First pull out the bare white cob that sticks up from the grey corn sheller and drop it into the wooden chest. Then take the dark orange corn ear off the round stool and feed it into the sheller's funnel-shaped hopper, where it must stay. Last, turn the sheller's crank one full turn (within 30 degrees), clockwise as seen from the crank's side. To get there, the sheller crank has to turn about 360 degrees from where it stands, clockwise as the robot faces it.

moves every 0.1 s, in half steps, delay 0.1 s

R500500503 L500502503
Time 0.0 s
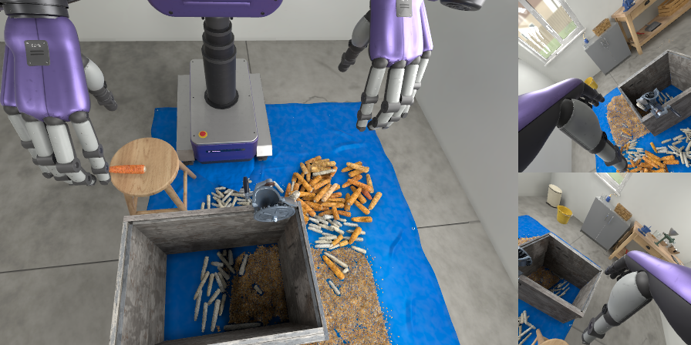C561 R421629336500600500512500401168t526482716i537682718m507683719r478684713l451681680e309601409 L570620374500600500487500599168t526519716i537318718m507317719r478316713l451319680e662594468

R500496503e512512490 L500496503
R500482503e522520485 L498482504e487516474
R500466503e526516484 L498466504e482516468
R501452504498500501500e530504486 L498454504499500498500e479504471
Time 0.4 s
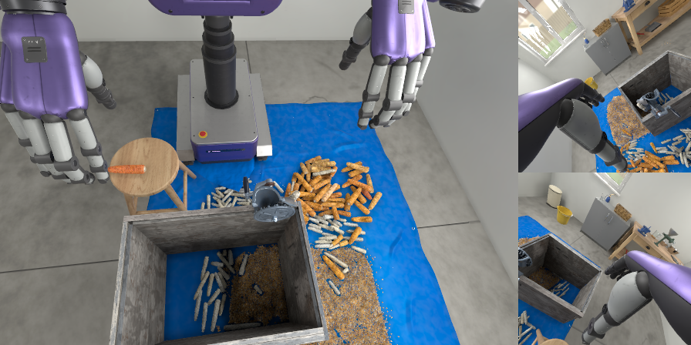C561 R421627336500600500512500401168t526482716i537682718m507683719r478684713l451681680e310602408 L570617374500600500487500599168t526519716i537318718m507317719r478316713l451319680e662594467

R501448504498500501500e533494486 L499448506e477492472
R501444504e533488486 L500444503e476486473
R500456503e528486490 L498456501e480486478
R501462502e525484493 L498460501e482484481
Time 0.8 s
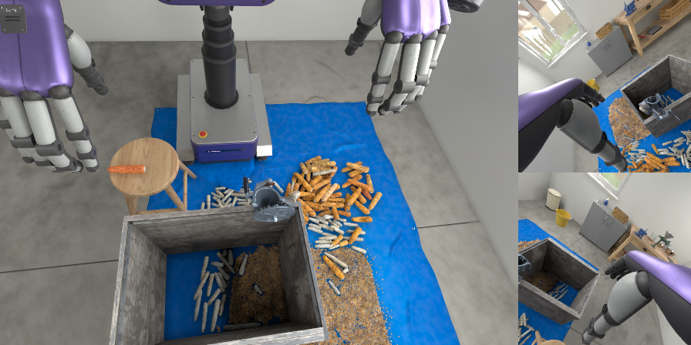C561 R421614337500600499512499401168t526481716i537682718m507683719r478684713l451681680e314600407 L570606375500600499487501599168t526519716i537318718m507317719r478316713l451319680e659592463

R501462502e523482494 L500460503e482482484
R500456503e523480494 L500456503e482480484
R500458503e523482494 L498460501e483482485
R501466502e522484495 L498464501e484484487
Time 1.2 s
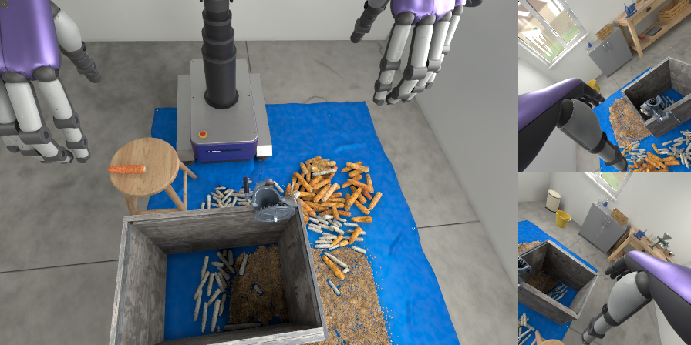C561 R421606337500600499512499401168t526481716i537682718m507683719r478684713l451681680e317595407 L570596375500600499487501599168t526519716i537318718m507317719r478316713l451319680e657586462

R501464502e525484496 L498464501500500500500e482484484
R500460503e528486493 L500458503e481486482
R500464503e528492493 L500464503e479492481
R501480502501500502500e526500494 L498480501e481498482
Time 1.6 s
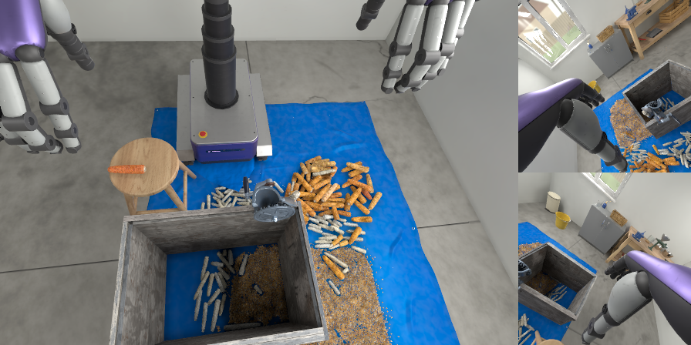C561 R421597336500600499512499401168t526481716i537682718m507683719r478684713l451681680e319590407 L570588375500600499487501599168t526519716i537318718m507317719r478316713l451319680e654581461

Re526510494 L500494500502500499500e482508484
L498500501e485514484
hold
hold
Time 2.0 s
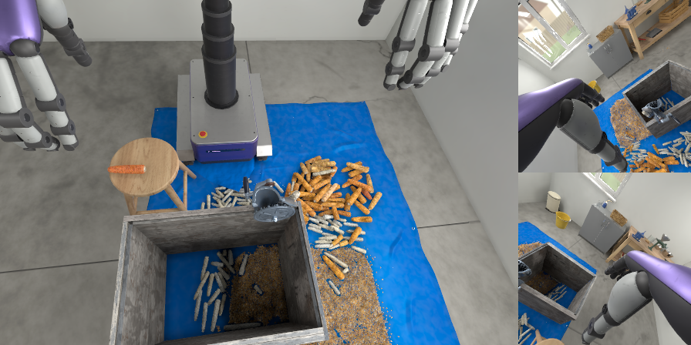C561 R421596336500600500512500401168t526481716i537682718m507683719r478684713l451681680e322590407 L570587374500600500488500599168t526519716i537318718m507317719r478316713l451319680e652581459

hold
hold
hold
Ri502500500m501500500r500478502l500494503
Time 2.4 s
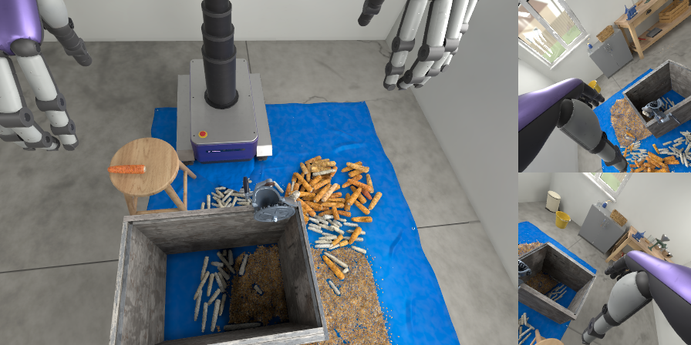C561 R421596336499600500512500401168t526481716i537682718m507683719r478684713l451681680e323590406 L570586374500600500488500599168t526519716i537318718m507317719r478316713l451319680e652582459

Ri503500500m502500500r500432488l504453512
Ri504500500m503500500r503395443l511403488
Rm503500500r505414413l513397438
Rr504459427l507439419
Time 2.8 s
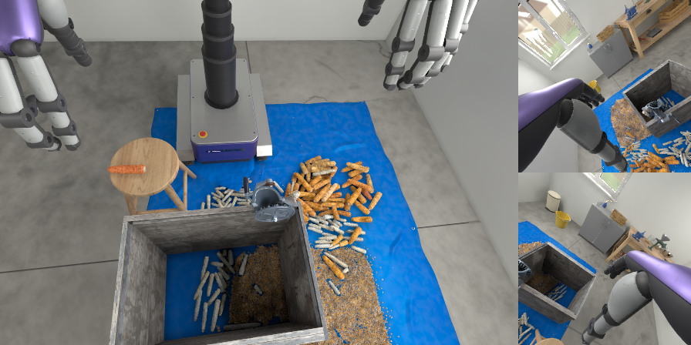C561 R421596336499600500512500401168t526481716i540682718m509683719r480589678l459602683e323590406 L570587374500600500488500599168t526519716i537318718m507317719r478316713l451319680e652582459

Rl502487440 L500500503
Rr500500491l500502480
Rr500499496l501500496
Rr500500496l501500497
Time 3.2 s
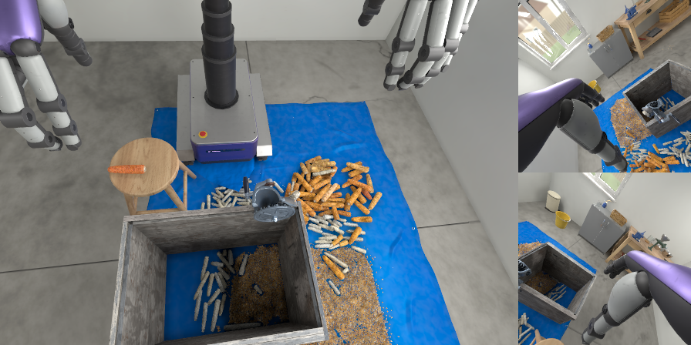C561 R421596336499600500512500401168t526481716i541682718m511683719r483569623l463567608e323590406 L570587374501600500487500599168t526519716i537318718m507317719r478316713l451319680e652582459

Rr500500496 Li502500500m501500500r500523502l500506503
Rr500500496 Li503500500m502500500r500568488l504547512
Rr500501497l500501498 Li504500500m503500500r503605443l511597488
Rl500501499 Lm503500500r505586413l513603438
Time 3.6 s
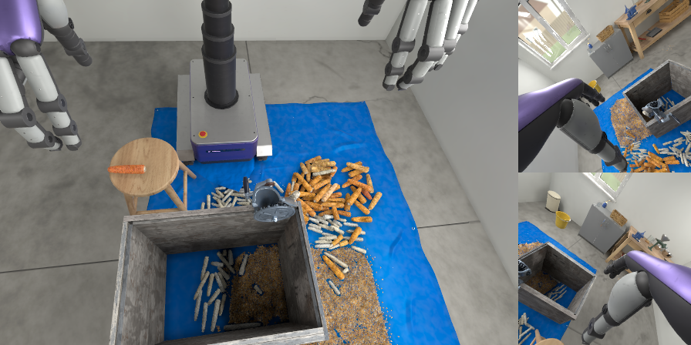C561 R421596336499600500512500401168t526481716i541682718m511683719r483568619l463567605e322590407 L570587374500600500487500599168t526519716i539318718m508317719r478367708l453350690e652582459

Rr500501498 Lr504541427l506561419
Rr500501498 Ll502513440
Lr500500491l500498481
Lt500499500i500503501m500502500r500498491l501498492
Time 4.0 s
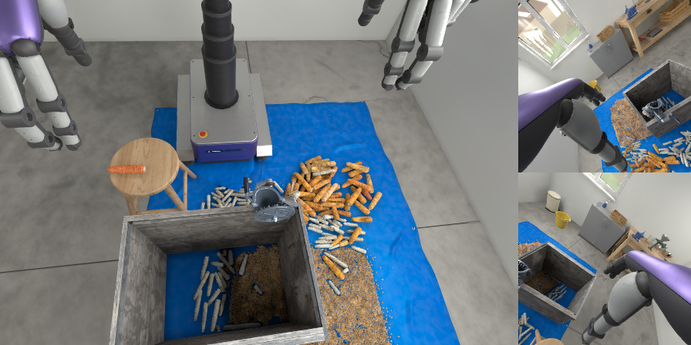C561 R421596336499600500512500401168t526481716i541682718m511683719r483570616l463568604e322590407 L570586374501600500487500599168t526519716i541318718m511317719r483431624l462433609e652581459

L498514501497496505500t500490502i500513501m500510500e506512508
L496534495493492513500t500486502i500515501m500512500r500499494e515526522
L495554491491488520500t500486501i500511500m500512500e524550532
L496568488489486524500i501510499m500512500
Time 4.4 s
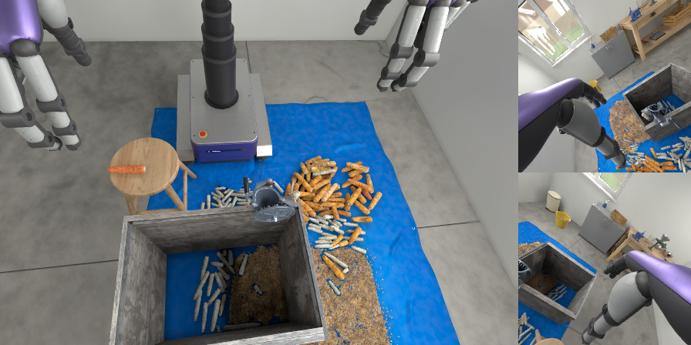C561 R421596336500600500512500401168t526481716i541682718m511683719r483570616l463568604e322590407 L569591373495600497483502599153t526509718i541332720m511328719r483430616l463432604e654583462

L494578487487484528500i500511500m500512500
L496582485484482531500i500511500m500512500
L494584487484482531500t500498498i500513500m500512500
L493588485484482531500t500490500i500512500m500512500
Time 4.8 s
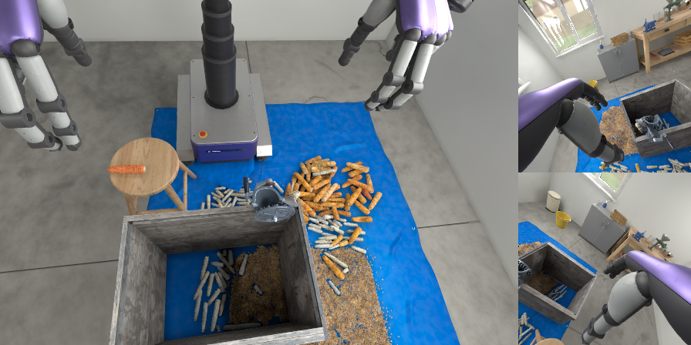C561 R421596336500600500512500401168t526481716i541682718m511683719r483570616l463568604e323590406 L567607368476596485471507595132t526502718i541345720m511342719r483430616l463432604e661597473

L492588483484480531500t500488500i500512500m500512500e516570561
L490590485484480531500t500489500i500512500m500512500
L492586486484482531500t500489500i500512500m500512500
L492586486485482530500t500489500i500512500m500512500
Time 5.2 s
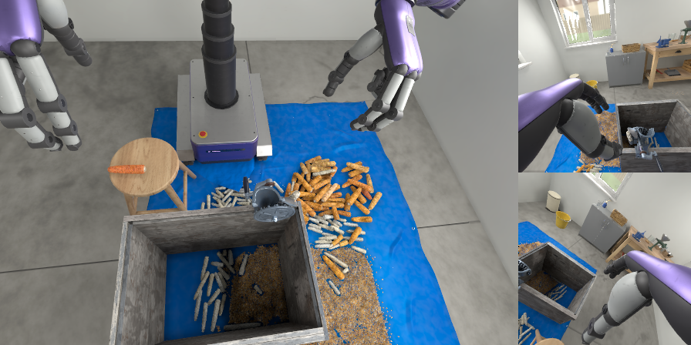C561 R421596336500600500512500401168t526481716i541682718m511683719r483570616l463568604e323590406 L564625363459586470456510589103t527489718i541361719m511358719r483430616l463432604e666611489

L493586485485480530500t500489500i500505500m500512500
L490588488484480528500t500489500i500505500m500505500
L490588488484480528500t500489500i500503500m500505500e478580536
L489588486484480528500t500489500e469586532
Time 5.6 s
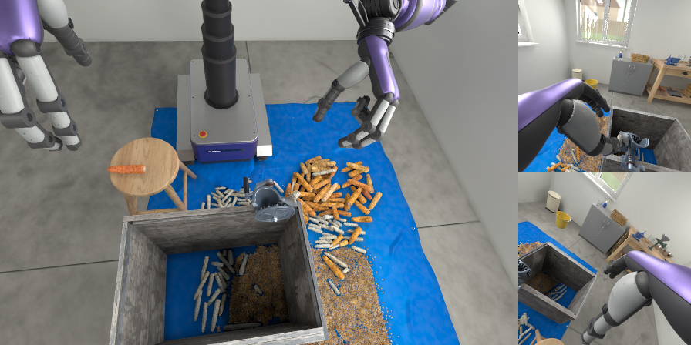C561 R421596336499600500512500401168t526481716i541682718m511683719r483570616l463568604e323590406 L561642359446572455443509582079t527475718i541371719m511370719r483430616l463432604e666625502

L487588484485480530500t499500500m500501500
L486590486485480530500t500492499i500505499m500505499r500500498l500500499
L487592484485480530500t500495500i500501500m500501500r500500499l501500500
L487594484485478530500l500500501e421622533
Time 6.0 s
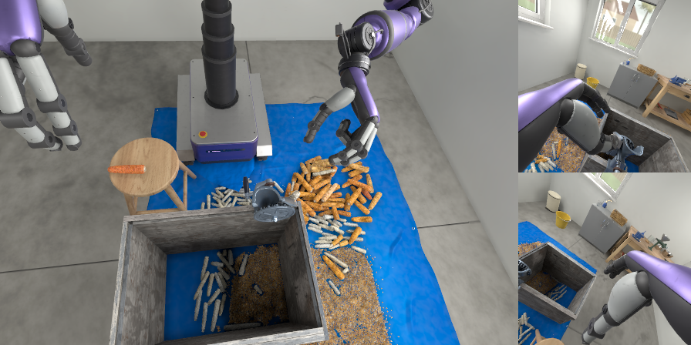C561 R421596336499600500512500401168t526481716i541682718m511683719r483570616l463568604e323590407 L558659354439554441432503573066t526467717i541375719m511374719r483430615l463432604e660643512

L487594484485478530500t500493499i500502500m500502500l501500500e405626535
L485594484485478530500t500499500i500499500m500499500r500500501l500500501e388630539
L485592484485478530500e374628538
L486584486487478526500e368616534
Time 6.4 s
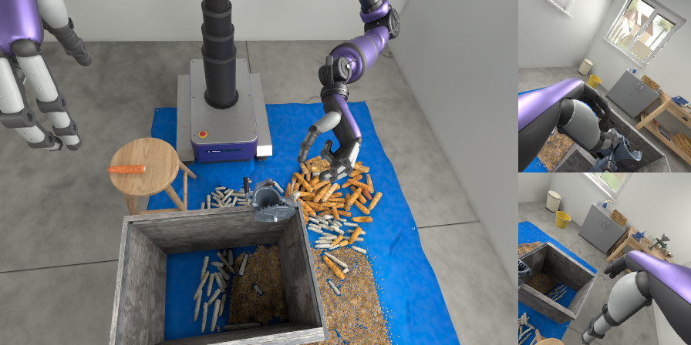C561 R421596336499600500512500401168t526481716i541682718m511683719r483570616l463568604e323590407 L555676349438533429424495564060t527461717i541375719m511374719r483430616l463432604e644666523

L487574490490480523500e373598528
L488560492491482520500e383580520
L492546493494484515500e404558508
L495526497
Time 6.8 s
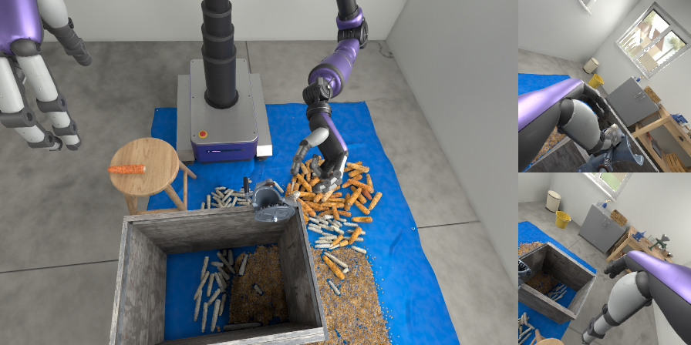C561 R421596336499600500512500401168t526481716i541682718m511683719r483570616l463568604e323590406 L553689346441517421419487557063t527463718i541373719m511373719r483430616l463432605e621685532

hold
hold
hold
L492512486t500495500i500504500m500505500
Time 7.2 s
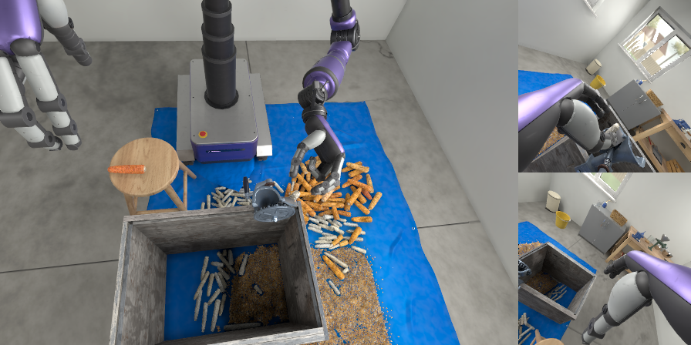C561 R421596336499600500512500401168t526481716i541682718m511683719r483570616l463568604e322590407 L553691346444516419417486554063t527463718i541373719m511373719r483430616l463432605e614689534

L480522472
L471528461i500504500
L469526458500498500500t500496500i500504500m500505500e455516444
L471516464i500504500
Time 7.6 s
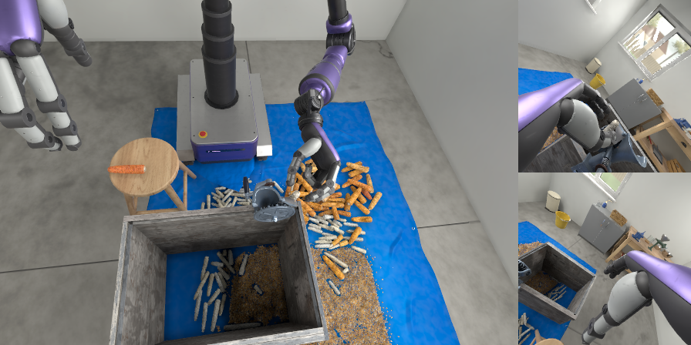C561 R421596336499600500512500401168t526481716i541682718m511683719r483570616l463568604e322590407 L548695339444516419417486555054t527458718i541377719m511378719r483430616l463432605e609692529

L479510474t500496500i500504500m500505500
R500500503 L490504488t499496500i500504500m500505500
Lt499496500i500504500
Lt500496500i500504500m500505500
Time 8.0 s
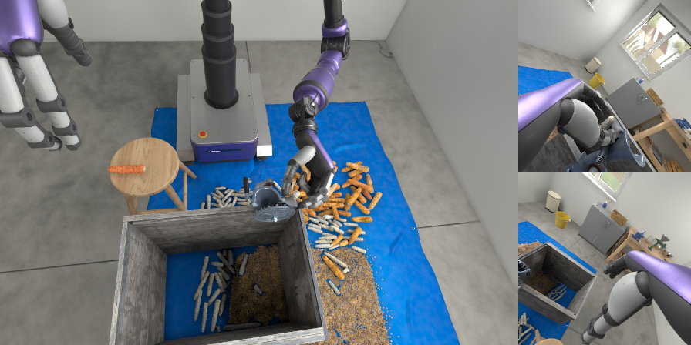C561 R421596336499600500512500401168t526481716i541682718m511683719r483570616l463568604e322590407 L545697334444515418417486554043t526453718i541383719m511384719r483430616l463432605e603694524

Lt500496500i500504500m500505500
L498502501t500496500i500504500
Lt500496500i500504500m500505500
Lt500496500i500505500m500505500
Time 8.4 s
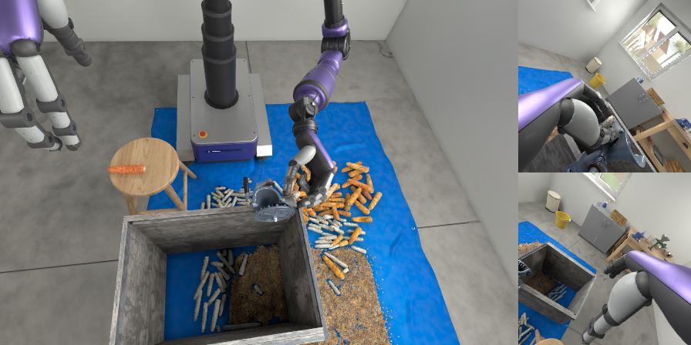C561 R421596336499600500512500401168t526481716i541682718m511683719r483570616l463568604e322590407 L545697334444516418417486554033t526448718i541388719m511390719r483430616l463432605e603694523

Lt500496500i500505500
L500500500t500496500i500505500m500505500
Lt500496500i500505500m500505500
Lt500495500i500505500
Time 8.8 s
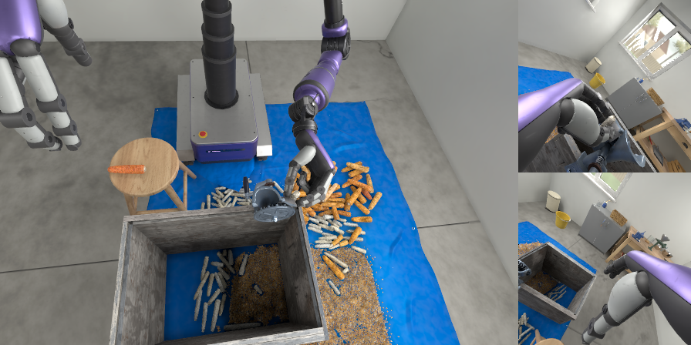C561 R421596336499600500512500401168t526481716i541682718m511683719r483570616l463568604e322590407 L545697334444516418417486554024t526445718i541394719m511396719r483430616l463432605e603694523

Lt500499500i500505500m500505500
Li500505500m500505500
Li500505500m501500500
R500504503t500504501i500493501m500496500 L498500501i500505500
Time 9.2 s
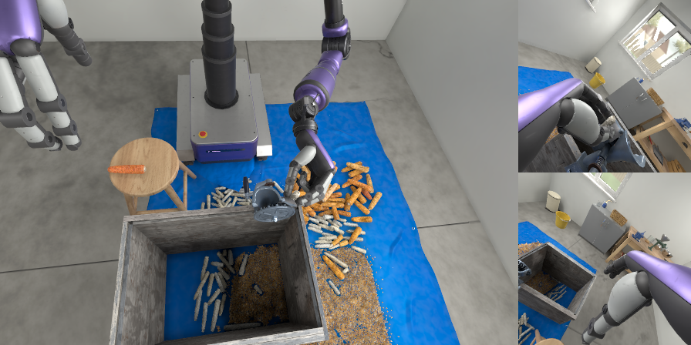C561 R421596336499600500512500401168t526481716i541682718m511683719r483570616l463568604e322590407 L545697334444516419417486554018t526445718i541400720m511400720r483430616l463432605e603694523

R494526512t500512502i500485501m500488500e482502509 L501488502t500496499i500501500m500502499
R488552520i500486500m500488500e452490526 L503474500t501487497i499504498m499507498r500499497l501499497
R483572527499502498500t500513500i500489500m500488500e447500533 L504464502t503477493i498509496m499511496r500500495l501499495
R480580529500504497500t500510500i500488500m500488500e454526532 L505462503t504470491i498512496m499514494r500500495
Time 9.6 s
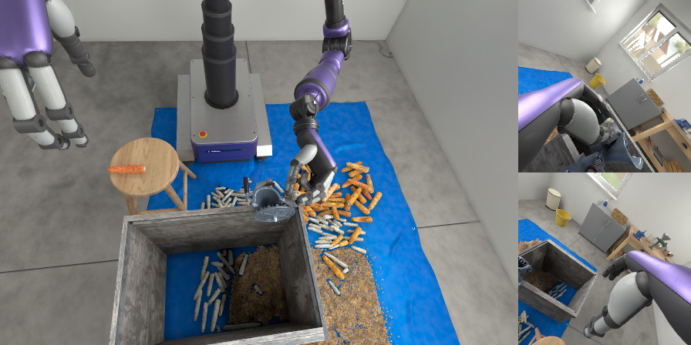C561 R419603338498600500512500401150t527493718i541667719m511671719r483570616l463568604e317589409 L545694334445516418417486554015t525443718i541403719m511400720r483429614l463431603e604693523

R479594535t500510499i501487500m500488500e460548533 L507460502t504473492m499516493r500500495l501499496
R476604537502502499500t500511500i501488500m500488500e464556534 L508456501i498507497m499517492r500500495l501499496
R476604537502502499500t500511500i500488500m500488500e465556536 L508438501m499518492r500499495l501499496
R476602537502502499500t500512500i500488500m500488500e468552536 L513422503t505475492r500499495l501499496e537474463
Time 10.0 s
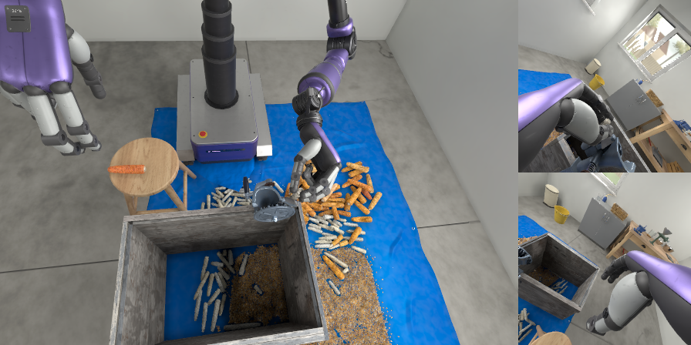C561 R415624345500600499510499400121t527507718i542652719m511656719r483570616l463568604e306596418 L547686334445516418417486553010t525439717i541406718m511399720r483430608l463430597e608691521

R476602537503504500500t500511500i500488500m500488500e470548537 L514414502t503476492m499517492r499499495l500499496e543468455
R478606536t500510500i500495500m500488500e473546537 L512410490e537468444
R478604536503502500500t500510500i500497500m500495500 L500428462t500475492r499499495l500499496e515474423
R476604534t500503500m500495500 L486450432e487480405
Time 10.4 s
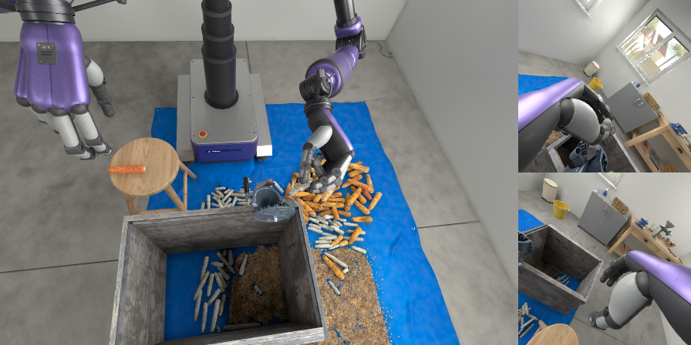C561 R410646353500600499508499400094t527520718i542639719m511641719r483570616l463568604e297605428 L550667332445516418416485553010t529439717i540405718m511402719r483429602l462429593e616686514

R476604534502504499500t500503500 L475478412t499476492r500498497l500499497e464488401
R478604536i500498500 L469498407e449492405
R478602536t500512499i499493500m500494499r500501496l500501497 L467516411r500497499l500499499e438496414
R478604536501502502500t500503500i500498500m500498500r500500499l501500500 L467528414e433496420
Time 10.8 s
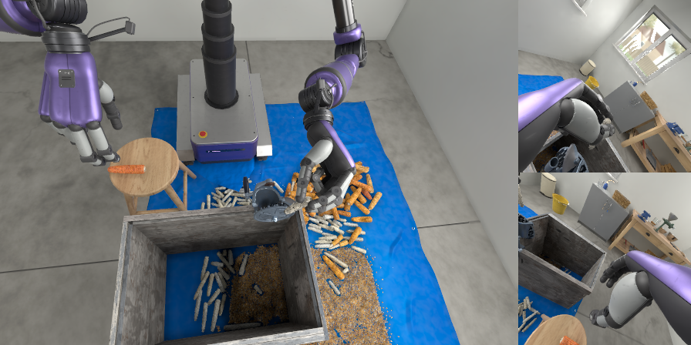C561 R405668360500600499506499400087t527524718i542638719m511638719r483570616l463568604e289613438 L544662313444516419417486555010t529439717i540405718m511402719r483427599l462427589e612683496

R476604537501504502500t500499500i500502500m500501500r500500501l500500501 L469540423t498476492i499508497r499497499e434496430
R476604537 L472544433e434498440
R478602536502502499500i500502500 L478538451e444498453
R478604536502504499500 L485528469503496500500e457496463
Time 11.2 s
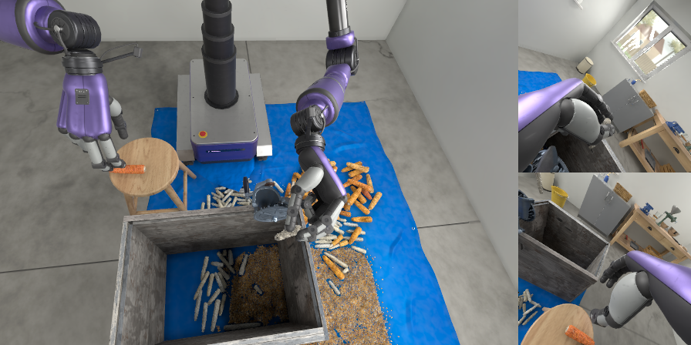C561 R400690367500600500504500400086t527526718i541638719m511637719r483570616l462569604e284619448 L537670296443515419418486555010t528439717i541405718m511401720r482425598l461427589e600682484

R476604534 L494516487
R478604536500502500500
R476604537500504500500
R476602534e499530524 Lt497476492
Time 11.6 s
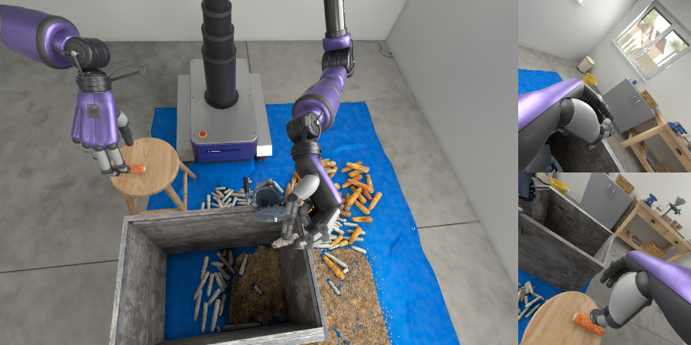C561 R395712375500600501502501400086t527526718i541638719m511638719r483570616l462569604e281625457 L536672293444515418417486554010t528439717i541405718m511401720r482425598l461427589e596682480

R479592532497504500500e502526519
R481580528e505528516
R483568524500502500500e508534519 L501500502
R488556520
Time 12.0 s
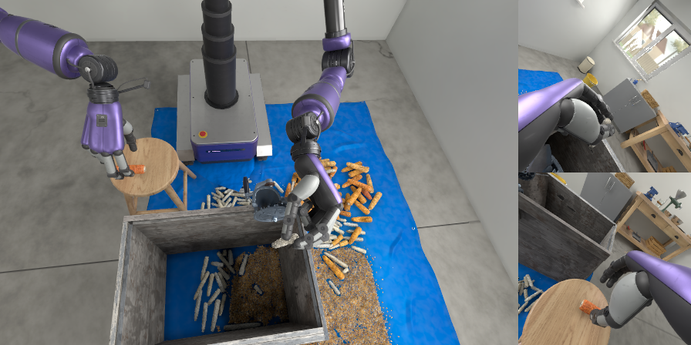C561 R391731381500600500500500400086t527526718i541638719m511638719r483570616l462569604e279630463 L536673293444516418417485554010t528439717i541405718m511401720r482425598l461427589e596682480

R493532511500502500500
Lt496476492i499507498m499516492
hold
hold
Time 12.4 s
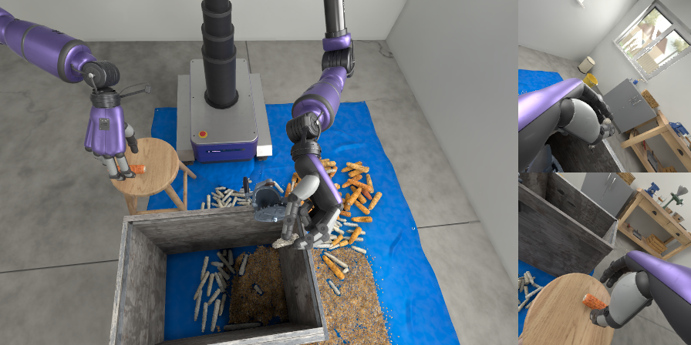C561 R390737383501600500499500400086t527526718i541638719m511638719r483570616l462569604e279633467 L536673293444516418417485554010t528439717i541405718m511401720r482425598l461427589e596682480

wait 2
L500500503
hold
Lt495476492
L500500503
hold
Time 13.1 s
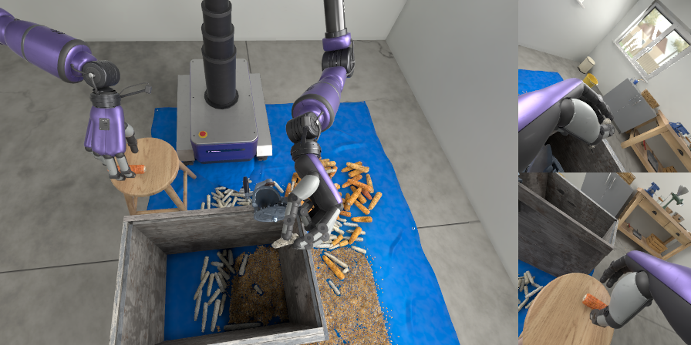C561 R390737383500600500499500400086t527526718i541638719m511638719r483570616l462569604e280633466 L536673293445516418417485554010t528439717i541405718m511401720r482425598l461427589e596682480

hold
R500516503t500506500i500495500m500495500 Lt497488496i499503499m500509496
R497534503 Lt501500500i500500501m500501500l500500501
R495550504i500495500m500495500 L500500503t500501500i500498500m500499500l500500501
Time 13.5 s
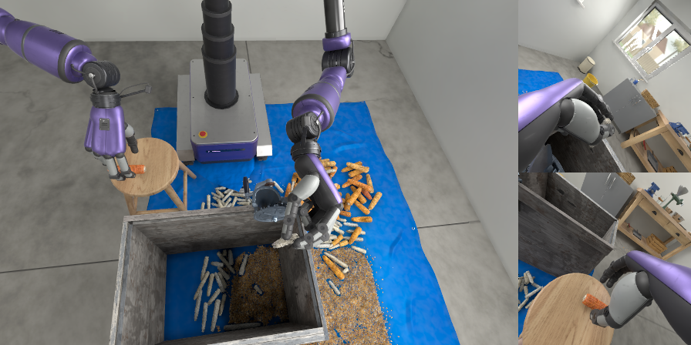C561 R390738382500600500499500400085t527526718i541637719m511637719r483570616l462569604e280634466 L536673293444516418417485554010t527439717i541405718m511401720r482425598l461427589e596682481

R497556503t500504500i500495500m500495500 Lt500502500i500497500m500497500l501500500
R500550503497498500500t500504500i500495500m500495500 Lt499503499i500496499m500496499l501500500
R500542503i500495500m500495500 L504500505t499507500i500489500m500490499r500501503l501501502
R498532501t499504500i500495500m500495500e514516492 L518496513t499515500i500481501m500483499r500504510l502505505
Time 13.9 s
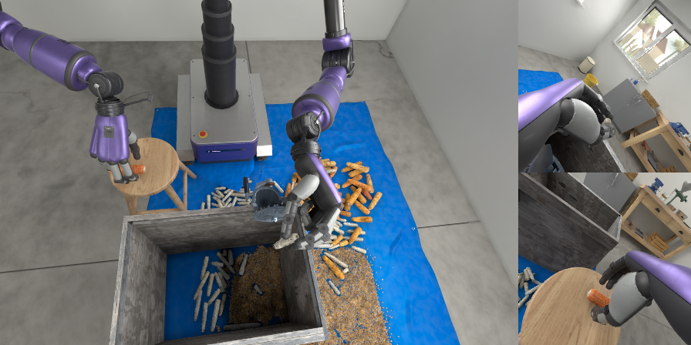C561 R389749383500600501500501400071t527533718i541630719m511630719r483570616l462569604e282638468 L536673293445516418417485554016t528443717i541402718m511398720r482424598l461427589e596682481

R500524503t499504500i500495500m500495500 L540494524t499516500i500479501m500482500r500502506l501502505
R500512503t500504500i500495500m500495500 L565490540t499510500i500485501r501505507l501502509e556488524
Rt500504500i500495500m500495500 L583488552r501503506l500501507e576484537
R500504500t500504500i500495500m500495500 L594486556r501503506l500500505e585478545
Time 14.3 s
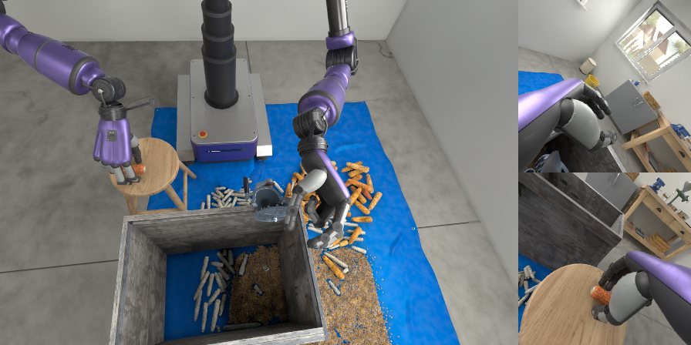C561 R389754383500600500500500400060t526537718i541624719m511623719r483570616l462569604e283640468 L544671298445516418416485553053t526459717i541380719m511379719r483428606l462430596e602682485

R501504502t500504500i500495500m501495500 L595486554i500499500r500500504l501500503e585476545
Rt501505500i500495500m501496500 L591486552r499500503l501500503e580472546
Rt501506500i500495500m500495500 L583488552r499499503e572472542
Rt501506500i500495500m500495500 L565490540l501501502e552476533
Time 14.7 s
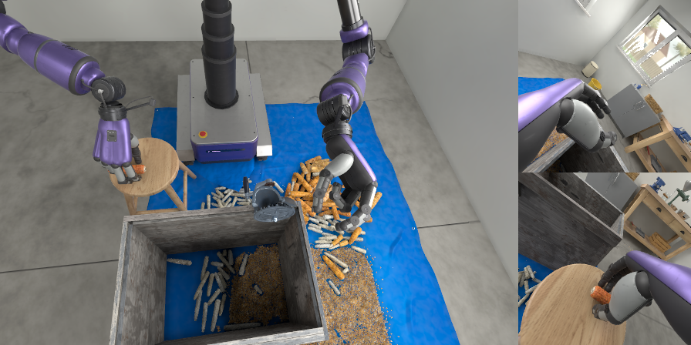C561 R389754383500600500500500400051t526540718i541617719m511617719r483570616l462569604e283640468 L564668310445516418417485553055t526459717i541378720m511377719r483431613l462431602e621678498

Rt501506500i500495500m500495500 L545494528r500499502
Rt500506500i500495500m500495500 L523498512
Rt500506500i500495500m500495500
Rt500507500i500495500m500495500
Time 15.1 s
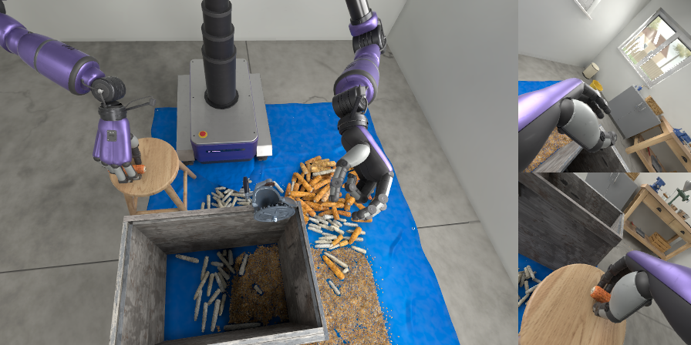C561 R389754383500600500500500400039t526546718i541611719m511611719r483570616l462569604e283640468 L574666316444516419417485554055t526459717i541378720m511377719r483430616l463432604e630674505

Rt500508499i500495500m500495500
Rt500503499i500495500m499500500 L500500503
R500502500t500507498i500498499m500498499r500500499 L502502506
R506486498t501516496i499495498m500494497r500501496l501500497 L505508522502496499500
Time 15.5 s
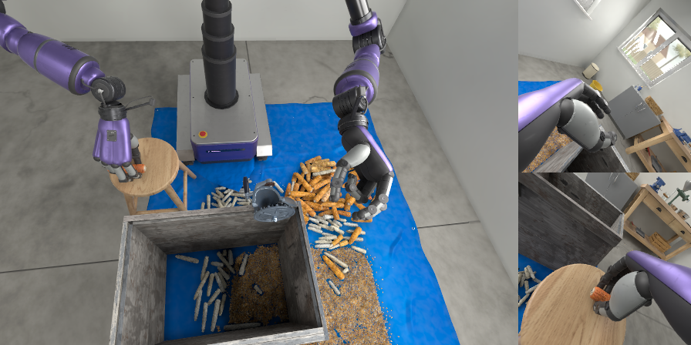C561 R389754383500600500500500400033t526548718i542606720m511607720r483570616l462569604e283640468 L574666316444516418417485554055t526459717i541378720m511377719r483430616l463432604e630674505

R516462495t502524494i498491497m500490496r500500495l501501495 L508514542503492497500
R530436489497502497500t502526493i498489496m499488495r500500495 L510522566503488497500e492518538
R543424483497502490500t502524494r500500495l501501496 L515528583505486496500
R555424479496502483500r500501495l501501496 L517534591507484497500
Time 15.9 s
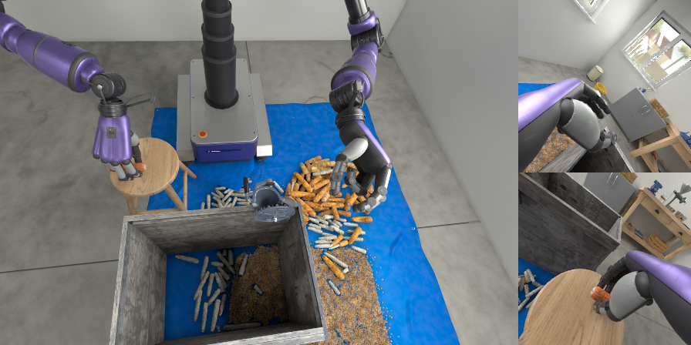C561 R393747382502600499499499400030t526551718i541606720m511608719r483570611l463569600e283639467 L576669324449519416414485549055t526459717i541378720m511377719r483430616l463432604e630676512

R564428474494504477500r500501495l501501496e513500474 L514536594507484497500e482524561
R570432472494504474500r499501495l501501496 L511542594505484496500e479524560
R570434472493504472500r499501495l500501496 L512548591505484496500e474524560
R570434475493504472500 L506554587507484497500e467526555
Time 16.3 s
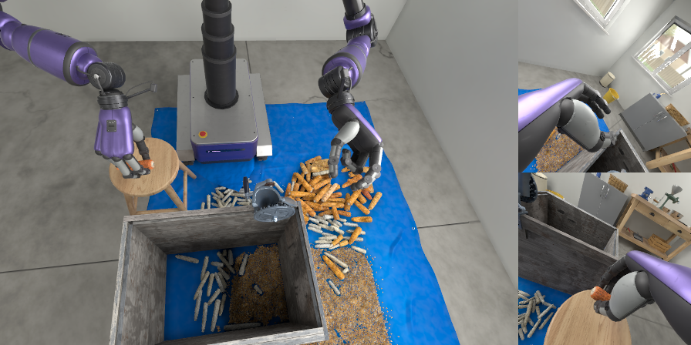C561 R407731376517598495496496400030t526551718i541606719m511607719r483571605l463571595e284638464 L581677344461526412408486536055t526459717i541378720m511377719r483430616l463432604e628681528

R568434473492506471500r500501496l500501496 L502558586507482497500e459528551
R570436472492506471500 L497566582506482495500e451530547
R571436474492506471500r500502497l500501497 L492572576506482495500e445532544
R570436475492504471500 L486578568507482497500e439534536
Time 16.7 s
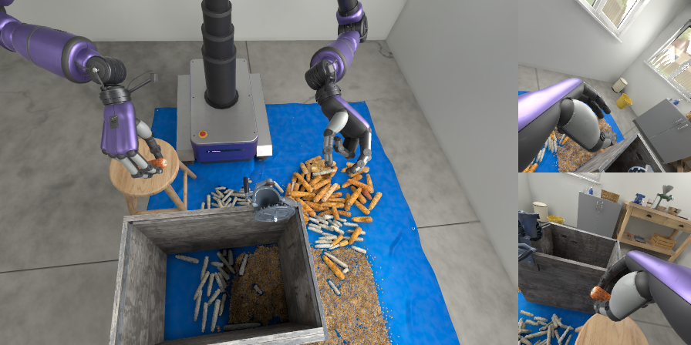C561 R423716369537592490491493401030t526551718i541606719m511607719r483572600l462572591e287641462 L583689362474532409404488524055t526459717i541378720m511377719r483430616l463432604e621685543

R571438474489506470500r499503498 L482582563507482497500e434532530
R573440472491506469500 L481582559507484497500e435530524
R573442472492506471500 L481576553506486498500e441526519
R571442471490506472500 L486558540506488498500e452520508
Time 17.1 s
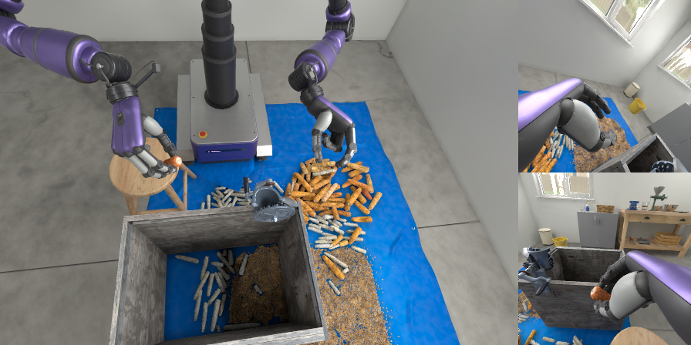C561 R440702363555582484485490402030t526551718i541606719m511607719r482575598l461573589e292647460 L581706376486538409401490511055t526459717i541378720m511377719r483430616l463432604e609691554

R575442473489506470500 L489540527503492497500e466514496
R575442473491506469500 L494520515
R577448474491506469500 L497510505503498500500
R577448471491508469500
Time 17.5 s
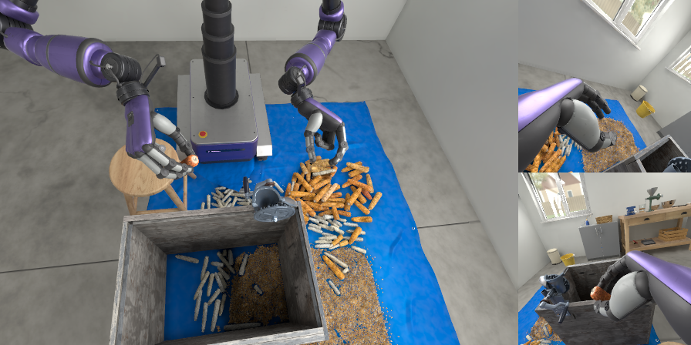C561 R457688356570568478480489403030t526551718i541606719m511607719r482575598l461573589e302656457 L579715382493540408400492504055t526459717i541378720m511377719r483430616l463432604e603693558

R580448472491508469500e585564493
R580448472491508469500e590562494 L501500502
R581450470489508470500e598566498
R580454472491508469500e608568503
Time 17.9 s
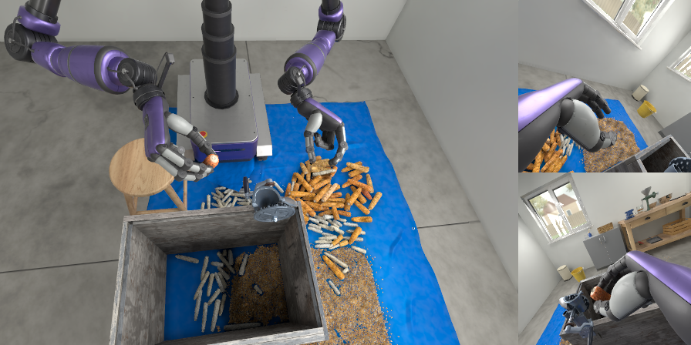C561 R475675349582549472473489404030t526551718i541606719m511607719r482575598l461573589e317668457 L579715382493541409400492504055t526459717i541378720m511377719r483430616l463432604e602694557

R583452472491508469500e617568508
R583452472491508469500e625564512
R583452472492510471500e633560516
R584454471492510471500e643556521
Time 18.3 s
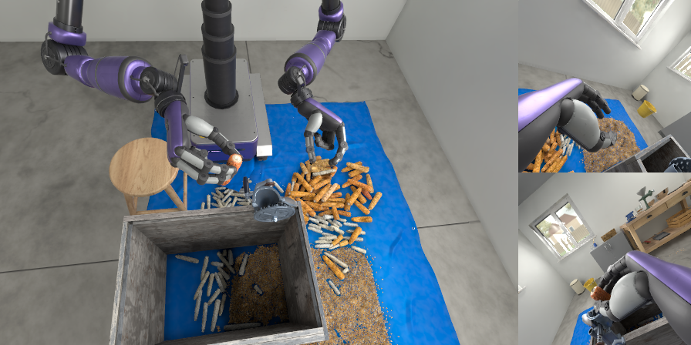C561 R493663341590529467468490406030t526551718i541606719m511607719r482575598l461573589e338681458 L579715382493541409400492504055t526459717i541378720m511377719r483430616l463432604e602694557

R584454471492510471500e652552526
R583460472493510469500e656544531
R574470477493510472500e642530527
R548498487496508483500e591516517
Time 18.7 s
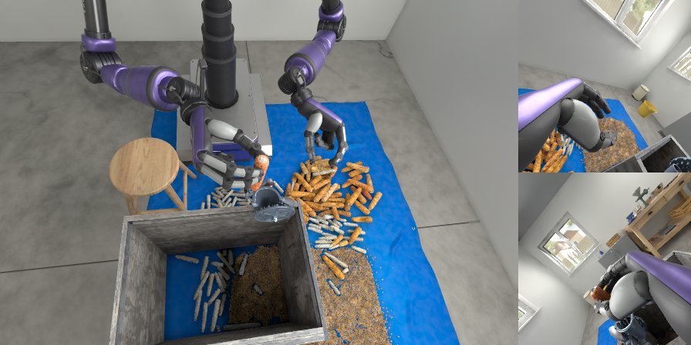C561 R512652334592508462463493408030t526551718i541606719m511607719r482575598l461573589e365690462 L579715382493541409400492504055t526459717i541378720m511377719r483430616l463432604e602694557

R520522496499506493500e550510514
R501526502e524506511
Re514502502
hold
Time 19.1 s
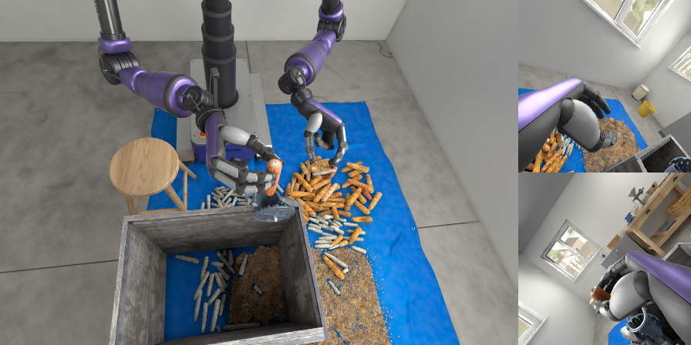C561 R518653332591499459459494409030t526551718i541606719m511607719r482575598l461573589e377693467 L579715382493541409400492504055t526459717i541378720m511377719r483430616l463432604e602694557

hold
R500522497502502499500e513500500
R499546496503502497500e521504514
R498570494e531512529
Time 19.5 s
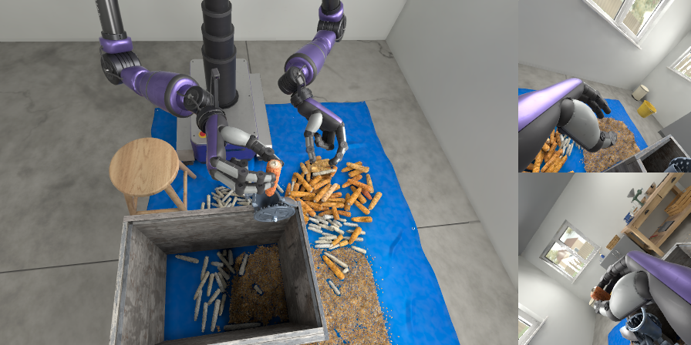C561 R518655331591499459459495409030t526551718i541606719m511607719r482575598l461573589e378694467 L579715382493541409400492504055t526459717i541378720m511377719r483430616l463432604e602694557

R498574494e537514537
R500572497e540512534
R500558500502502499500e541508529
R498546501e535506521
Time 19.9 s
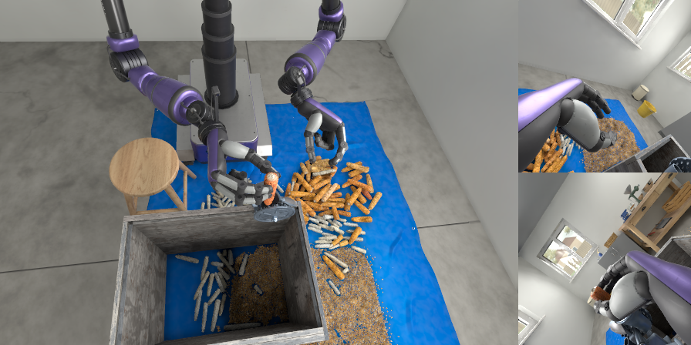C561 R518669330591499459459495409030t526551718i541606719m511607719r482575598l461573589e383697476 L579715382493541409400492504055t526459717i541378720m511377719r483430616l463432604e602694557

R501538502e530504512
R500522500
hold
hold
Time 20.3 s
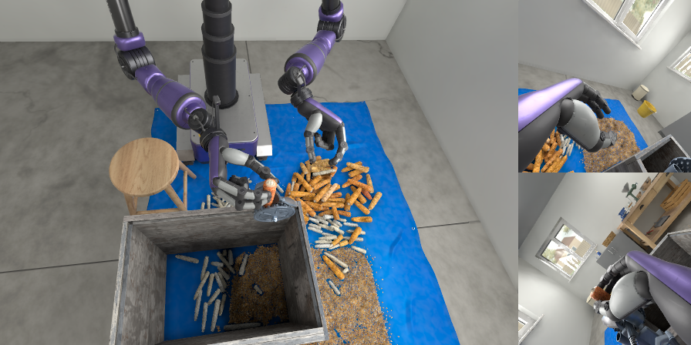C561 R518677329591498459459496409030t527550718i541606719m511607719r482575598l461573589e388699481 L579715382493541409400492504055t526459717i541378720m511377719r483430616l463432604e602694557

R498500501501502502500t500524494
hold
R501500502
hold
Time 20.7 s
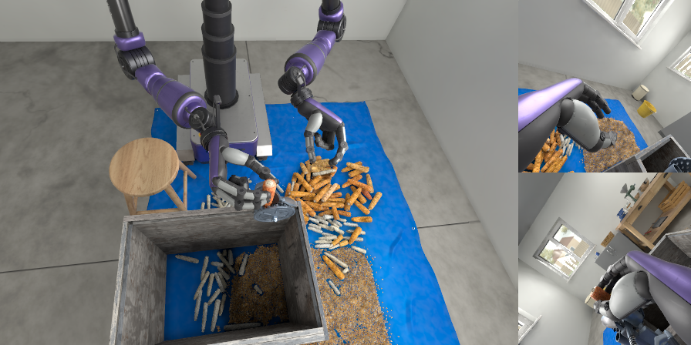C561 R518677329590499457457497410030t526550718i541606719m511607719r482575598l461573589e387699481 L579715382493541409400492504055t526459717i541378720m511377719r483430616l463432604e602694557

hold
R500500503
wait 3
Rt500512497i499494498m500494498
Rt499500500i500499500m500499500l500500501
Rt500499500i500502500m500502500l500500501
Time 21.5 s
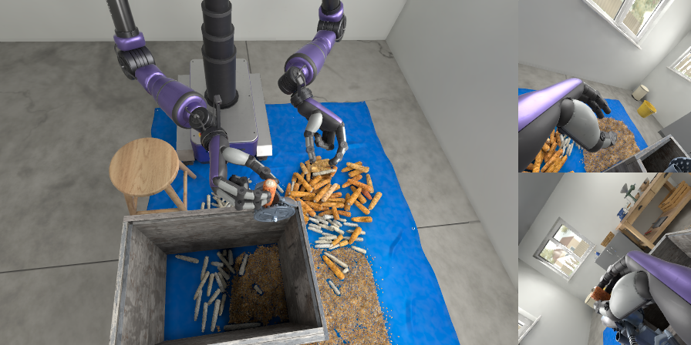C561 R518677330591499458458497410030t526550718i541606719m511607719r482575598l461573589e387699481 L579715382493541409400492504055t526459717i541378720m511377719r483430616l463432604e602694557

Rt500498500i500503500m500503500l501500500
Rt500497500i500504500m500504500l501500500
R500500503499498498500t501494500i500510500m500509500r500499503l501499503
Rt500491499i500514500m500514500r500499506l502495505
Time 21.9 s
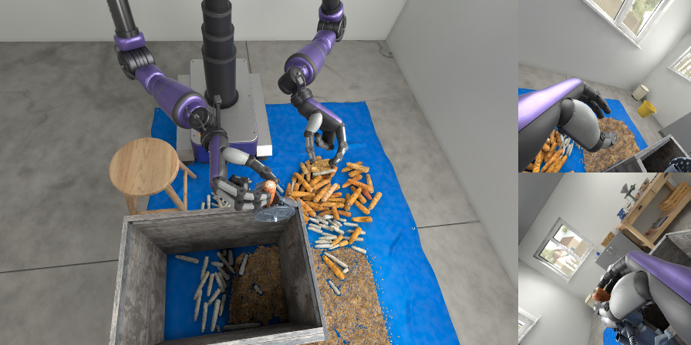C561 R518677329591499458458496410037t526547718i541609719m511610719r482575598l461573589e388699481 L579715382493541409400492504055t526459717i541378720m511377719r483430616l463432604e602694557

Rt500494499r500498506l501497509
Rr500497510l501499504
Rt500501500r500499507l501500503
Rr500501506l501500503
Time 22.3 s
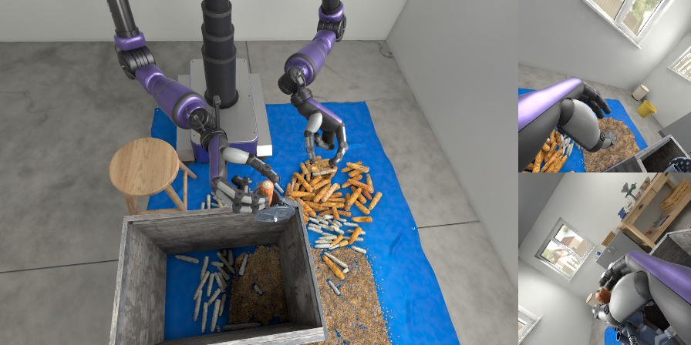C561 R518677330591498458458496409058t526539717i541623719m511623719r482572606l462569597e388699481 L579715382493541409400492504055t526459717i541378720m511377719r483430616l463432604e602694557

Rr500500504
Rr500500504l501500503 L490502500
R497500503l501500503 L473504499
R488500507r500499502l501500503 L449506495e462518469
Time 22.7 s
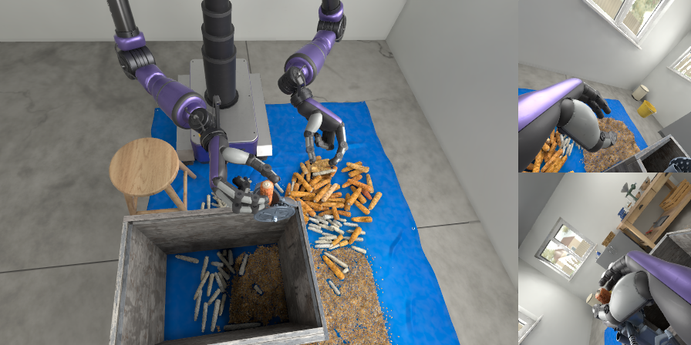C561 R518677330591498458458496409057t526540717i541623719m511624719r483572613l462569600e388699481 L578715382493541409400492504055t526459717i541378720m511377719r483430616l463432604e602694557

R470500517l500500503 L428506491e447522463
R444500522r500499501l501499502 L416508488e433526459
R419496527498496501500 L408510487e428526458
R399494522498490501500 L405508487500502503500e428524458
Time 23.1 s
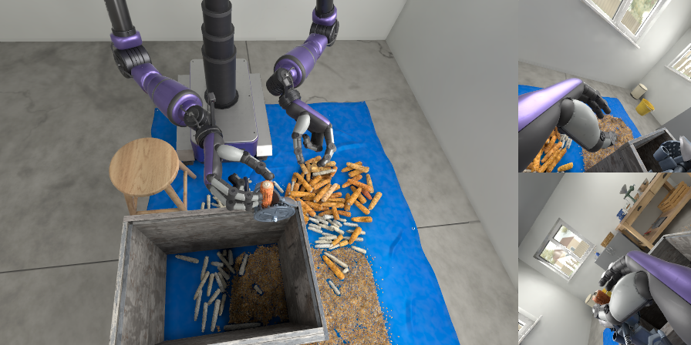C561 R512677332591499458458497410057t526540717i541623719m511624719r483571615l462569604e381699484 L565716380493541409400492504055t526459717i541378720m511377719r483430616l463432604e591698553

R389488512499484498500e373480482 L405508487e429520460
R389484505497480497500e377472481 L406510488e431516458
R389482505496480498500e375462475 L406510488e432512457
R384484503497480500500e371452470 L406510488e433510459
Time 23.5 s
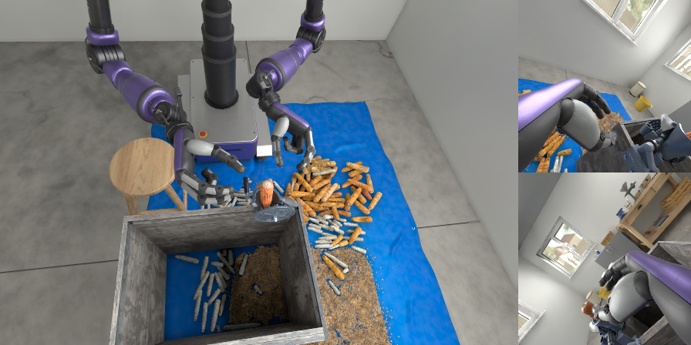C561 R490675336594499465465497406057t526540717i541623719m511624719r483571616l463568604e354696483 L544718377493540409400492503055t526459717i541378720m511377719r483430616l463432604e576702546

R384484503497480500500e370442469 L406510488e433508459
R387482504497482500500 L406508486e433504459
R389482502497484500500 L409510486e435502460
R392484503497484500500 L414508489e439500462
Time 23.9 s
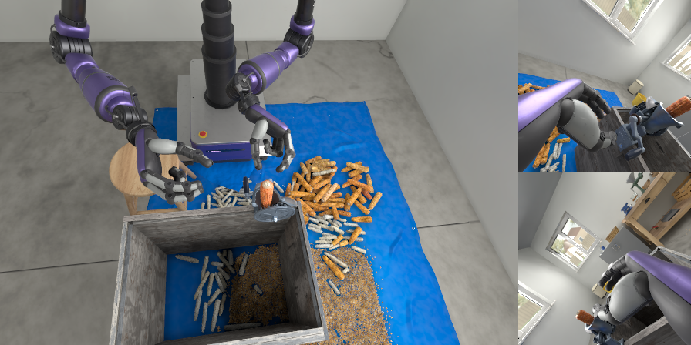C561 R466672337597499477477497403057t526540717i541623719m511624719r483571616l463568604e325685480 L524720374493540409400492503055t526459717i541378720m511377719r483430616l463432604e560704540

R396488504498482501500 L421508492e446498464
R408488504498484501500 L433508493501504502500
R430488502500488500500e438430465 L448506493e474498467
R458494503500492500500e465454469 L468506498e495498465
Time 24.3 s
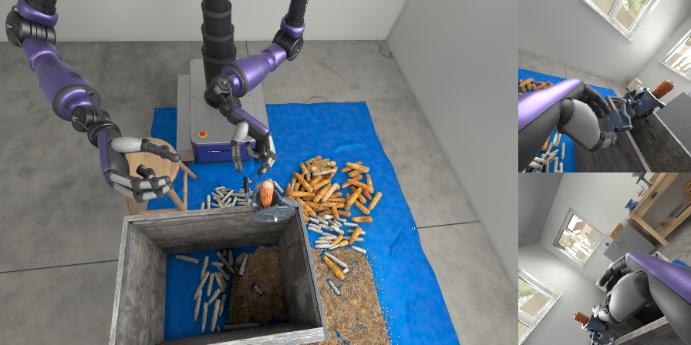C561 R445669339599499488488496401057t526541717i541623719m511624719r483571616l463568604e302668476 L507721371494540408400492504055t526459717i541378720m511377719r483430616l463432604e548703534

R483498501e490478475 L487504500e506500475
Re504492479 L498502501
R501500504 L503500500
hold
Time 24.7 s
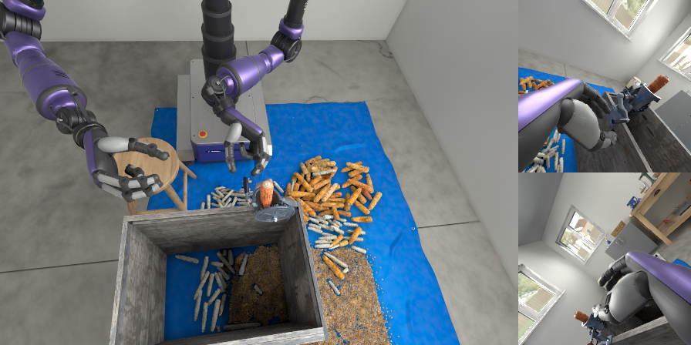C561 R439668339600499492492496400057t526541717i541623719m511624719r483571616l463568604e296662475 L502722371493540409400491504055t526459717i541378720m511377719r483430616l463432604e547703531

hold
hold
hold
R500502503
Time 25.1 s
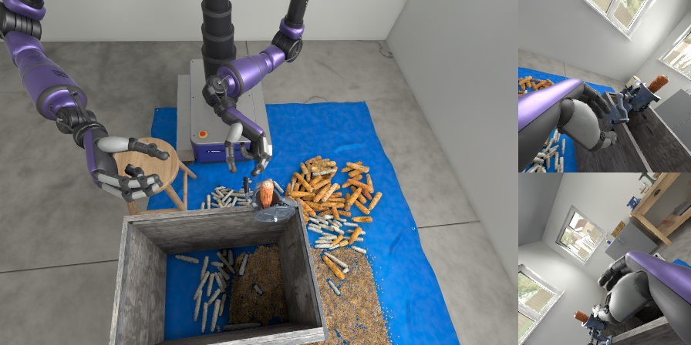C561 R439668339600499492492496400057t526541717i541623719m511624719r483571616l463568604e296662475 L502722370492540409401491505055t526459717i541378720m511377719r483430616l463432604e547703531

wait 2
R500500503
L500502500t500497500i500504500m500503500
L506504488t500495500i500505500m500505500
L510508471i500505500m500505500
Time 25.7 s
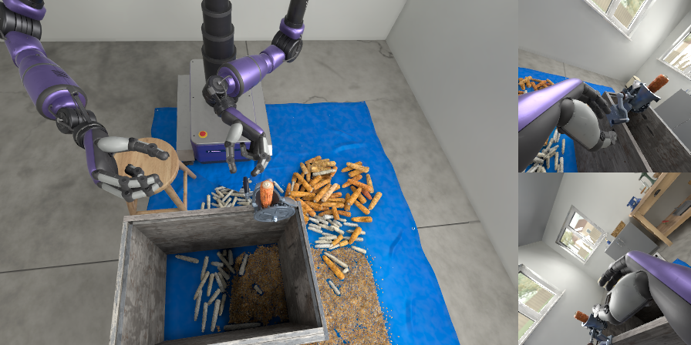C561 R439668339600499492492496400057t526541717i541623719m511624719r483571616l463568604e297662475 L502722370492541409401491505052t526458717i541380720m511379719r483430616l463432604e548703531

L510506456t500496500i500505500m500505500e516494431
L508504450t500497500i500505500m500505500e525492416
L508500452502500499500t500496500i500505500m500505500e512492432
L506500467t500496500i500506500m500505500e498492456
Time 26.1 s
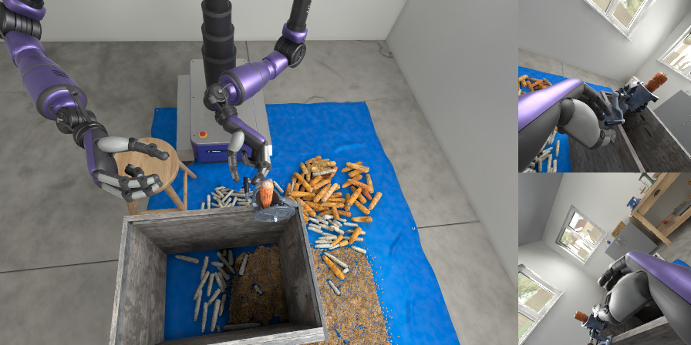C561 R439668339600499491491496400057t526541717i541623719m511624719r483571616l463568604e296662475 L505723360493540408400491504041t526453718i541386720m511386719r483430616l463432604e551703521

L502498483t500496500i500506500m500505500
Lt500496500i500506500m500505500
Lt500496500i500506500m500505500
Lt500496500i500506500m500505500
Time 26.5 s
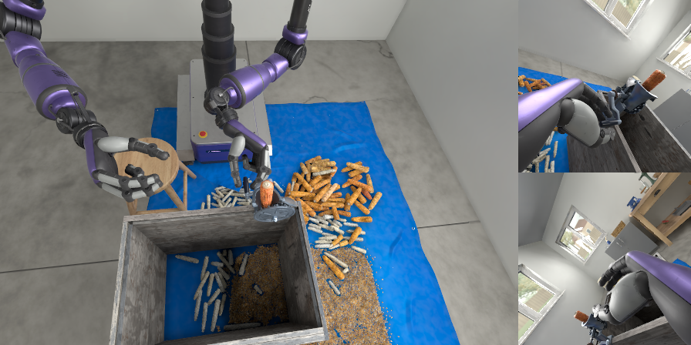C561 R439668339600499492492496400057t526541717i541623719m511624719r483571616l463568604e296662475 L505723357492541409400491505029t527448718i541393720m511392719r483430616l463432604e551702517

Lt500496500i500506500m500505500
Lt500496500i500506500m500505500
L500500500t500496500i500506500m500505500
Lt500501500i500501500m500505500
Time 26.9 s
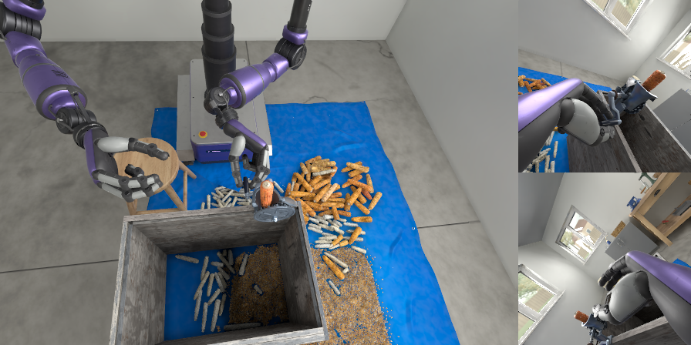C561 R439668339600499492492496400057t526541717i541623719m511624719r483571616l463568604e297662475 L505723357492541409400491505019t527444718i542400720m511398719r483430616l463432604e551702517

Lm500505500
Lm500505500
Lm500505500
L498502501m500505500
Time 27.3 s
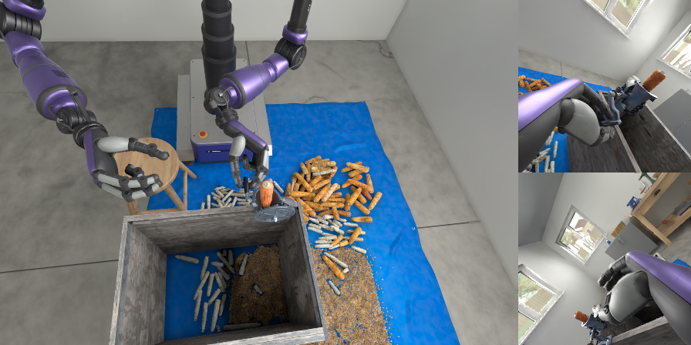C561 R439668339600499492492496400057t526541717i541623719m511624719r483571616l463568604e297662475 L505723357492541409400491505017t527445718i542400720m511404719r483430616l463432604e551702517

Lt501488498i499507498m500503498r500499497l500500498
L504508502501500492500t501481495i498510496m500505496r500500495l501500495
L510514502502500480500t501480495i498511496m500505496r500500495l501499495
L518524503504500466500t501477493i497513496m499506497r500500495l502499496
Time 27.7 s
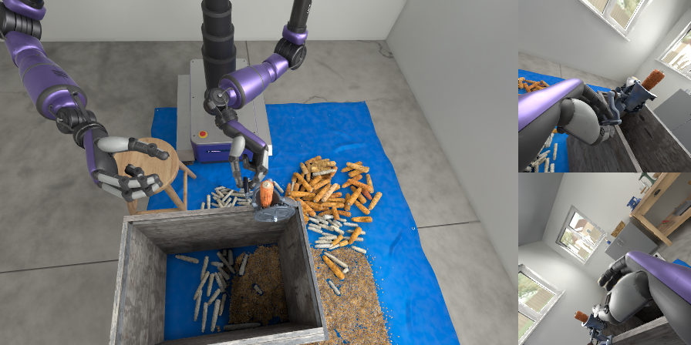C561 R439668339600499492492496400057t526541717i541623719m511624719r483571616l463568604e297662475 L505723357494541409400496505011t527443718i542402719m511410717r483430612l463432601e551702516

L528532506506500457500t501472491i497513495m499506497r500499495l501499496
L541538506509500447500t501467489i497514495m499506497r500499495l501499496e518494465
L550540508509498438500t501463487i496516494m500506497r500499495l500499496e525494461
L553524506506500434500t505471488i498510496m500506497r499499495l500499496e533492461
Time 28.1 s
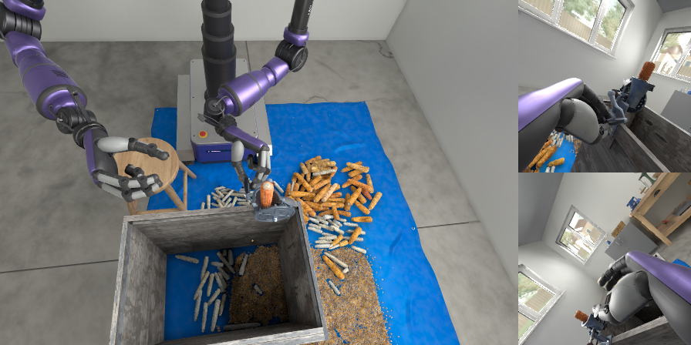C561 R439669339600499491491496400057t526541717i541623719m511624719r483571616l463568604e296662475 L512730358510545411405530505000t526430714i540412716m510415714r483429606l463430596e552701512

L551516505509502431500t504471488i497513495m499511495r499499495l500499496
L555512505510502430500r499499495l500499496
L556508506510500430500t500505504i502496503m501494505r500501513l501503512
L556498506508500430500t500504504i502497503r500501515l501503513
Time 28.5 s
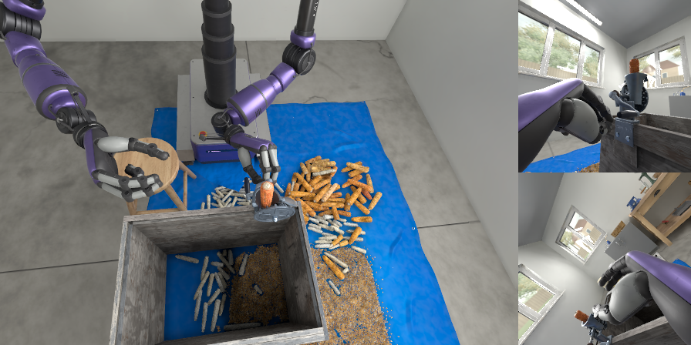C561 R439668339600499492491496400057t526541717i541623719m511624719r483571616l463568604e296662475 L525733359533540414433574509000t526428714i539412717m509415714r483429600l462429591e560700507

L552490507507502435500t500502503
L534492504505502462500t500497501
L511498501501500489500t501489497i499505498m500505498r500500499l500500499
L497498500t503474490i497512495m499512494r500500495l501500496
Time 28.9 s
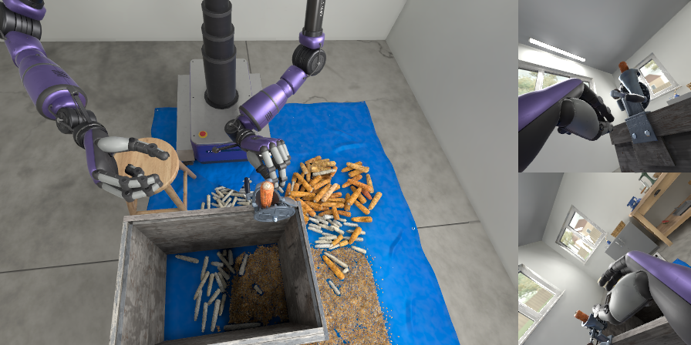C561 R439668339600499492492496400057t526541717i541623719m511624719r483571616l463568604e296662475 L534731360545529416465593514000t526430718i541409719m511409719r483430616l463432604e571698505

L498500501498500501500t504465485i496517493m498517491r500500495l501499495
Lt503474489i497513495m499512493r500500495l502499495
L500500503500500500500t502480492i498509496m499509495r500500496l501500497
L497500518501500494500t501489495i499502498m499501498r500500498
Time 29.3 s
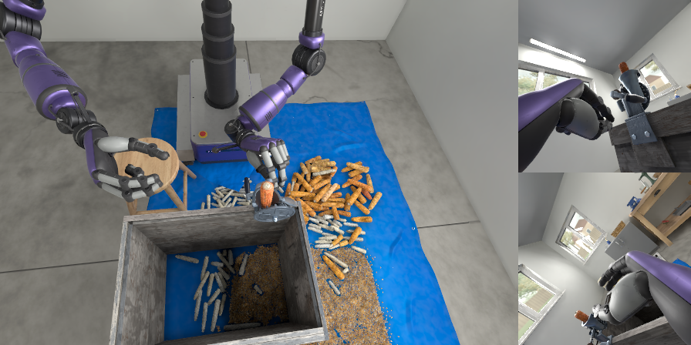C561 R439668339600499492492496400057t526541717i541623719m511624719r483571616l463568604e296662475 L534730360545529416465593513000t527426716i542411719m511412718r483430610l464431599e570698504

L495502538502500486500t500511499i502484502m499483501r500500503l501500503
L490504552502500480500t500527501i501473502m500473503r499499506l499500505
L484502554501500476500t499531502m500477502
L478500546501500476500t499524502i499481500m500481501r500500504l500500503
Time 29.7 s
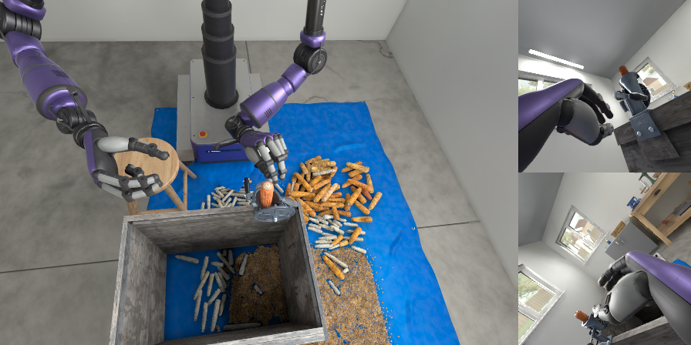C561 R439668339600499492492496400057t526541717i541623719m511624719r483571616l463568604e296662475 L532730368549526416475596515025t527442716i543391720m510391720r483430613l463431602e572699508

L474500534501500476500t500510501
L468498518503500475500m501494500
L462496507503500475500
L458494498501500476500
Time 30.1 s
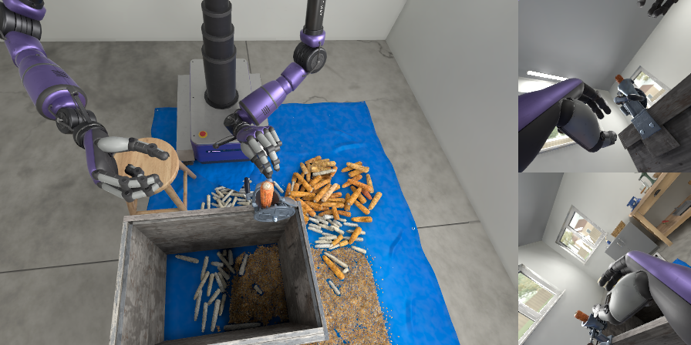C561 R439668339600499492492496400057t526541717i541623719m511624719r483571616l463568604e296662475 L527729374553518417493598517054t526458718i542378720m511378720r483430616l463431604e573700510

L455494495501502476500t500499500i499501500m500501500
L455494492504502476500
L458494493504502476500
L457494494504502476500
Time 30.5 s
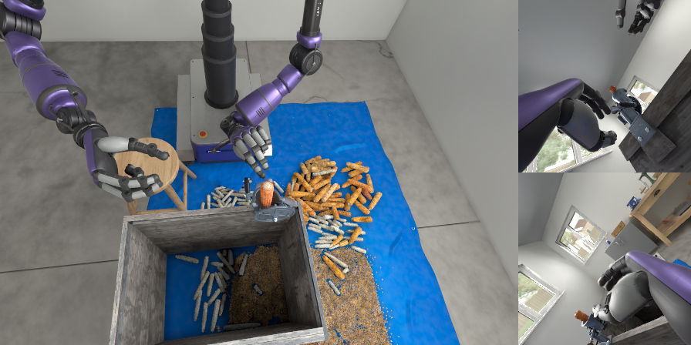C561 R439668339600499492491496400057t526541717i541623719m511624719r483571616l463568604e296662475 L517727373556509417512598518052t526458718i541379720m511379720r483430616l463431604e567699506

L457494494504502476500
L457494491505502478500
L457494494505502478500
L462496495505502481500
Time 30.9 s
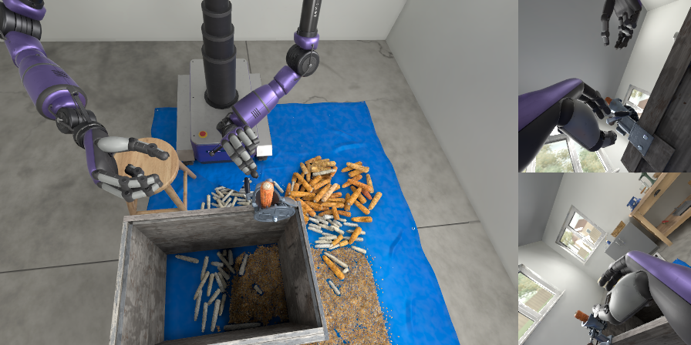C561 R439668339600499492491496400057t526541717i541623719m511624719r483571616l463568604e296662475 L508725371557500418530593521052t526457718i541379720m511379720r483430616l463431604e563699503

L472498497503504485500
L485498497502504490500
hold
hold
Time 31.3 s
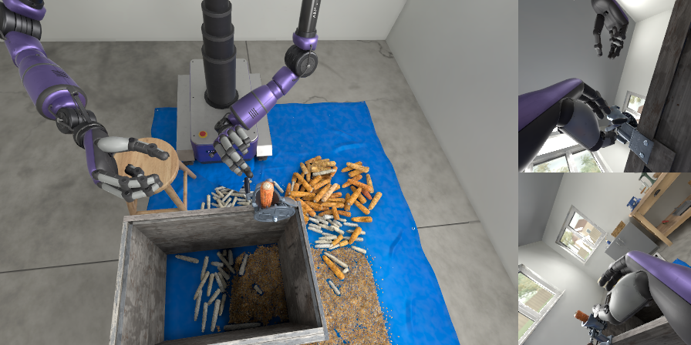C561 R439668339600499492492496400057t526541717i541623719m511624719r483571616l463568604e296662475 L502724370557496418539589523052t526457718i541379720m511379720r483430616l463431604e561698501

hold
L503502485t500498500i500504500m500503500
L504504466498502501500t500495500i500507500m500506500
L507502451
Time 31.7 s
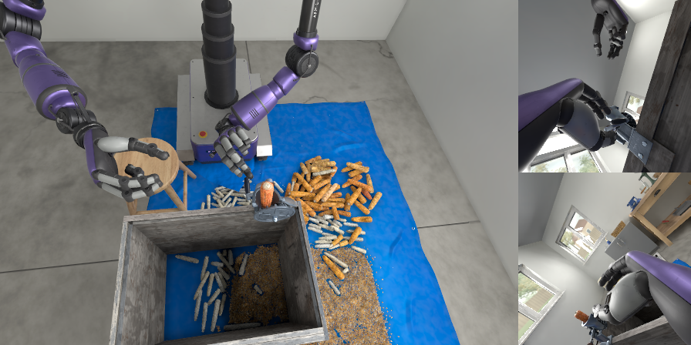C561 R439668339600499492492496400057t526541717i541623719m511624719r483571616l463568604e296662475 L503725368556496417539589522049t526456718i541381720m511381720r483430616l463431604e562698501

L505502449t500496500i500507500m500506500
L503498456t500496500i500507500m500506500
L502498468t500496500i500507500m500506500
L502500486t500496500i500507499m500506499
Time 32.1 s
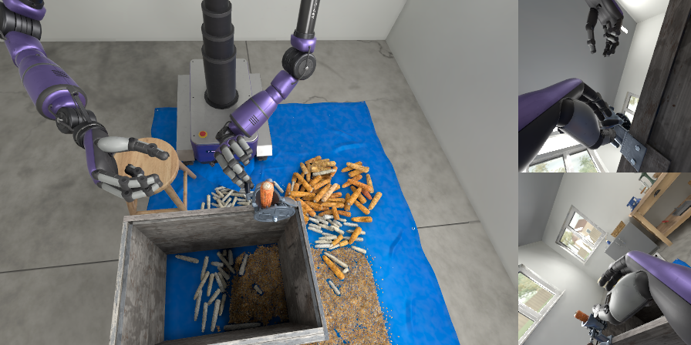C561 R439668339600499491491496400057t526541717i541623719m511624719r483571616l463568604e296662475 L504725358556495417539590521035t526451718i541390720m511389720r483430616l463431604e558696494

L500500497t500496500i500507500m500506500
Lt500495500i500506500m500505500
Lt500495500i500505500m500505500
Lt500495500i500507500m500505500
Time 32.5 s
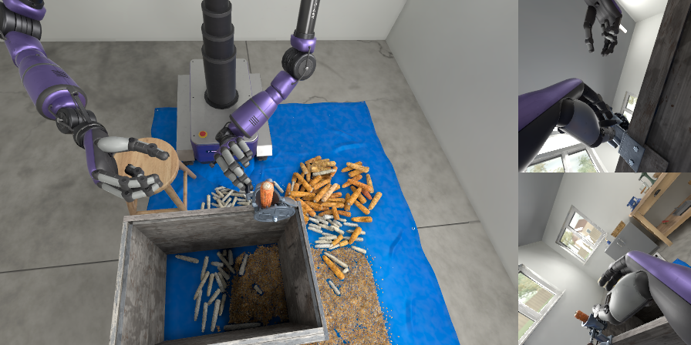C561 R439668339600499492492496400057t526541717i541623719m511624719r483571616l463568604e296662475 L504725356556496417539590522022t527446718i541398720m511396719r483430616l463431604e557695493

Lt500495500i500502500m500505500
L501502502t499495500i500501499m500505500
L503502500t499500500m500505500
Lt500499500i500504499m500501500
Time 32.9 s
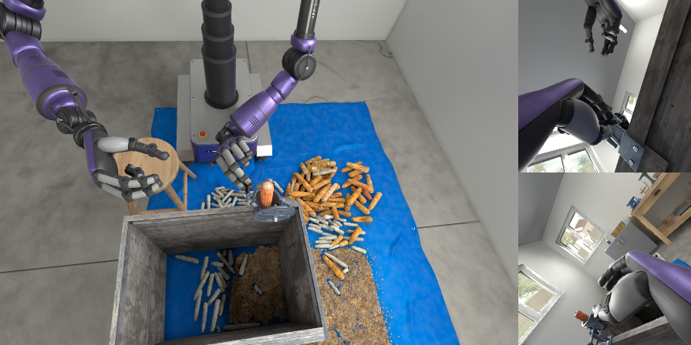C561 R439668339600499492492496400057t526541717i541623719m511624719r483571616l463568604e296662475 L504725356555496417539590522014t526441718i542399720m511401720r483430616l463431604e558695493

Lt501484495i498511497m500507496r500500497l500500498
Lt503470490i497517494m499512493r500500495l500500496
Lt505458483i495523491m499519490r500500495l501499496
Lr500500495l501499496
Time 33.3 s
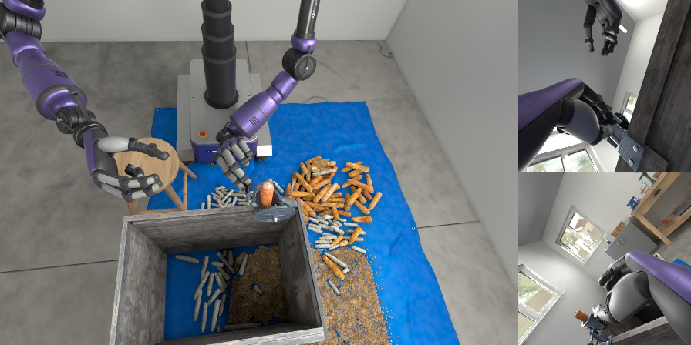C561 R439668339600499492492496400057t526541717i541623719m511624719r483571616l463568604e296662475 L504725356555496417539590522010t526438717i542402720m511403719r483430612l463431601e558695493

Lr500500495l501499496
Lr500499495l501499496
Lr500499495l501499496
Lr499499495l500499496
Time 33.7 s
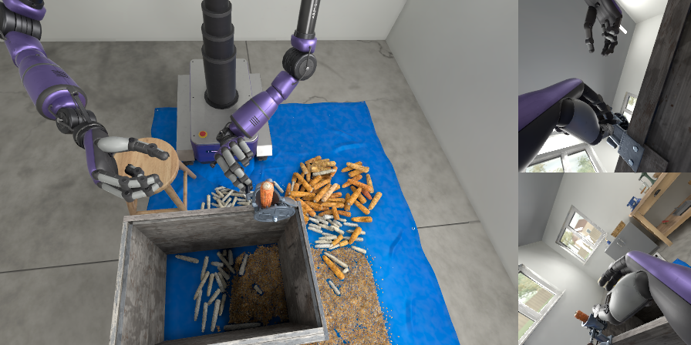C561 R439668339600499492492496400057t526541717i541623719m511624719r483571616l463568604e296662475 L504725356555496417539590521009t527438717i542402720m511403719r483429606l463430596e558695493

hold
Lr499499496l500499496
L501502502502498496500
L504506502502498493500r500498497l500499497
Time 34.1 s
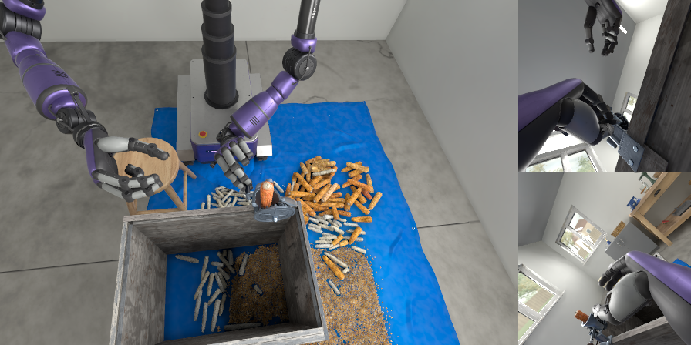C561 R439668339600499492492496400057t526541717i541623719m511624719r483571616l463568604e296662475 L504725356555496417539589521009t527438717i542402720m511403719r483429601l462428591e558695493

L507510502501500489500
L513514503503500485500i495523491r500497498l500499499
L515520503503498482500
L520524502505498481500
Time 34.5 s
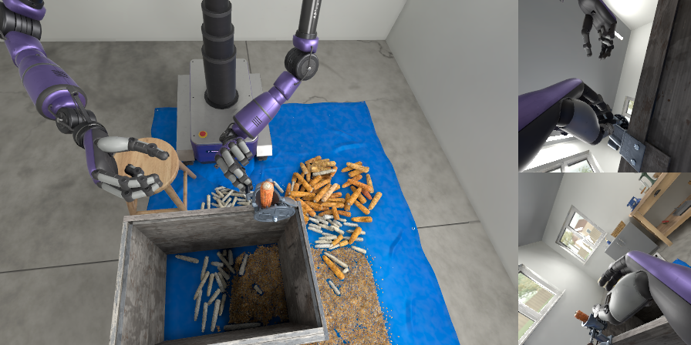C561 R439668339600499492492496400057t526541717i541623719m511624719r483571616l463568604e296662475 L505725356554491416548585522008t528436716i543401720m512402719r483426598l461427589e560695492

L522526502505498481500t503463485m498520489r499498499
L525528503506496479500
L525524503
hold
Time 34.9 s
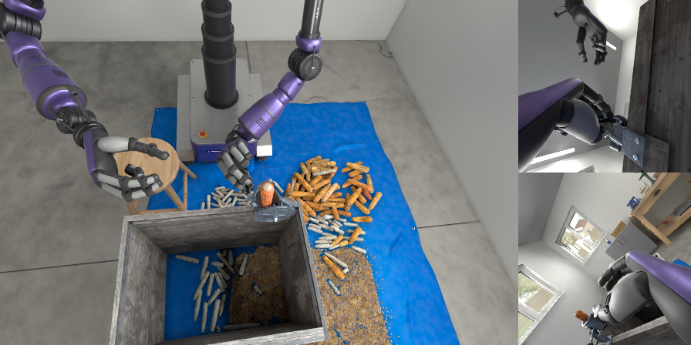C561 R439668339600499492492496400057t526541717i541623719m511624719r483571616l463568604e296662475 L506727357552484416559577523008t529434716i544399721m511400720r482425598l461427589e564695492

L517514502504496499500
hold
hold
L516514500503496500500
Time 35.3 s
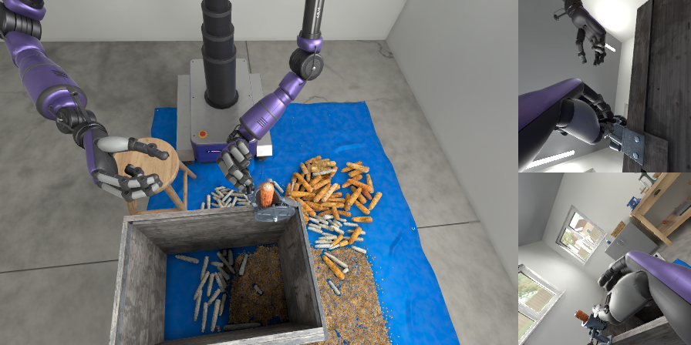C561 R439668339600499492492496400057t526541717i541623719m511624719r483571616l463568604e296662475 L507728357552484416560577523008t529434716i544399721m511400719r482425598l461427589e566695492

hold
hold
hold
L524520501504496489500
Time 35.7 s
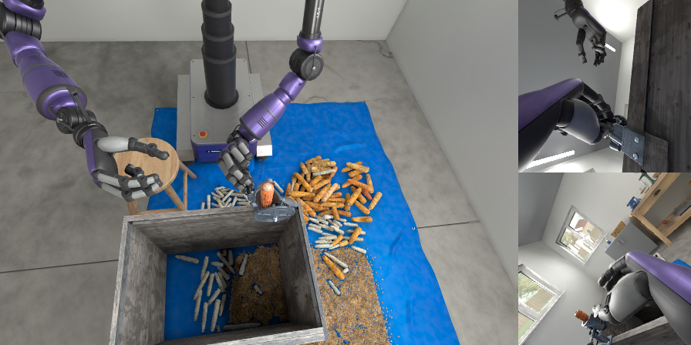C561 R439668339600499492492496400057t526541717i541623719m511624719r483571616l463568604e296662475 L507728357552484416560577522008t529434716i544399720m511400719r482425598l461427589e566695492

L534528504505496478500
L548536505506496467500
L558536505507496458500
L570534508509496447500
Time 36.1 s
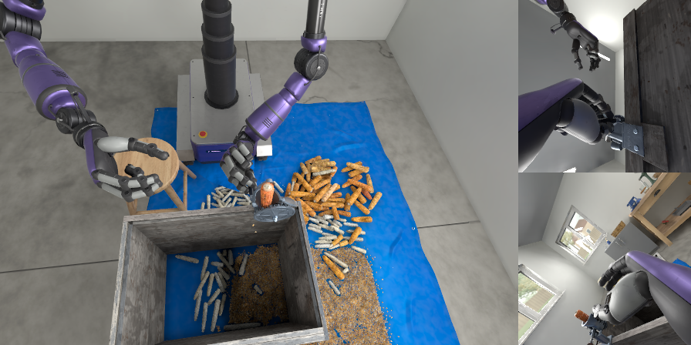C561 R439668339600499492492496400057t526541717i541623719m511624719r483571616l463568604e296662475 L510731357548477416573564524008t529433716i544399721m511400720r482425598l461427589e571694492

L583530508508496440500
L594522509510496436500
L597508509507496433500e640456511
L597494509507498433500e641444512
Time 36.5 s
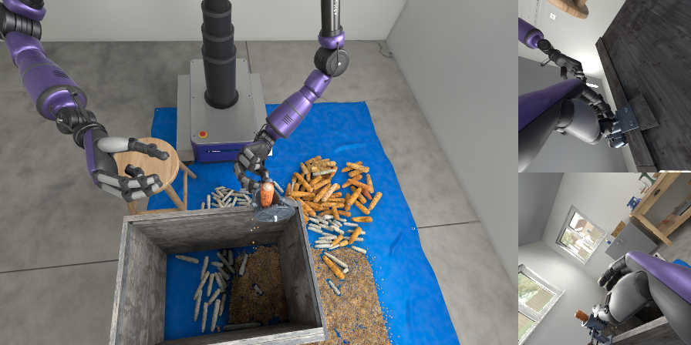C561 R439668339600499492492496400057t526541717i541623719m511624719r483571616l463568604e296662475 L522735359536463414593524528007t529433716i545398721m511400720r482425598l461427589e593690496

L596480507504498432500
L593466507504498432500
L586454505503498433500
R500500503 L575446504503498436500
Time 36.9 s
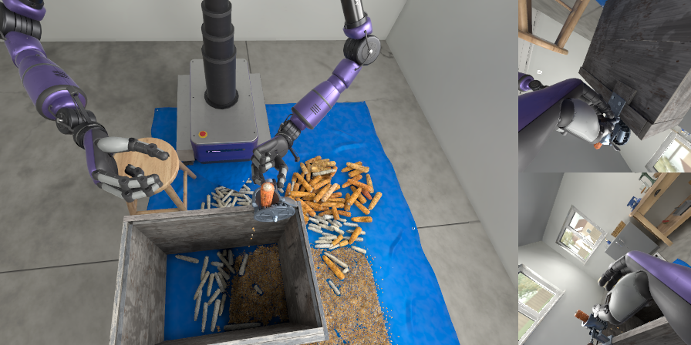C561 R439668339600499492492496400057t526541717i541623719m511624719r483571616l463568604e296662475 L535732361513457411592472527007t529432716i545398721m511400720r482425598l461427589e622678501

L567438503501498440500e579450544
L552440501497498451500e552466543
L536444500494498464500
L527448499493498469500
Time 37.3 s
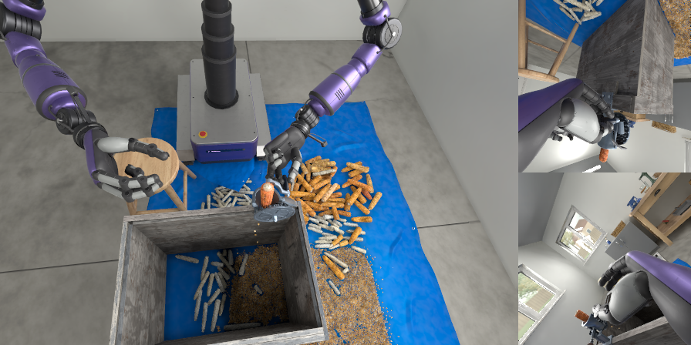C561 R439668339600499492492496400057t526541717i541623719m511624719r483571616l463568604e296662475 L544724362494461408572435523006t528431715i545398721m511399720r482425598l461427589e642666513

L524448498493496472500e518486509
L520444496493496472500e523474487
L515444496493498472500e528460465
L512442496493500472500e529448453
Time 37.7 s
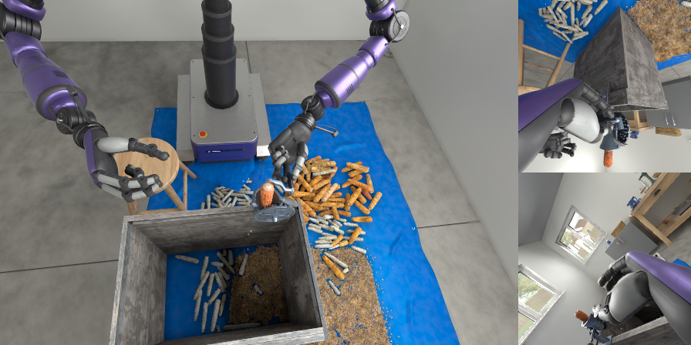C561 R439668339600499492492496400057t526541717i541623719m511624719r483571616l463568604e296662475 L547718362486466407555419521006t528430715i546397721m511399720r482425598l461427589e648661516

L509440495493500472500e525448452
L505438496493500472500
L499436496495502468500
L495434494495502465500
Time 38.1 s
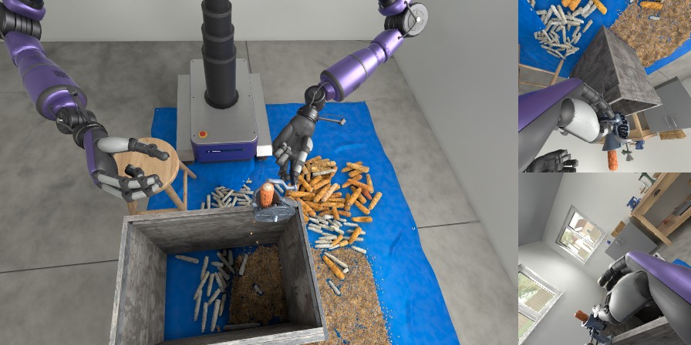C561 R439668339600499492491496400057t526541717i541623719m511624719r483571616l463568604e296662475 L548712362479473406535408518006t528430715i546397721m511398720r482425598l461427589e655648507

L489432493494502464500
L484434493496502463500
L475430492496502457500
L467418491496504454500
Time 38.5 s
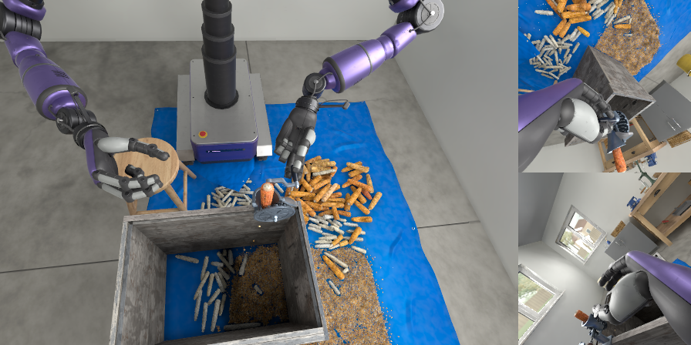C561 R439668339600499492491496400057t526541717i541623719m511624719r483571616l463568604e296662475 L547704362471484405505401515006t528430715i546397721m511398720r482425598l461427589e659636496

L454418488497504448500
L442420488499504442500
L432430488499502439500e419488370
L422438489499502439500e398494364
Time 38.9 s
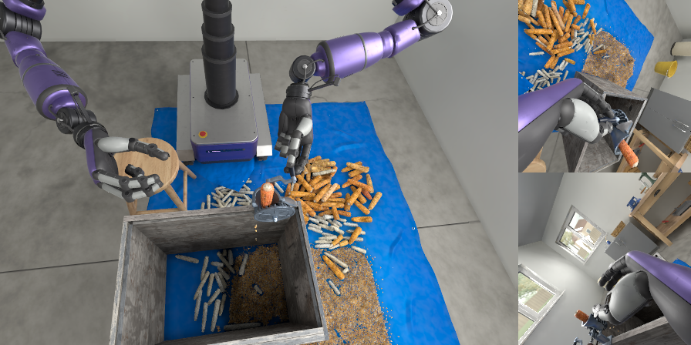C561 R440668339600499491491496400057t526541717i541623719m511624719r483571616l463568604e296662475 L541693361466504406462408509006t527430715i546397721m511397721r482425598l461427589e654627478

L416450488499504442500e383502371
L414462489499504444500e376502381
L420474490498504453500e380502399
L426484491498504463500e393502422
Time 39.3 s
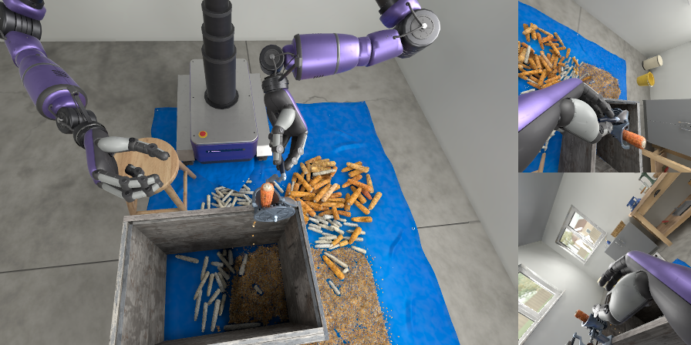C561 R439668339600499491491496400057t526541717i541623719m511624719r483571616l463568604e296662475 L530686360473523407424435506006t526430715i546398721m511397720r482425598l461427589e633625452

L437490492500504474500e415504445
L448496493499506483500e440502464
L461498496499506493500e465500479
Le485500491
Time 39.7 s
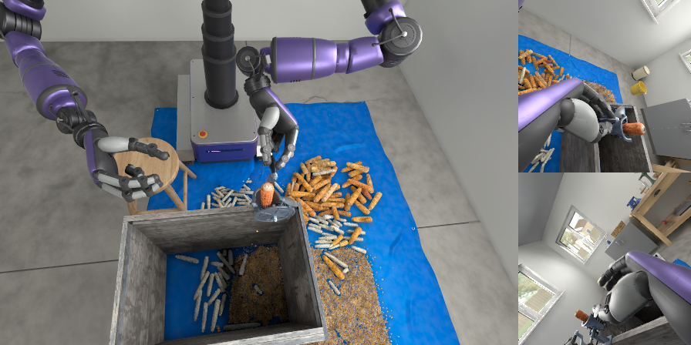C561 R439668339600499492492496400057t526541717i541623719m511624719r483571616l463568604e296662475 L523686359480530407411454504006t525430715i546398721m511397720r482425598l461427589e615625439

L475498497499508506500
hold
hold
hold
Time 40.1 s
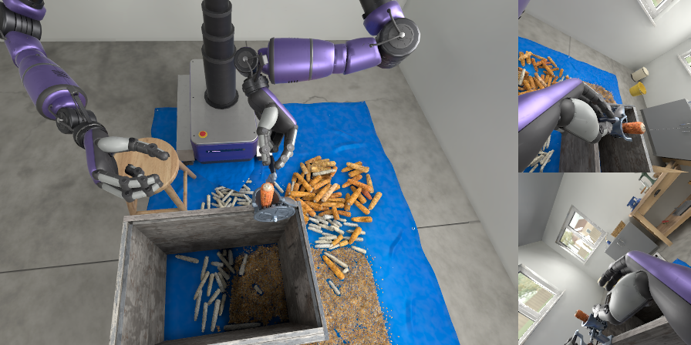C561 R439668339600499492492496400057t526541717i541623719m511624719r483571616l463568604e296662475 L523686359480530407411454504006t525430715i546398721m511397720r482425598l461427589e613625438

hold
hold
hold
L492496499t505472488i492523491m499522490
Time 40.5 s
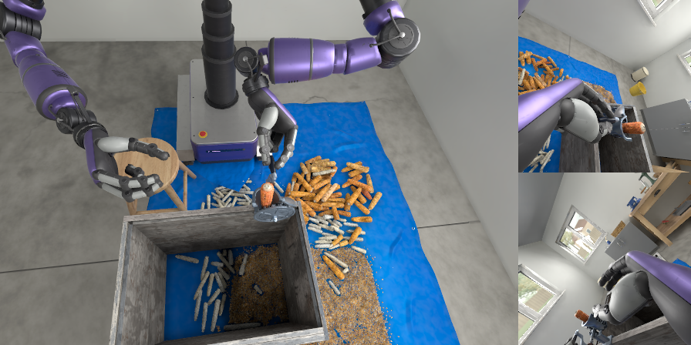C561 R439668339600499492492496400057t526541717i541623719m511624719r483571616l463568604e296662475 L523686359480530407411454504006t525430715i546398721m511397720r482425598l461427589e613625438

L506504498t502487495i496511497m500510496
L507504499t500499500i500499500m500499500l500500501
L506502501t501500500i501497501m500497501l500500501
L504502502t501501499i500495500m500496500l501500500
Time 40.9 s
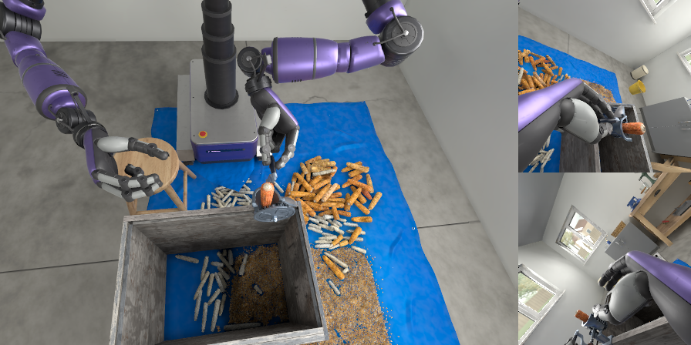C561 R439668339600499492492496400057t526541717i541623719m511624719r483571616l463568604e296662475 L524686359478529407412453506010t524433716i545399720m511396721r482425598l461427589e616625439

L504504505t501501499i500495500m500496500l501500500
L504504512499502511500t501509500i499487500m500491499r500501503l501501503
L504504520498500522500t502519501i498486499m500488499r500504510l502505506
L503506526495500542500t502519502i497490499m500492499r500503507l502506508
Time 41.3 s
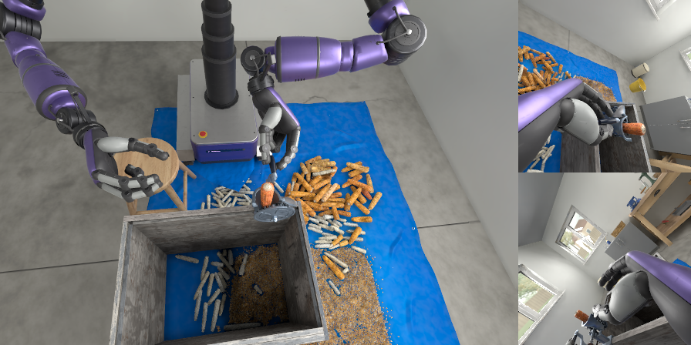C561 R439668339600499492492496400057t526541717i541623719m511624719r483571616l463568604e296662475 L524686360476527407415448507025t525440716i545388721m511389720r482425600l461427591e619625441

L502508524492502563500t501510501i497497499r501503510l501502508
L505514522488502581500t500501501i498501500r501501508l500500506
L506514521487504592500r501501508l500499505
L504514517487506592500r499500504l501500503
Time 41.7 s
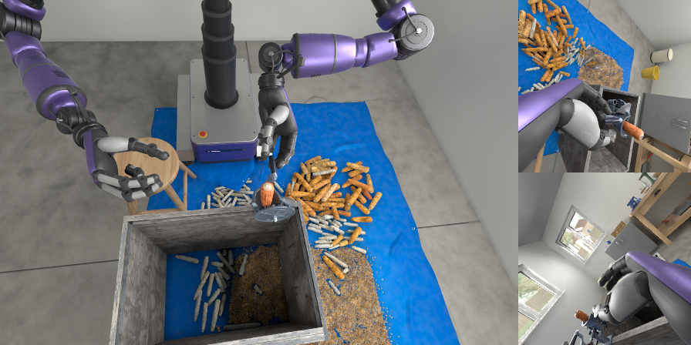C561 R439668339600499492492496400057t526541717i541623719m511624719r483571616l463568604e296662475 L524686364469506405451414510044t527453717i542383720m511383720r483429612l462431601e633631455

L501514514487508590500r499500502l501500503
L502514512490508577500
L500514510491508566500
L498510507492508560500e521532573
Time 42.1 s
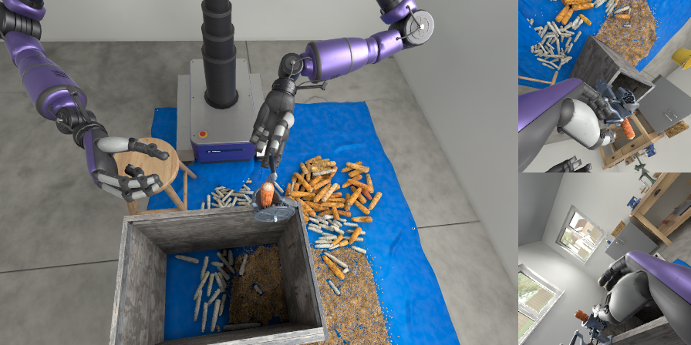C561 R439668339600499492492496400057t526541717i541623719m511624719r483571616l463568604e296662475 L524686365475478406512403520043t526453718i541383720m511383720r483429615l462432604e648641481

L495512507493508555500e506538565
L498512507493506549500e495546563
L495512507493504549500e483556562
L495510507493504549500e472564561
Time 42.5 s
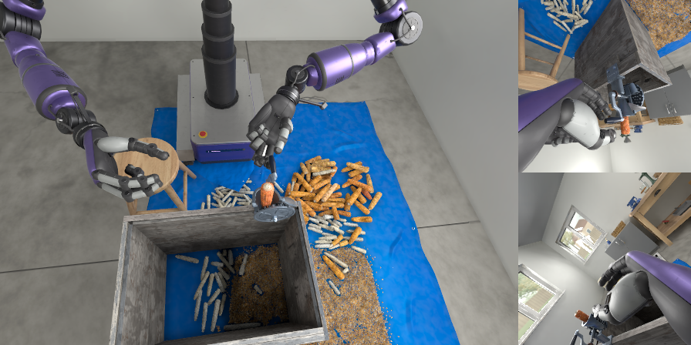C561 R439668339600499492492496400057t526541717i541623719m511624719r483571616l463568604e296662475 L524687365486464408552418524043t527453718i541383720m511383720r483429615l462431604e649651497

L495510504492502545500e464566557
L495510504493502542500e458564549
L494508505493502542500e455560539
L494510505493500542500e447560540
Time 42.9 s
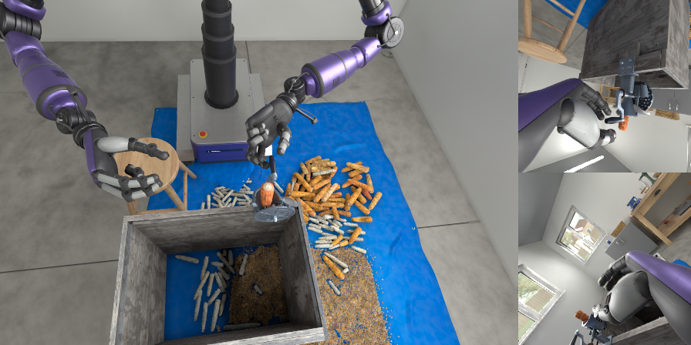C561 R439668339600499492492496400057t526541717i541623719m511624719r483571616l463568604e296662475 L524687365499457410578443527043t526453718i541383720m511383720r483429615l462431604e642665511

L494508502493500542500e444556530
L491506502494500543500
L493506501494498546500
L493504501494498543500
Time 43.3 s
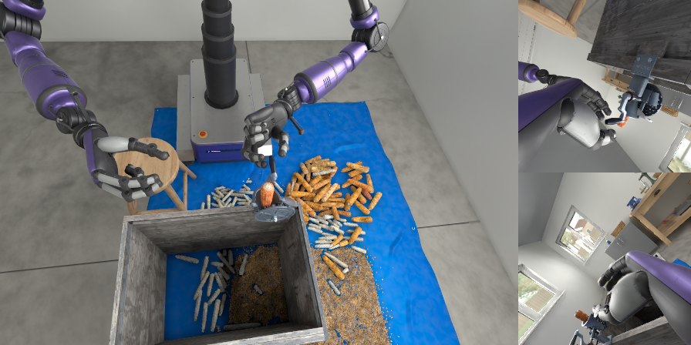C561 R439668339600499492491496400057t526541717i541623719m511624719r483571616l463568604e296662475 L524688365514456411592473528043t526453718i541383720m511383720r483429615l462431604e633675518

L490500500493500536500
L493502501496500524500
L497502500499500511500
hold
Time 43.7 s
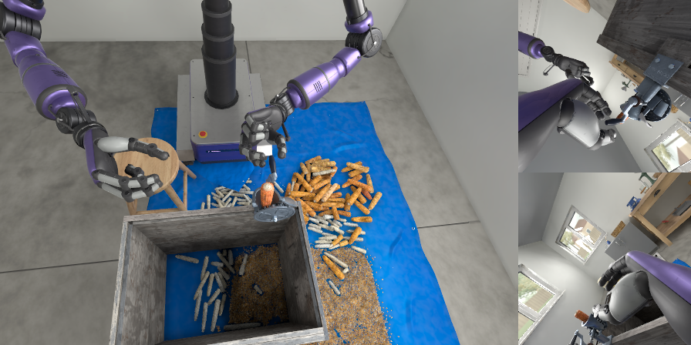C561 R439668339600499492491496400057t526541717i541623719m511624719r483571616l463568604e296662475 L523688365525457413596497529043t526453718i541383720m511383720r483429615l462431604e627679514

hold
L500500503499498498500
hold
hold
L499500486t500495500i500506500m500505500
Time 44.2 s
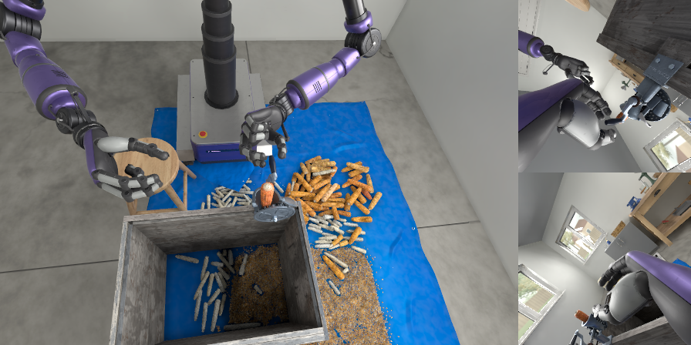C561 R439668339600499492492496400057t526541717i541623719m511624719r483571616l463568604e296662475 L524688365525457413596497529043t526453718i541383720m511383720r483429615l462431604e627679514

L499500473
L501500469i500506500m500505500
L502502478502500499500t500496500i500506500m500506500
L502502490t500496500i500506500
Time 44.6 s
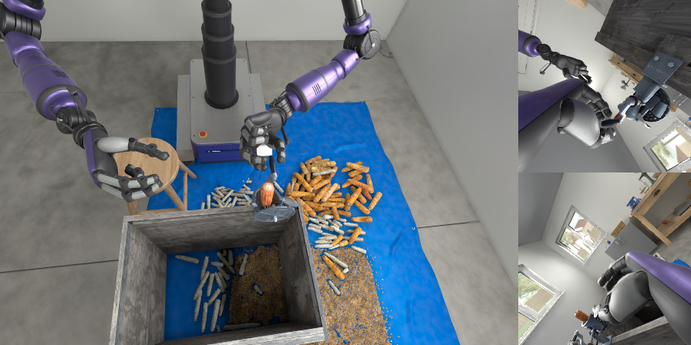C561 R439668339600499492491496400057t526541717i541623719m511624719r483571616l463568604e296662475 L523688360526457414595497530033t527448718i541389720m511388720r483429615l462431604e625680511

L502500499502500499500t500496500i500507500m500506500
Lt499496500i500507500m500506500
Lt499496500i500507500m500506500
Lt500496500i500507500m500506500
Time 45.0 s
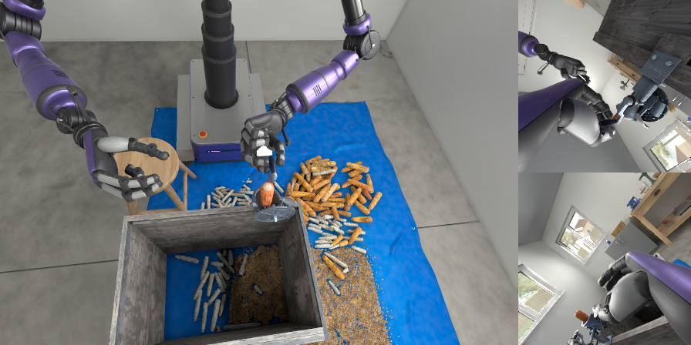C561 R439668339600499492492496400057t526541717i541623719m511624719r483571616l463568604e296662475 L524688359525457413595496530021t527443718i542397720m511395720r483429615l462431604e625679511

Lt501500500i500501499m500506500
L500500500t500501500m500506500
Lm500506500
Lm500506500
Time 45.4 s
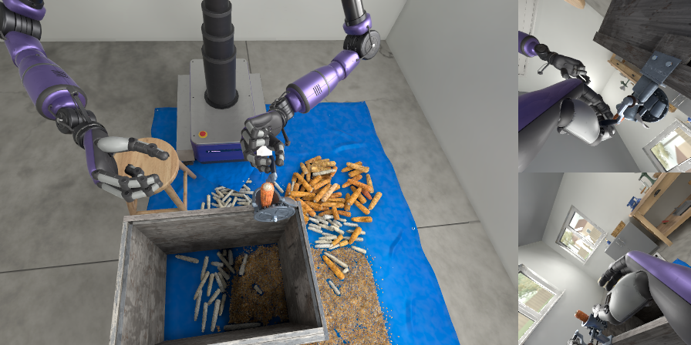C561 R439668339600499492492496400057t526541717i541623719m511624719r483571616l463568604e296662475 L524688359525457413595496530015t526442718i542399720m511403720r483429615l462431604e625679511

Lt501491498i499505499m500503498r500500499l501500499
Lt502476493i498511496m500509494r500500495l501499496
Lt503464488i496517494m499514491
Lt503471490i497514495m499512493r500500495l501499496
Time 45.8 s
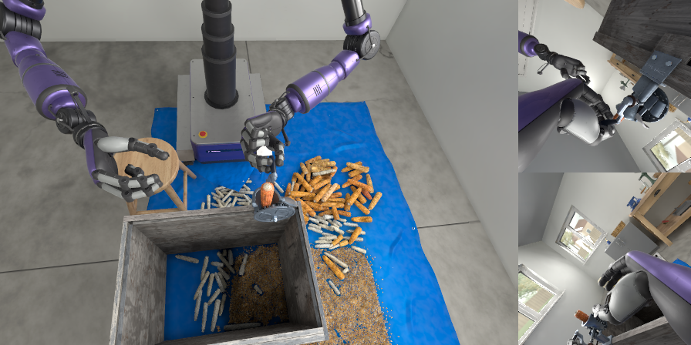C561 R439668339600499492492496400057t526541717i541623719m511624719r483571616l463568604e296662475 L524688359525457413595496530011t527440717i542400719m511406719r483429614l463431603e625679510

Lt503468488i497516494m499514492r500500495l501499496
Lt504465487i496518493m499515492r500499495l501499496
Lt504461485i496520492m499517491r500499495l501499496
Lr500499495l500499496
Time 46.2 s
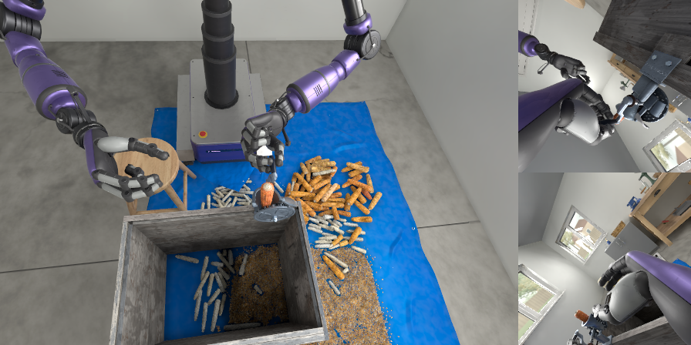C561 R439668339600499492492496400057t526541717i541623719m511624719r483571616l463568604e296662475 L524688359525457413596496529009t527439717i542401719m511407718r483429607l463430597e625679511

Lr500499495l500499496
L497502503499498498500r499499495l500499496
L491502502500498490500
L483504501501500479500t504461484r499498497l500499497
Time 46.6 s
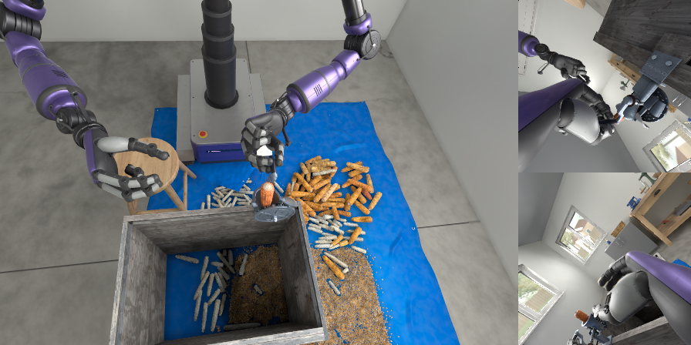C561 R439668339600499492492496400057t526541717i541623719m511624719r483571616l463568604e296662475 L524688359525457413595496529008t527439717i542401719m511407718r483428601l462428592e625679511

L472506500504500466500
L462510497506500459500t503459484m498514492r500497498l500499499
L456514500507502458500e476520514
L460516501507502458500e478516508
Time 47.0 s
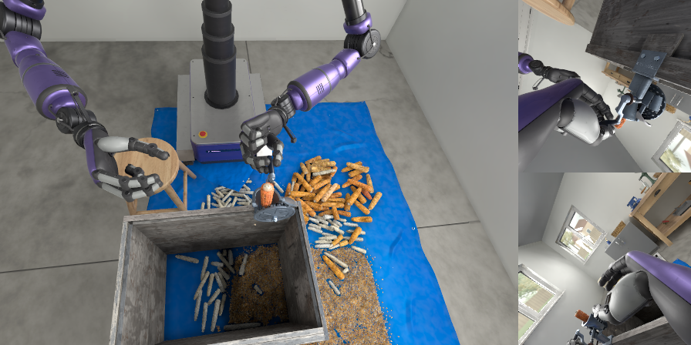C561 R439668339600499492492496400057t526541717i541623719m511624719r483571616l463568604e296662475 L521688358517454413592475531008t528441718i542404718m511411717r482426598l461427589e625680513

L463518502507502461500e495498478
L460522501507504461500e515474442
L462526500507504458500e524458419
L464528500509504457500e522454413
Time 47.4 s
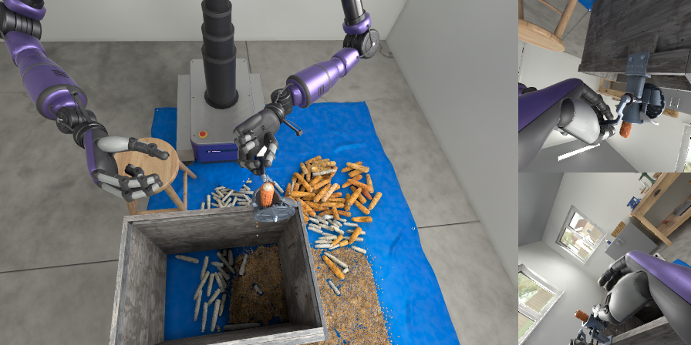C561 R439668339600499491491496400057t526541717i541623719m511624719r483571616l463568604e296662475 L514690357503455411580447530008t528442718i542404718m510412717r483425598l461427589e626679511

L464534500509504454500e515454411
L464540500510502448500e508450401
L467548501512502442500e498448396
L473556501513502436500e487448395
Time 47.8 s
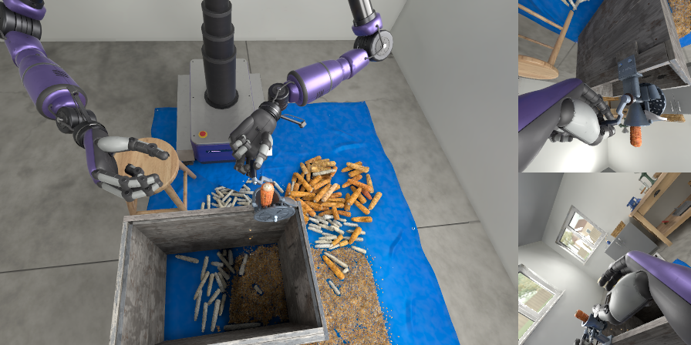C561 R439668339600499491491496400057t526541717i541623719m511624719r483571616l463568604e296662475 L507695356488460409556422527008t528442718i542404718m510412717r483425598l461427589e630669494

L478562502514502432500
L487566503513500430500
L497568505513498430500
L505568506513496430500
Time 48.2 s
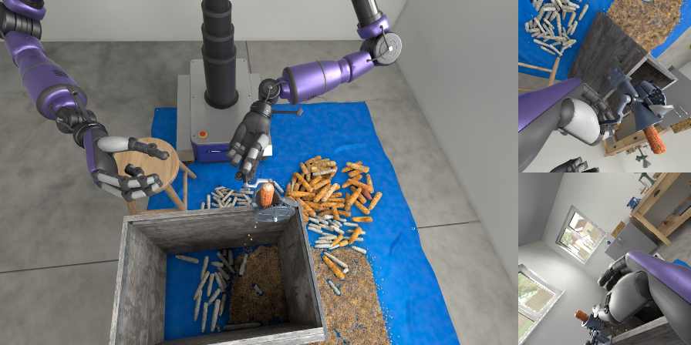C561 R439668339600499491491496400057t526541717i541623719m511624719r483571616l463568604e296662475 L502705355471476407511403522008t528442718i542404718m510412717r483425598l461427589e627659474

L513568507514496432500
L522562508514496435500
L528556509511496440500
L530548509508494450500
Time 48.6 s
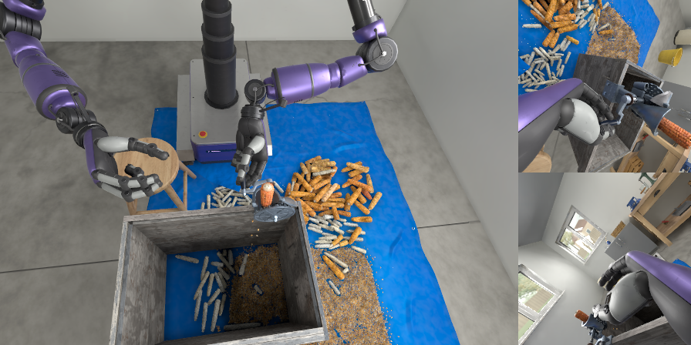C561 R439668339600499491491496400057t526541717i541623719m511624719r483571616l463568604e296662475 L502717355465499406462409515008t528442718i542404718m510412717r483425598l461427589e617654460

L532540508509494460500
L530530509506494469500
L528524509504496479500e482494484
L525520508504496489500e491496492
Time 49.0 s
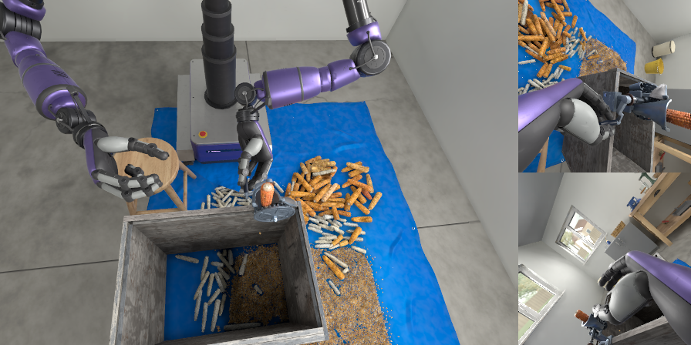C561 R439668339600499492491496400057t526541717i541623719m511624719r483571616l463568604e296662475 L505723356467514406436424511008t527442718i542405718m510412717r483425598l461427589e609653453

L519514508
hold
hold
hold
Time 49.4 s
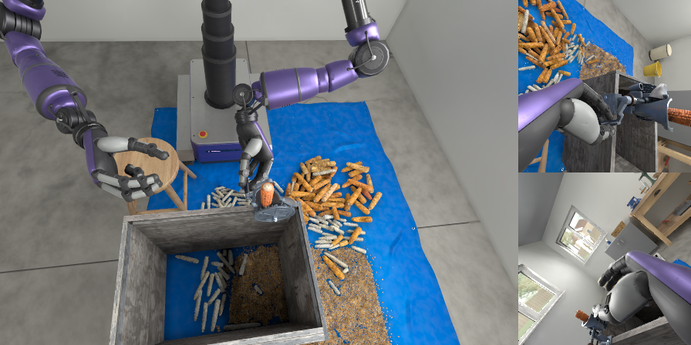C561 R439668339600499492492496400057t526541717i541623719m511624719r483571616l463568604e296662475 L506724356469516406433427510008t527442718i542405718m510412717r483425598l461427589e608653452

hold
hold
hold
L509506505t502469490i497511496m500508495
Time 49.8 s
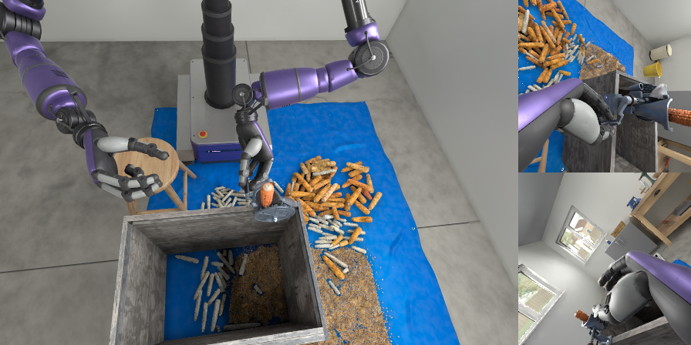C561 R439668339600499492492496400057t526541717i541623719m511624719r483571616l463568604e296662475 L506724356469516406433427510008t527442718i542405718m510412717r483425598l461427589e608653452

L501502502499500498500t501491498i499503499m500502499
L501502502t500501500i500499500m500499500
L501502502500502500500t500503500i500498500m500498500
Lt500503500i500497500m500497500
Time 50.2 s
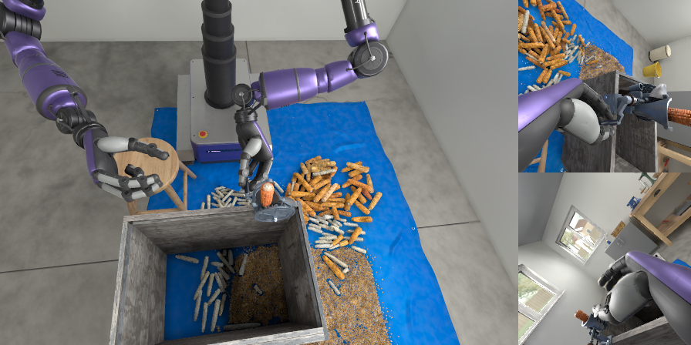C561 R439668339600499492492496400057t526541717i541623719m511624719r483571616l463568604e296662475 L506724356469516406432427510011t527444718i542403718m510410717r483425598l461427589e607653452

L499500506t500503500i500496500m500495500r500500501l500500501
L497500518t499510499i500486500m500481500r500504505l500500505
L496500534t499515499i500480501m500474501r500504511l501502507
L494502553t499509499m501478502r499501508l502504510
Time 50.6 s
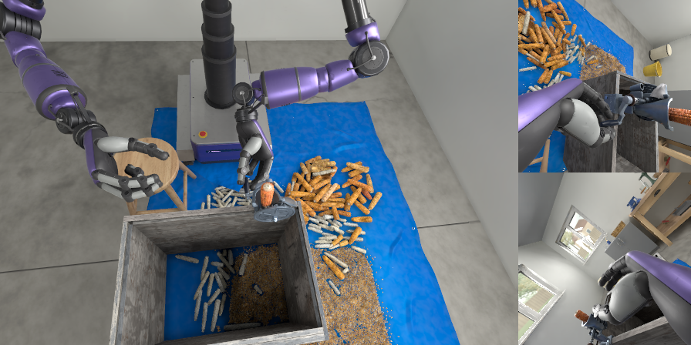C561 R439668339600499492492496400057t526541717i541623719m511624719r483571616l463568604e296662475 L506724358468517407432427510030t527451718i542393718m510397717r483428601l461427592e608653452

L490502567t500503500r500501505l501502506
L488502574t500498500r500500504
L490502570i500499500l500500503
L491504553m500499500r500500504
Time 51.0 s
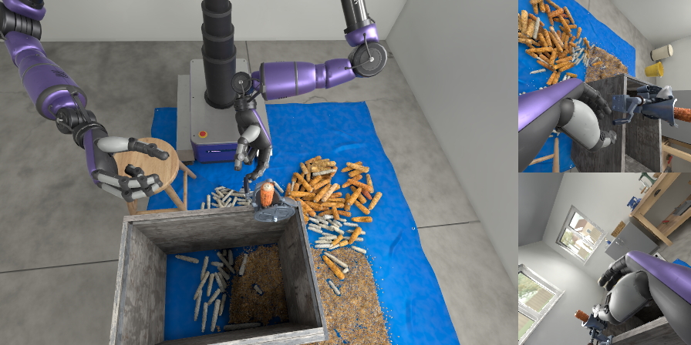C561 R439668339600499492492496400057t526541717i541623719m511624719r483571616l463568604e296662475 L504724372468517407432427510050t526457717i542381719m511381719r483429610l462430600e609656456

L493504536r500500504
L495500517r500500504l501501502
Lr500500503
hold
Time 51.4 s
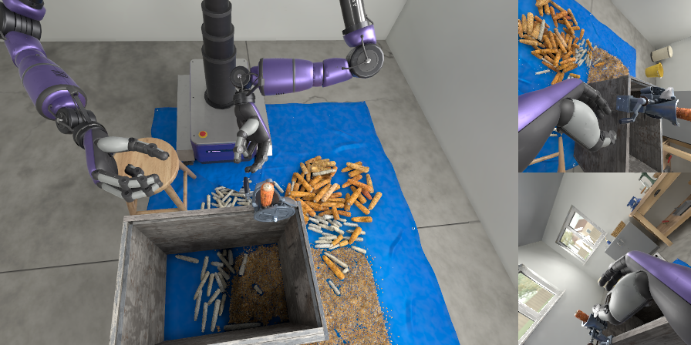C561 R439668339600499492492496400057t526541717i541623719m511624719r483571616l463568604e296662475 L503724379469516407432427510050t526457717i542380719m511380719r483429615l462431603e608659458

Ll501501501
hold
hold
hold
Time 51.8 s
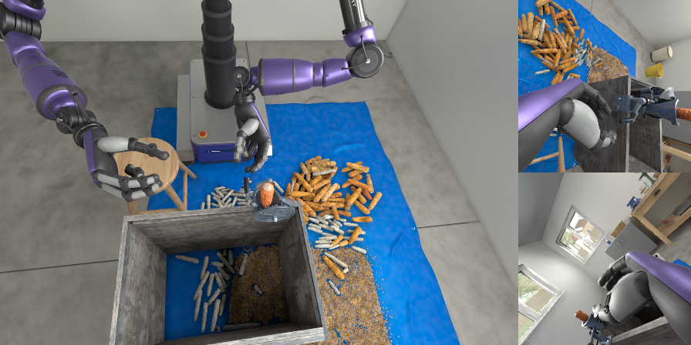C561 R439668339600499492492496400057t526541717i541623719m511624719r483571616l463568604e296662475 L503724379469516406432427510050t526457717i542380719m511380719r483429616l463432604e608659458

hold
hold
hold
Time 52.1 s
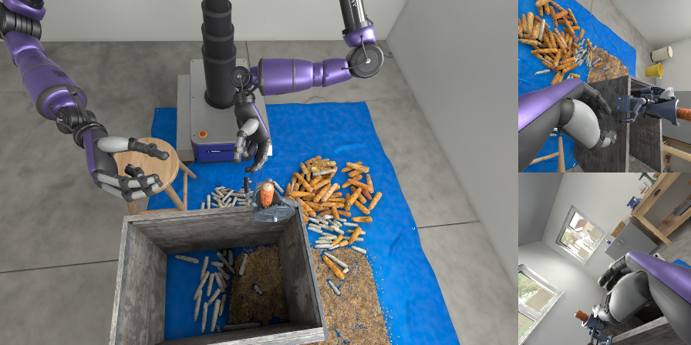C561 R439668339600499492492496400057t526541717i541623719m511624719r483571616l463568604e296662475 L503724379469516406432427510050t526457717i542380719m511380719r483429616l463432604e608659458

hold
hold
hold
hold
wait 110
done
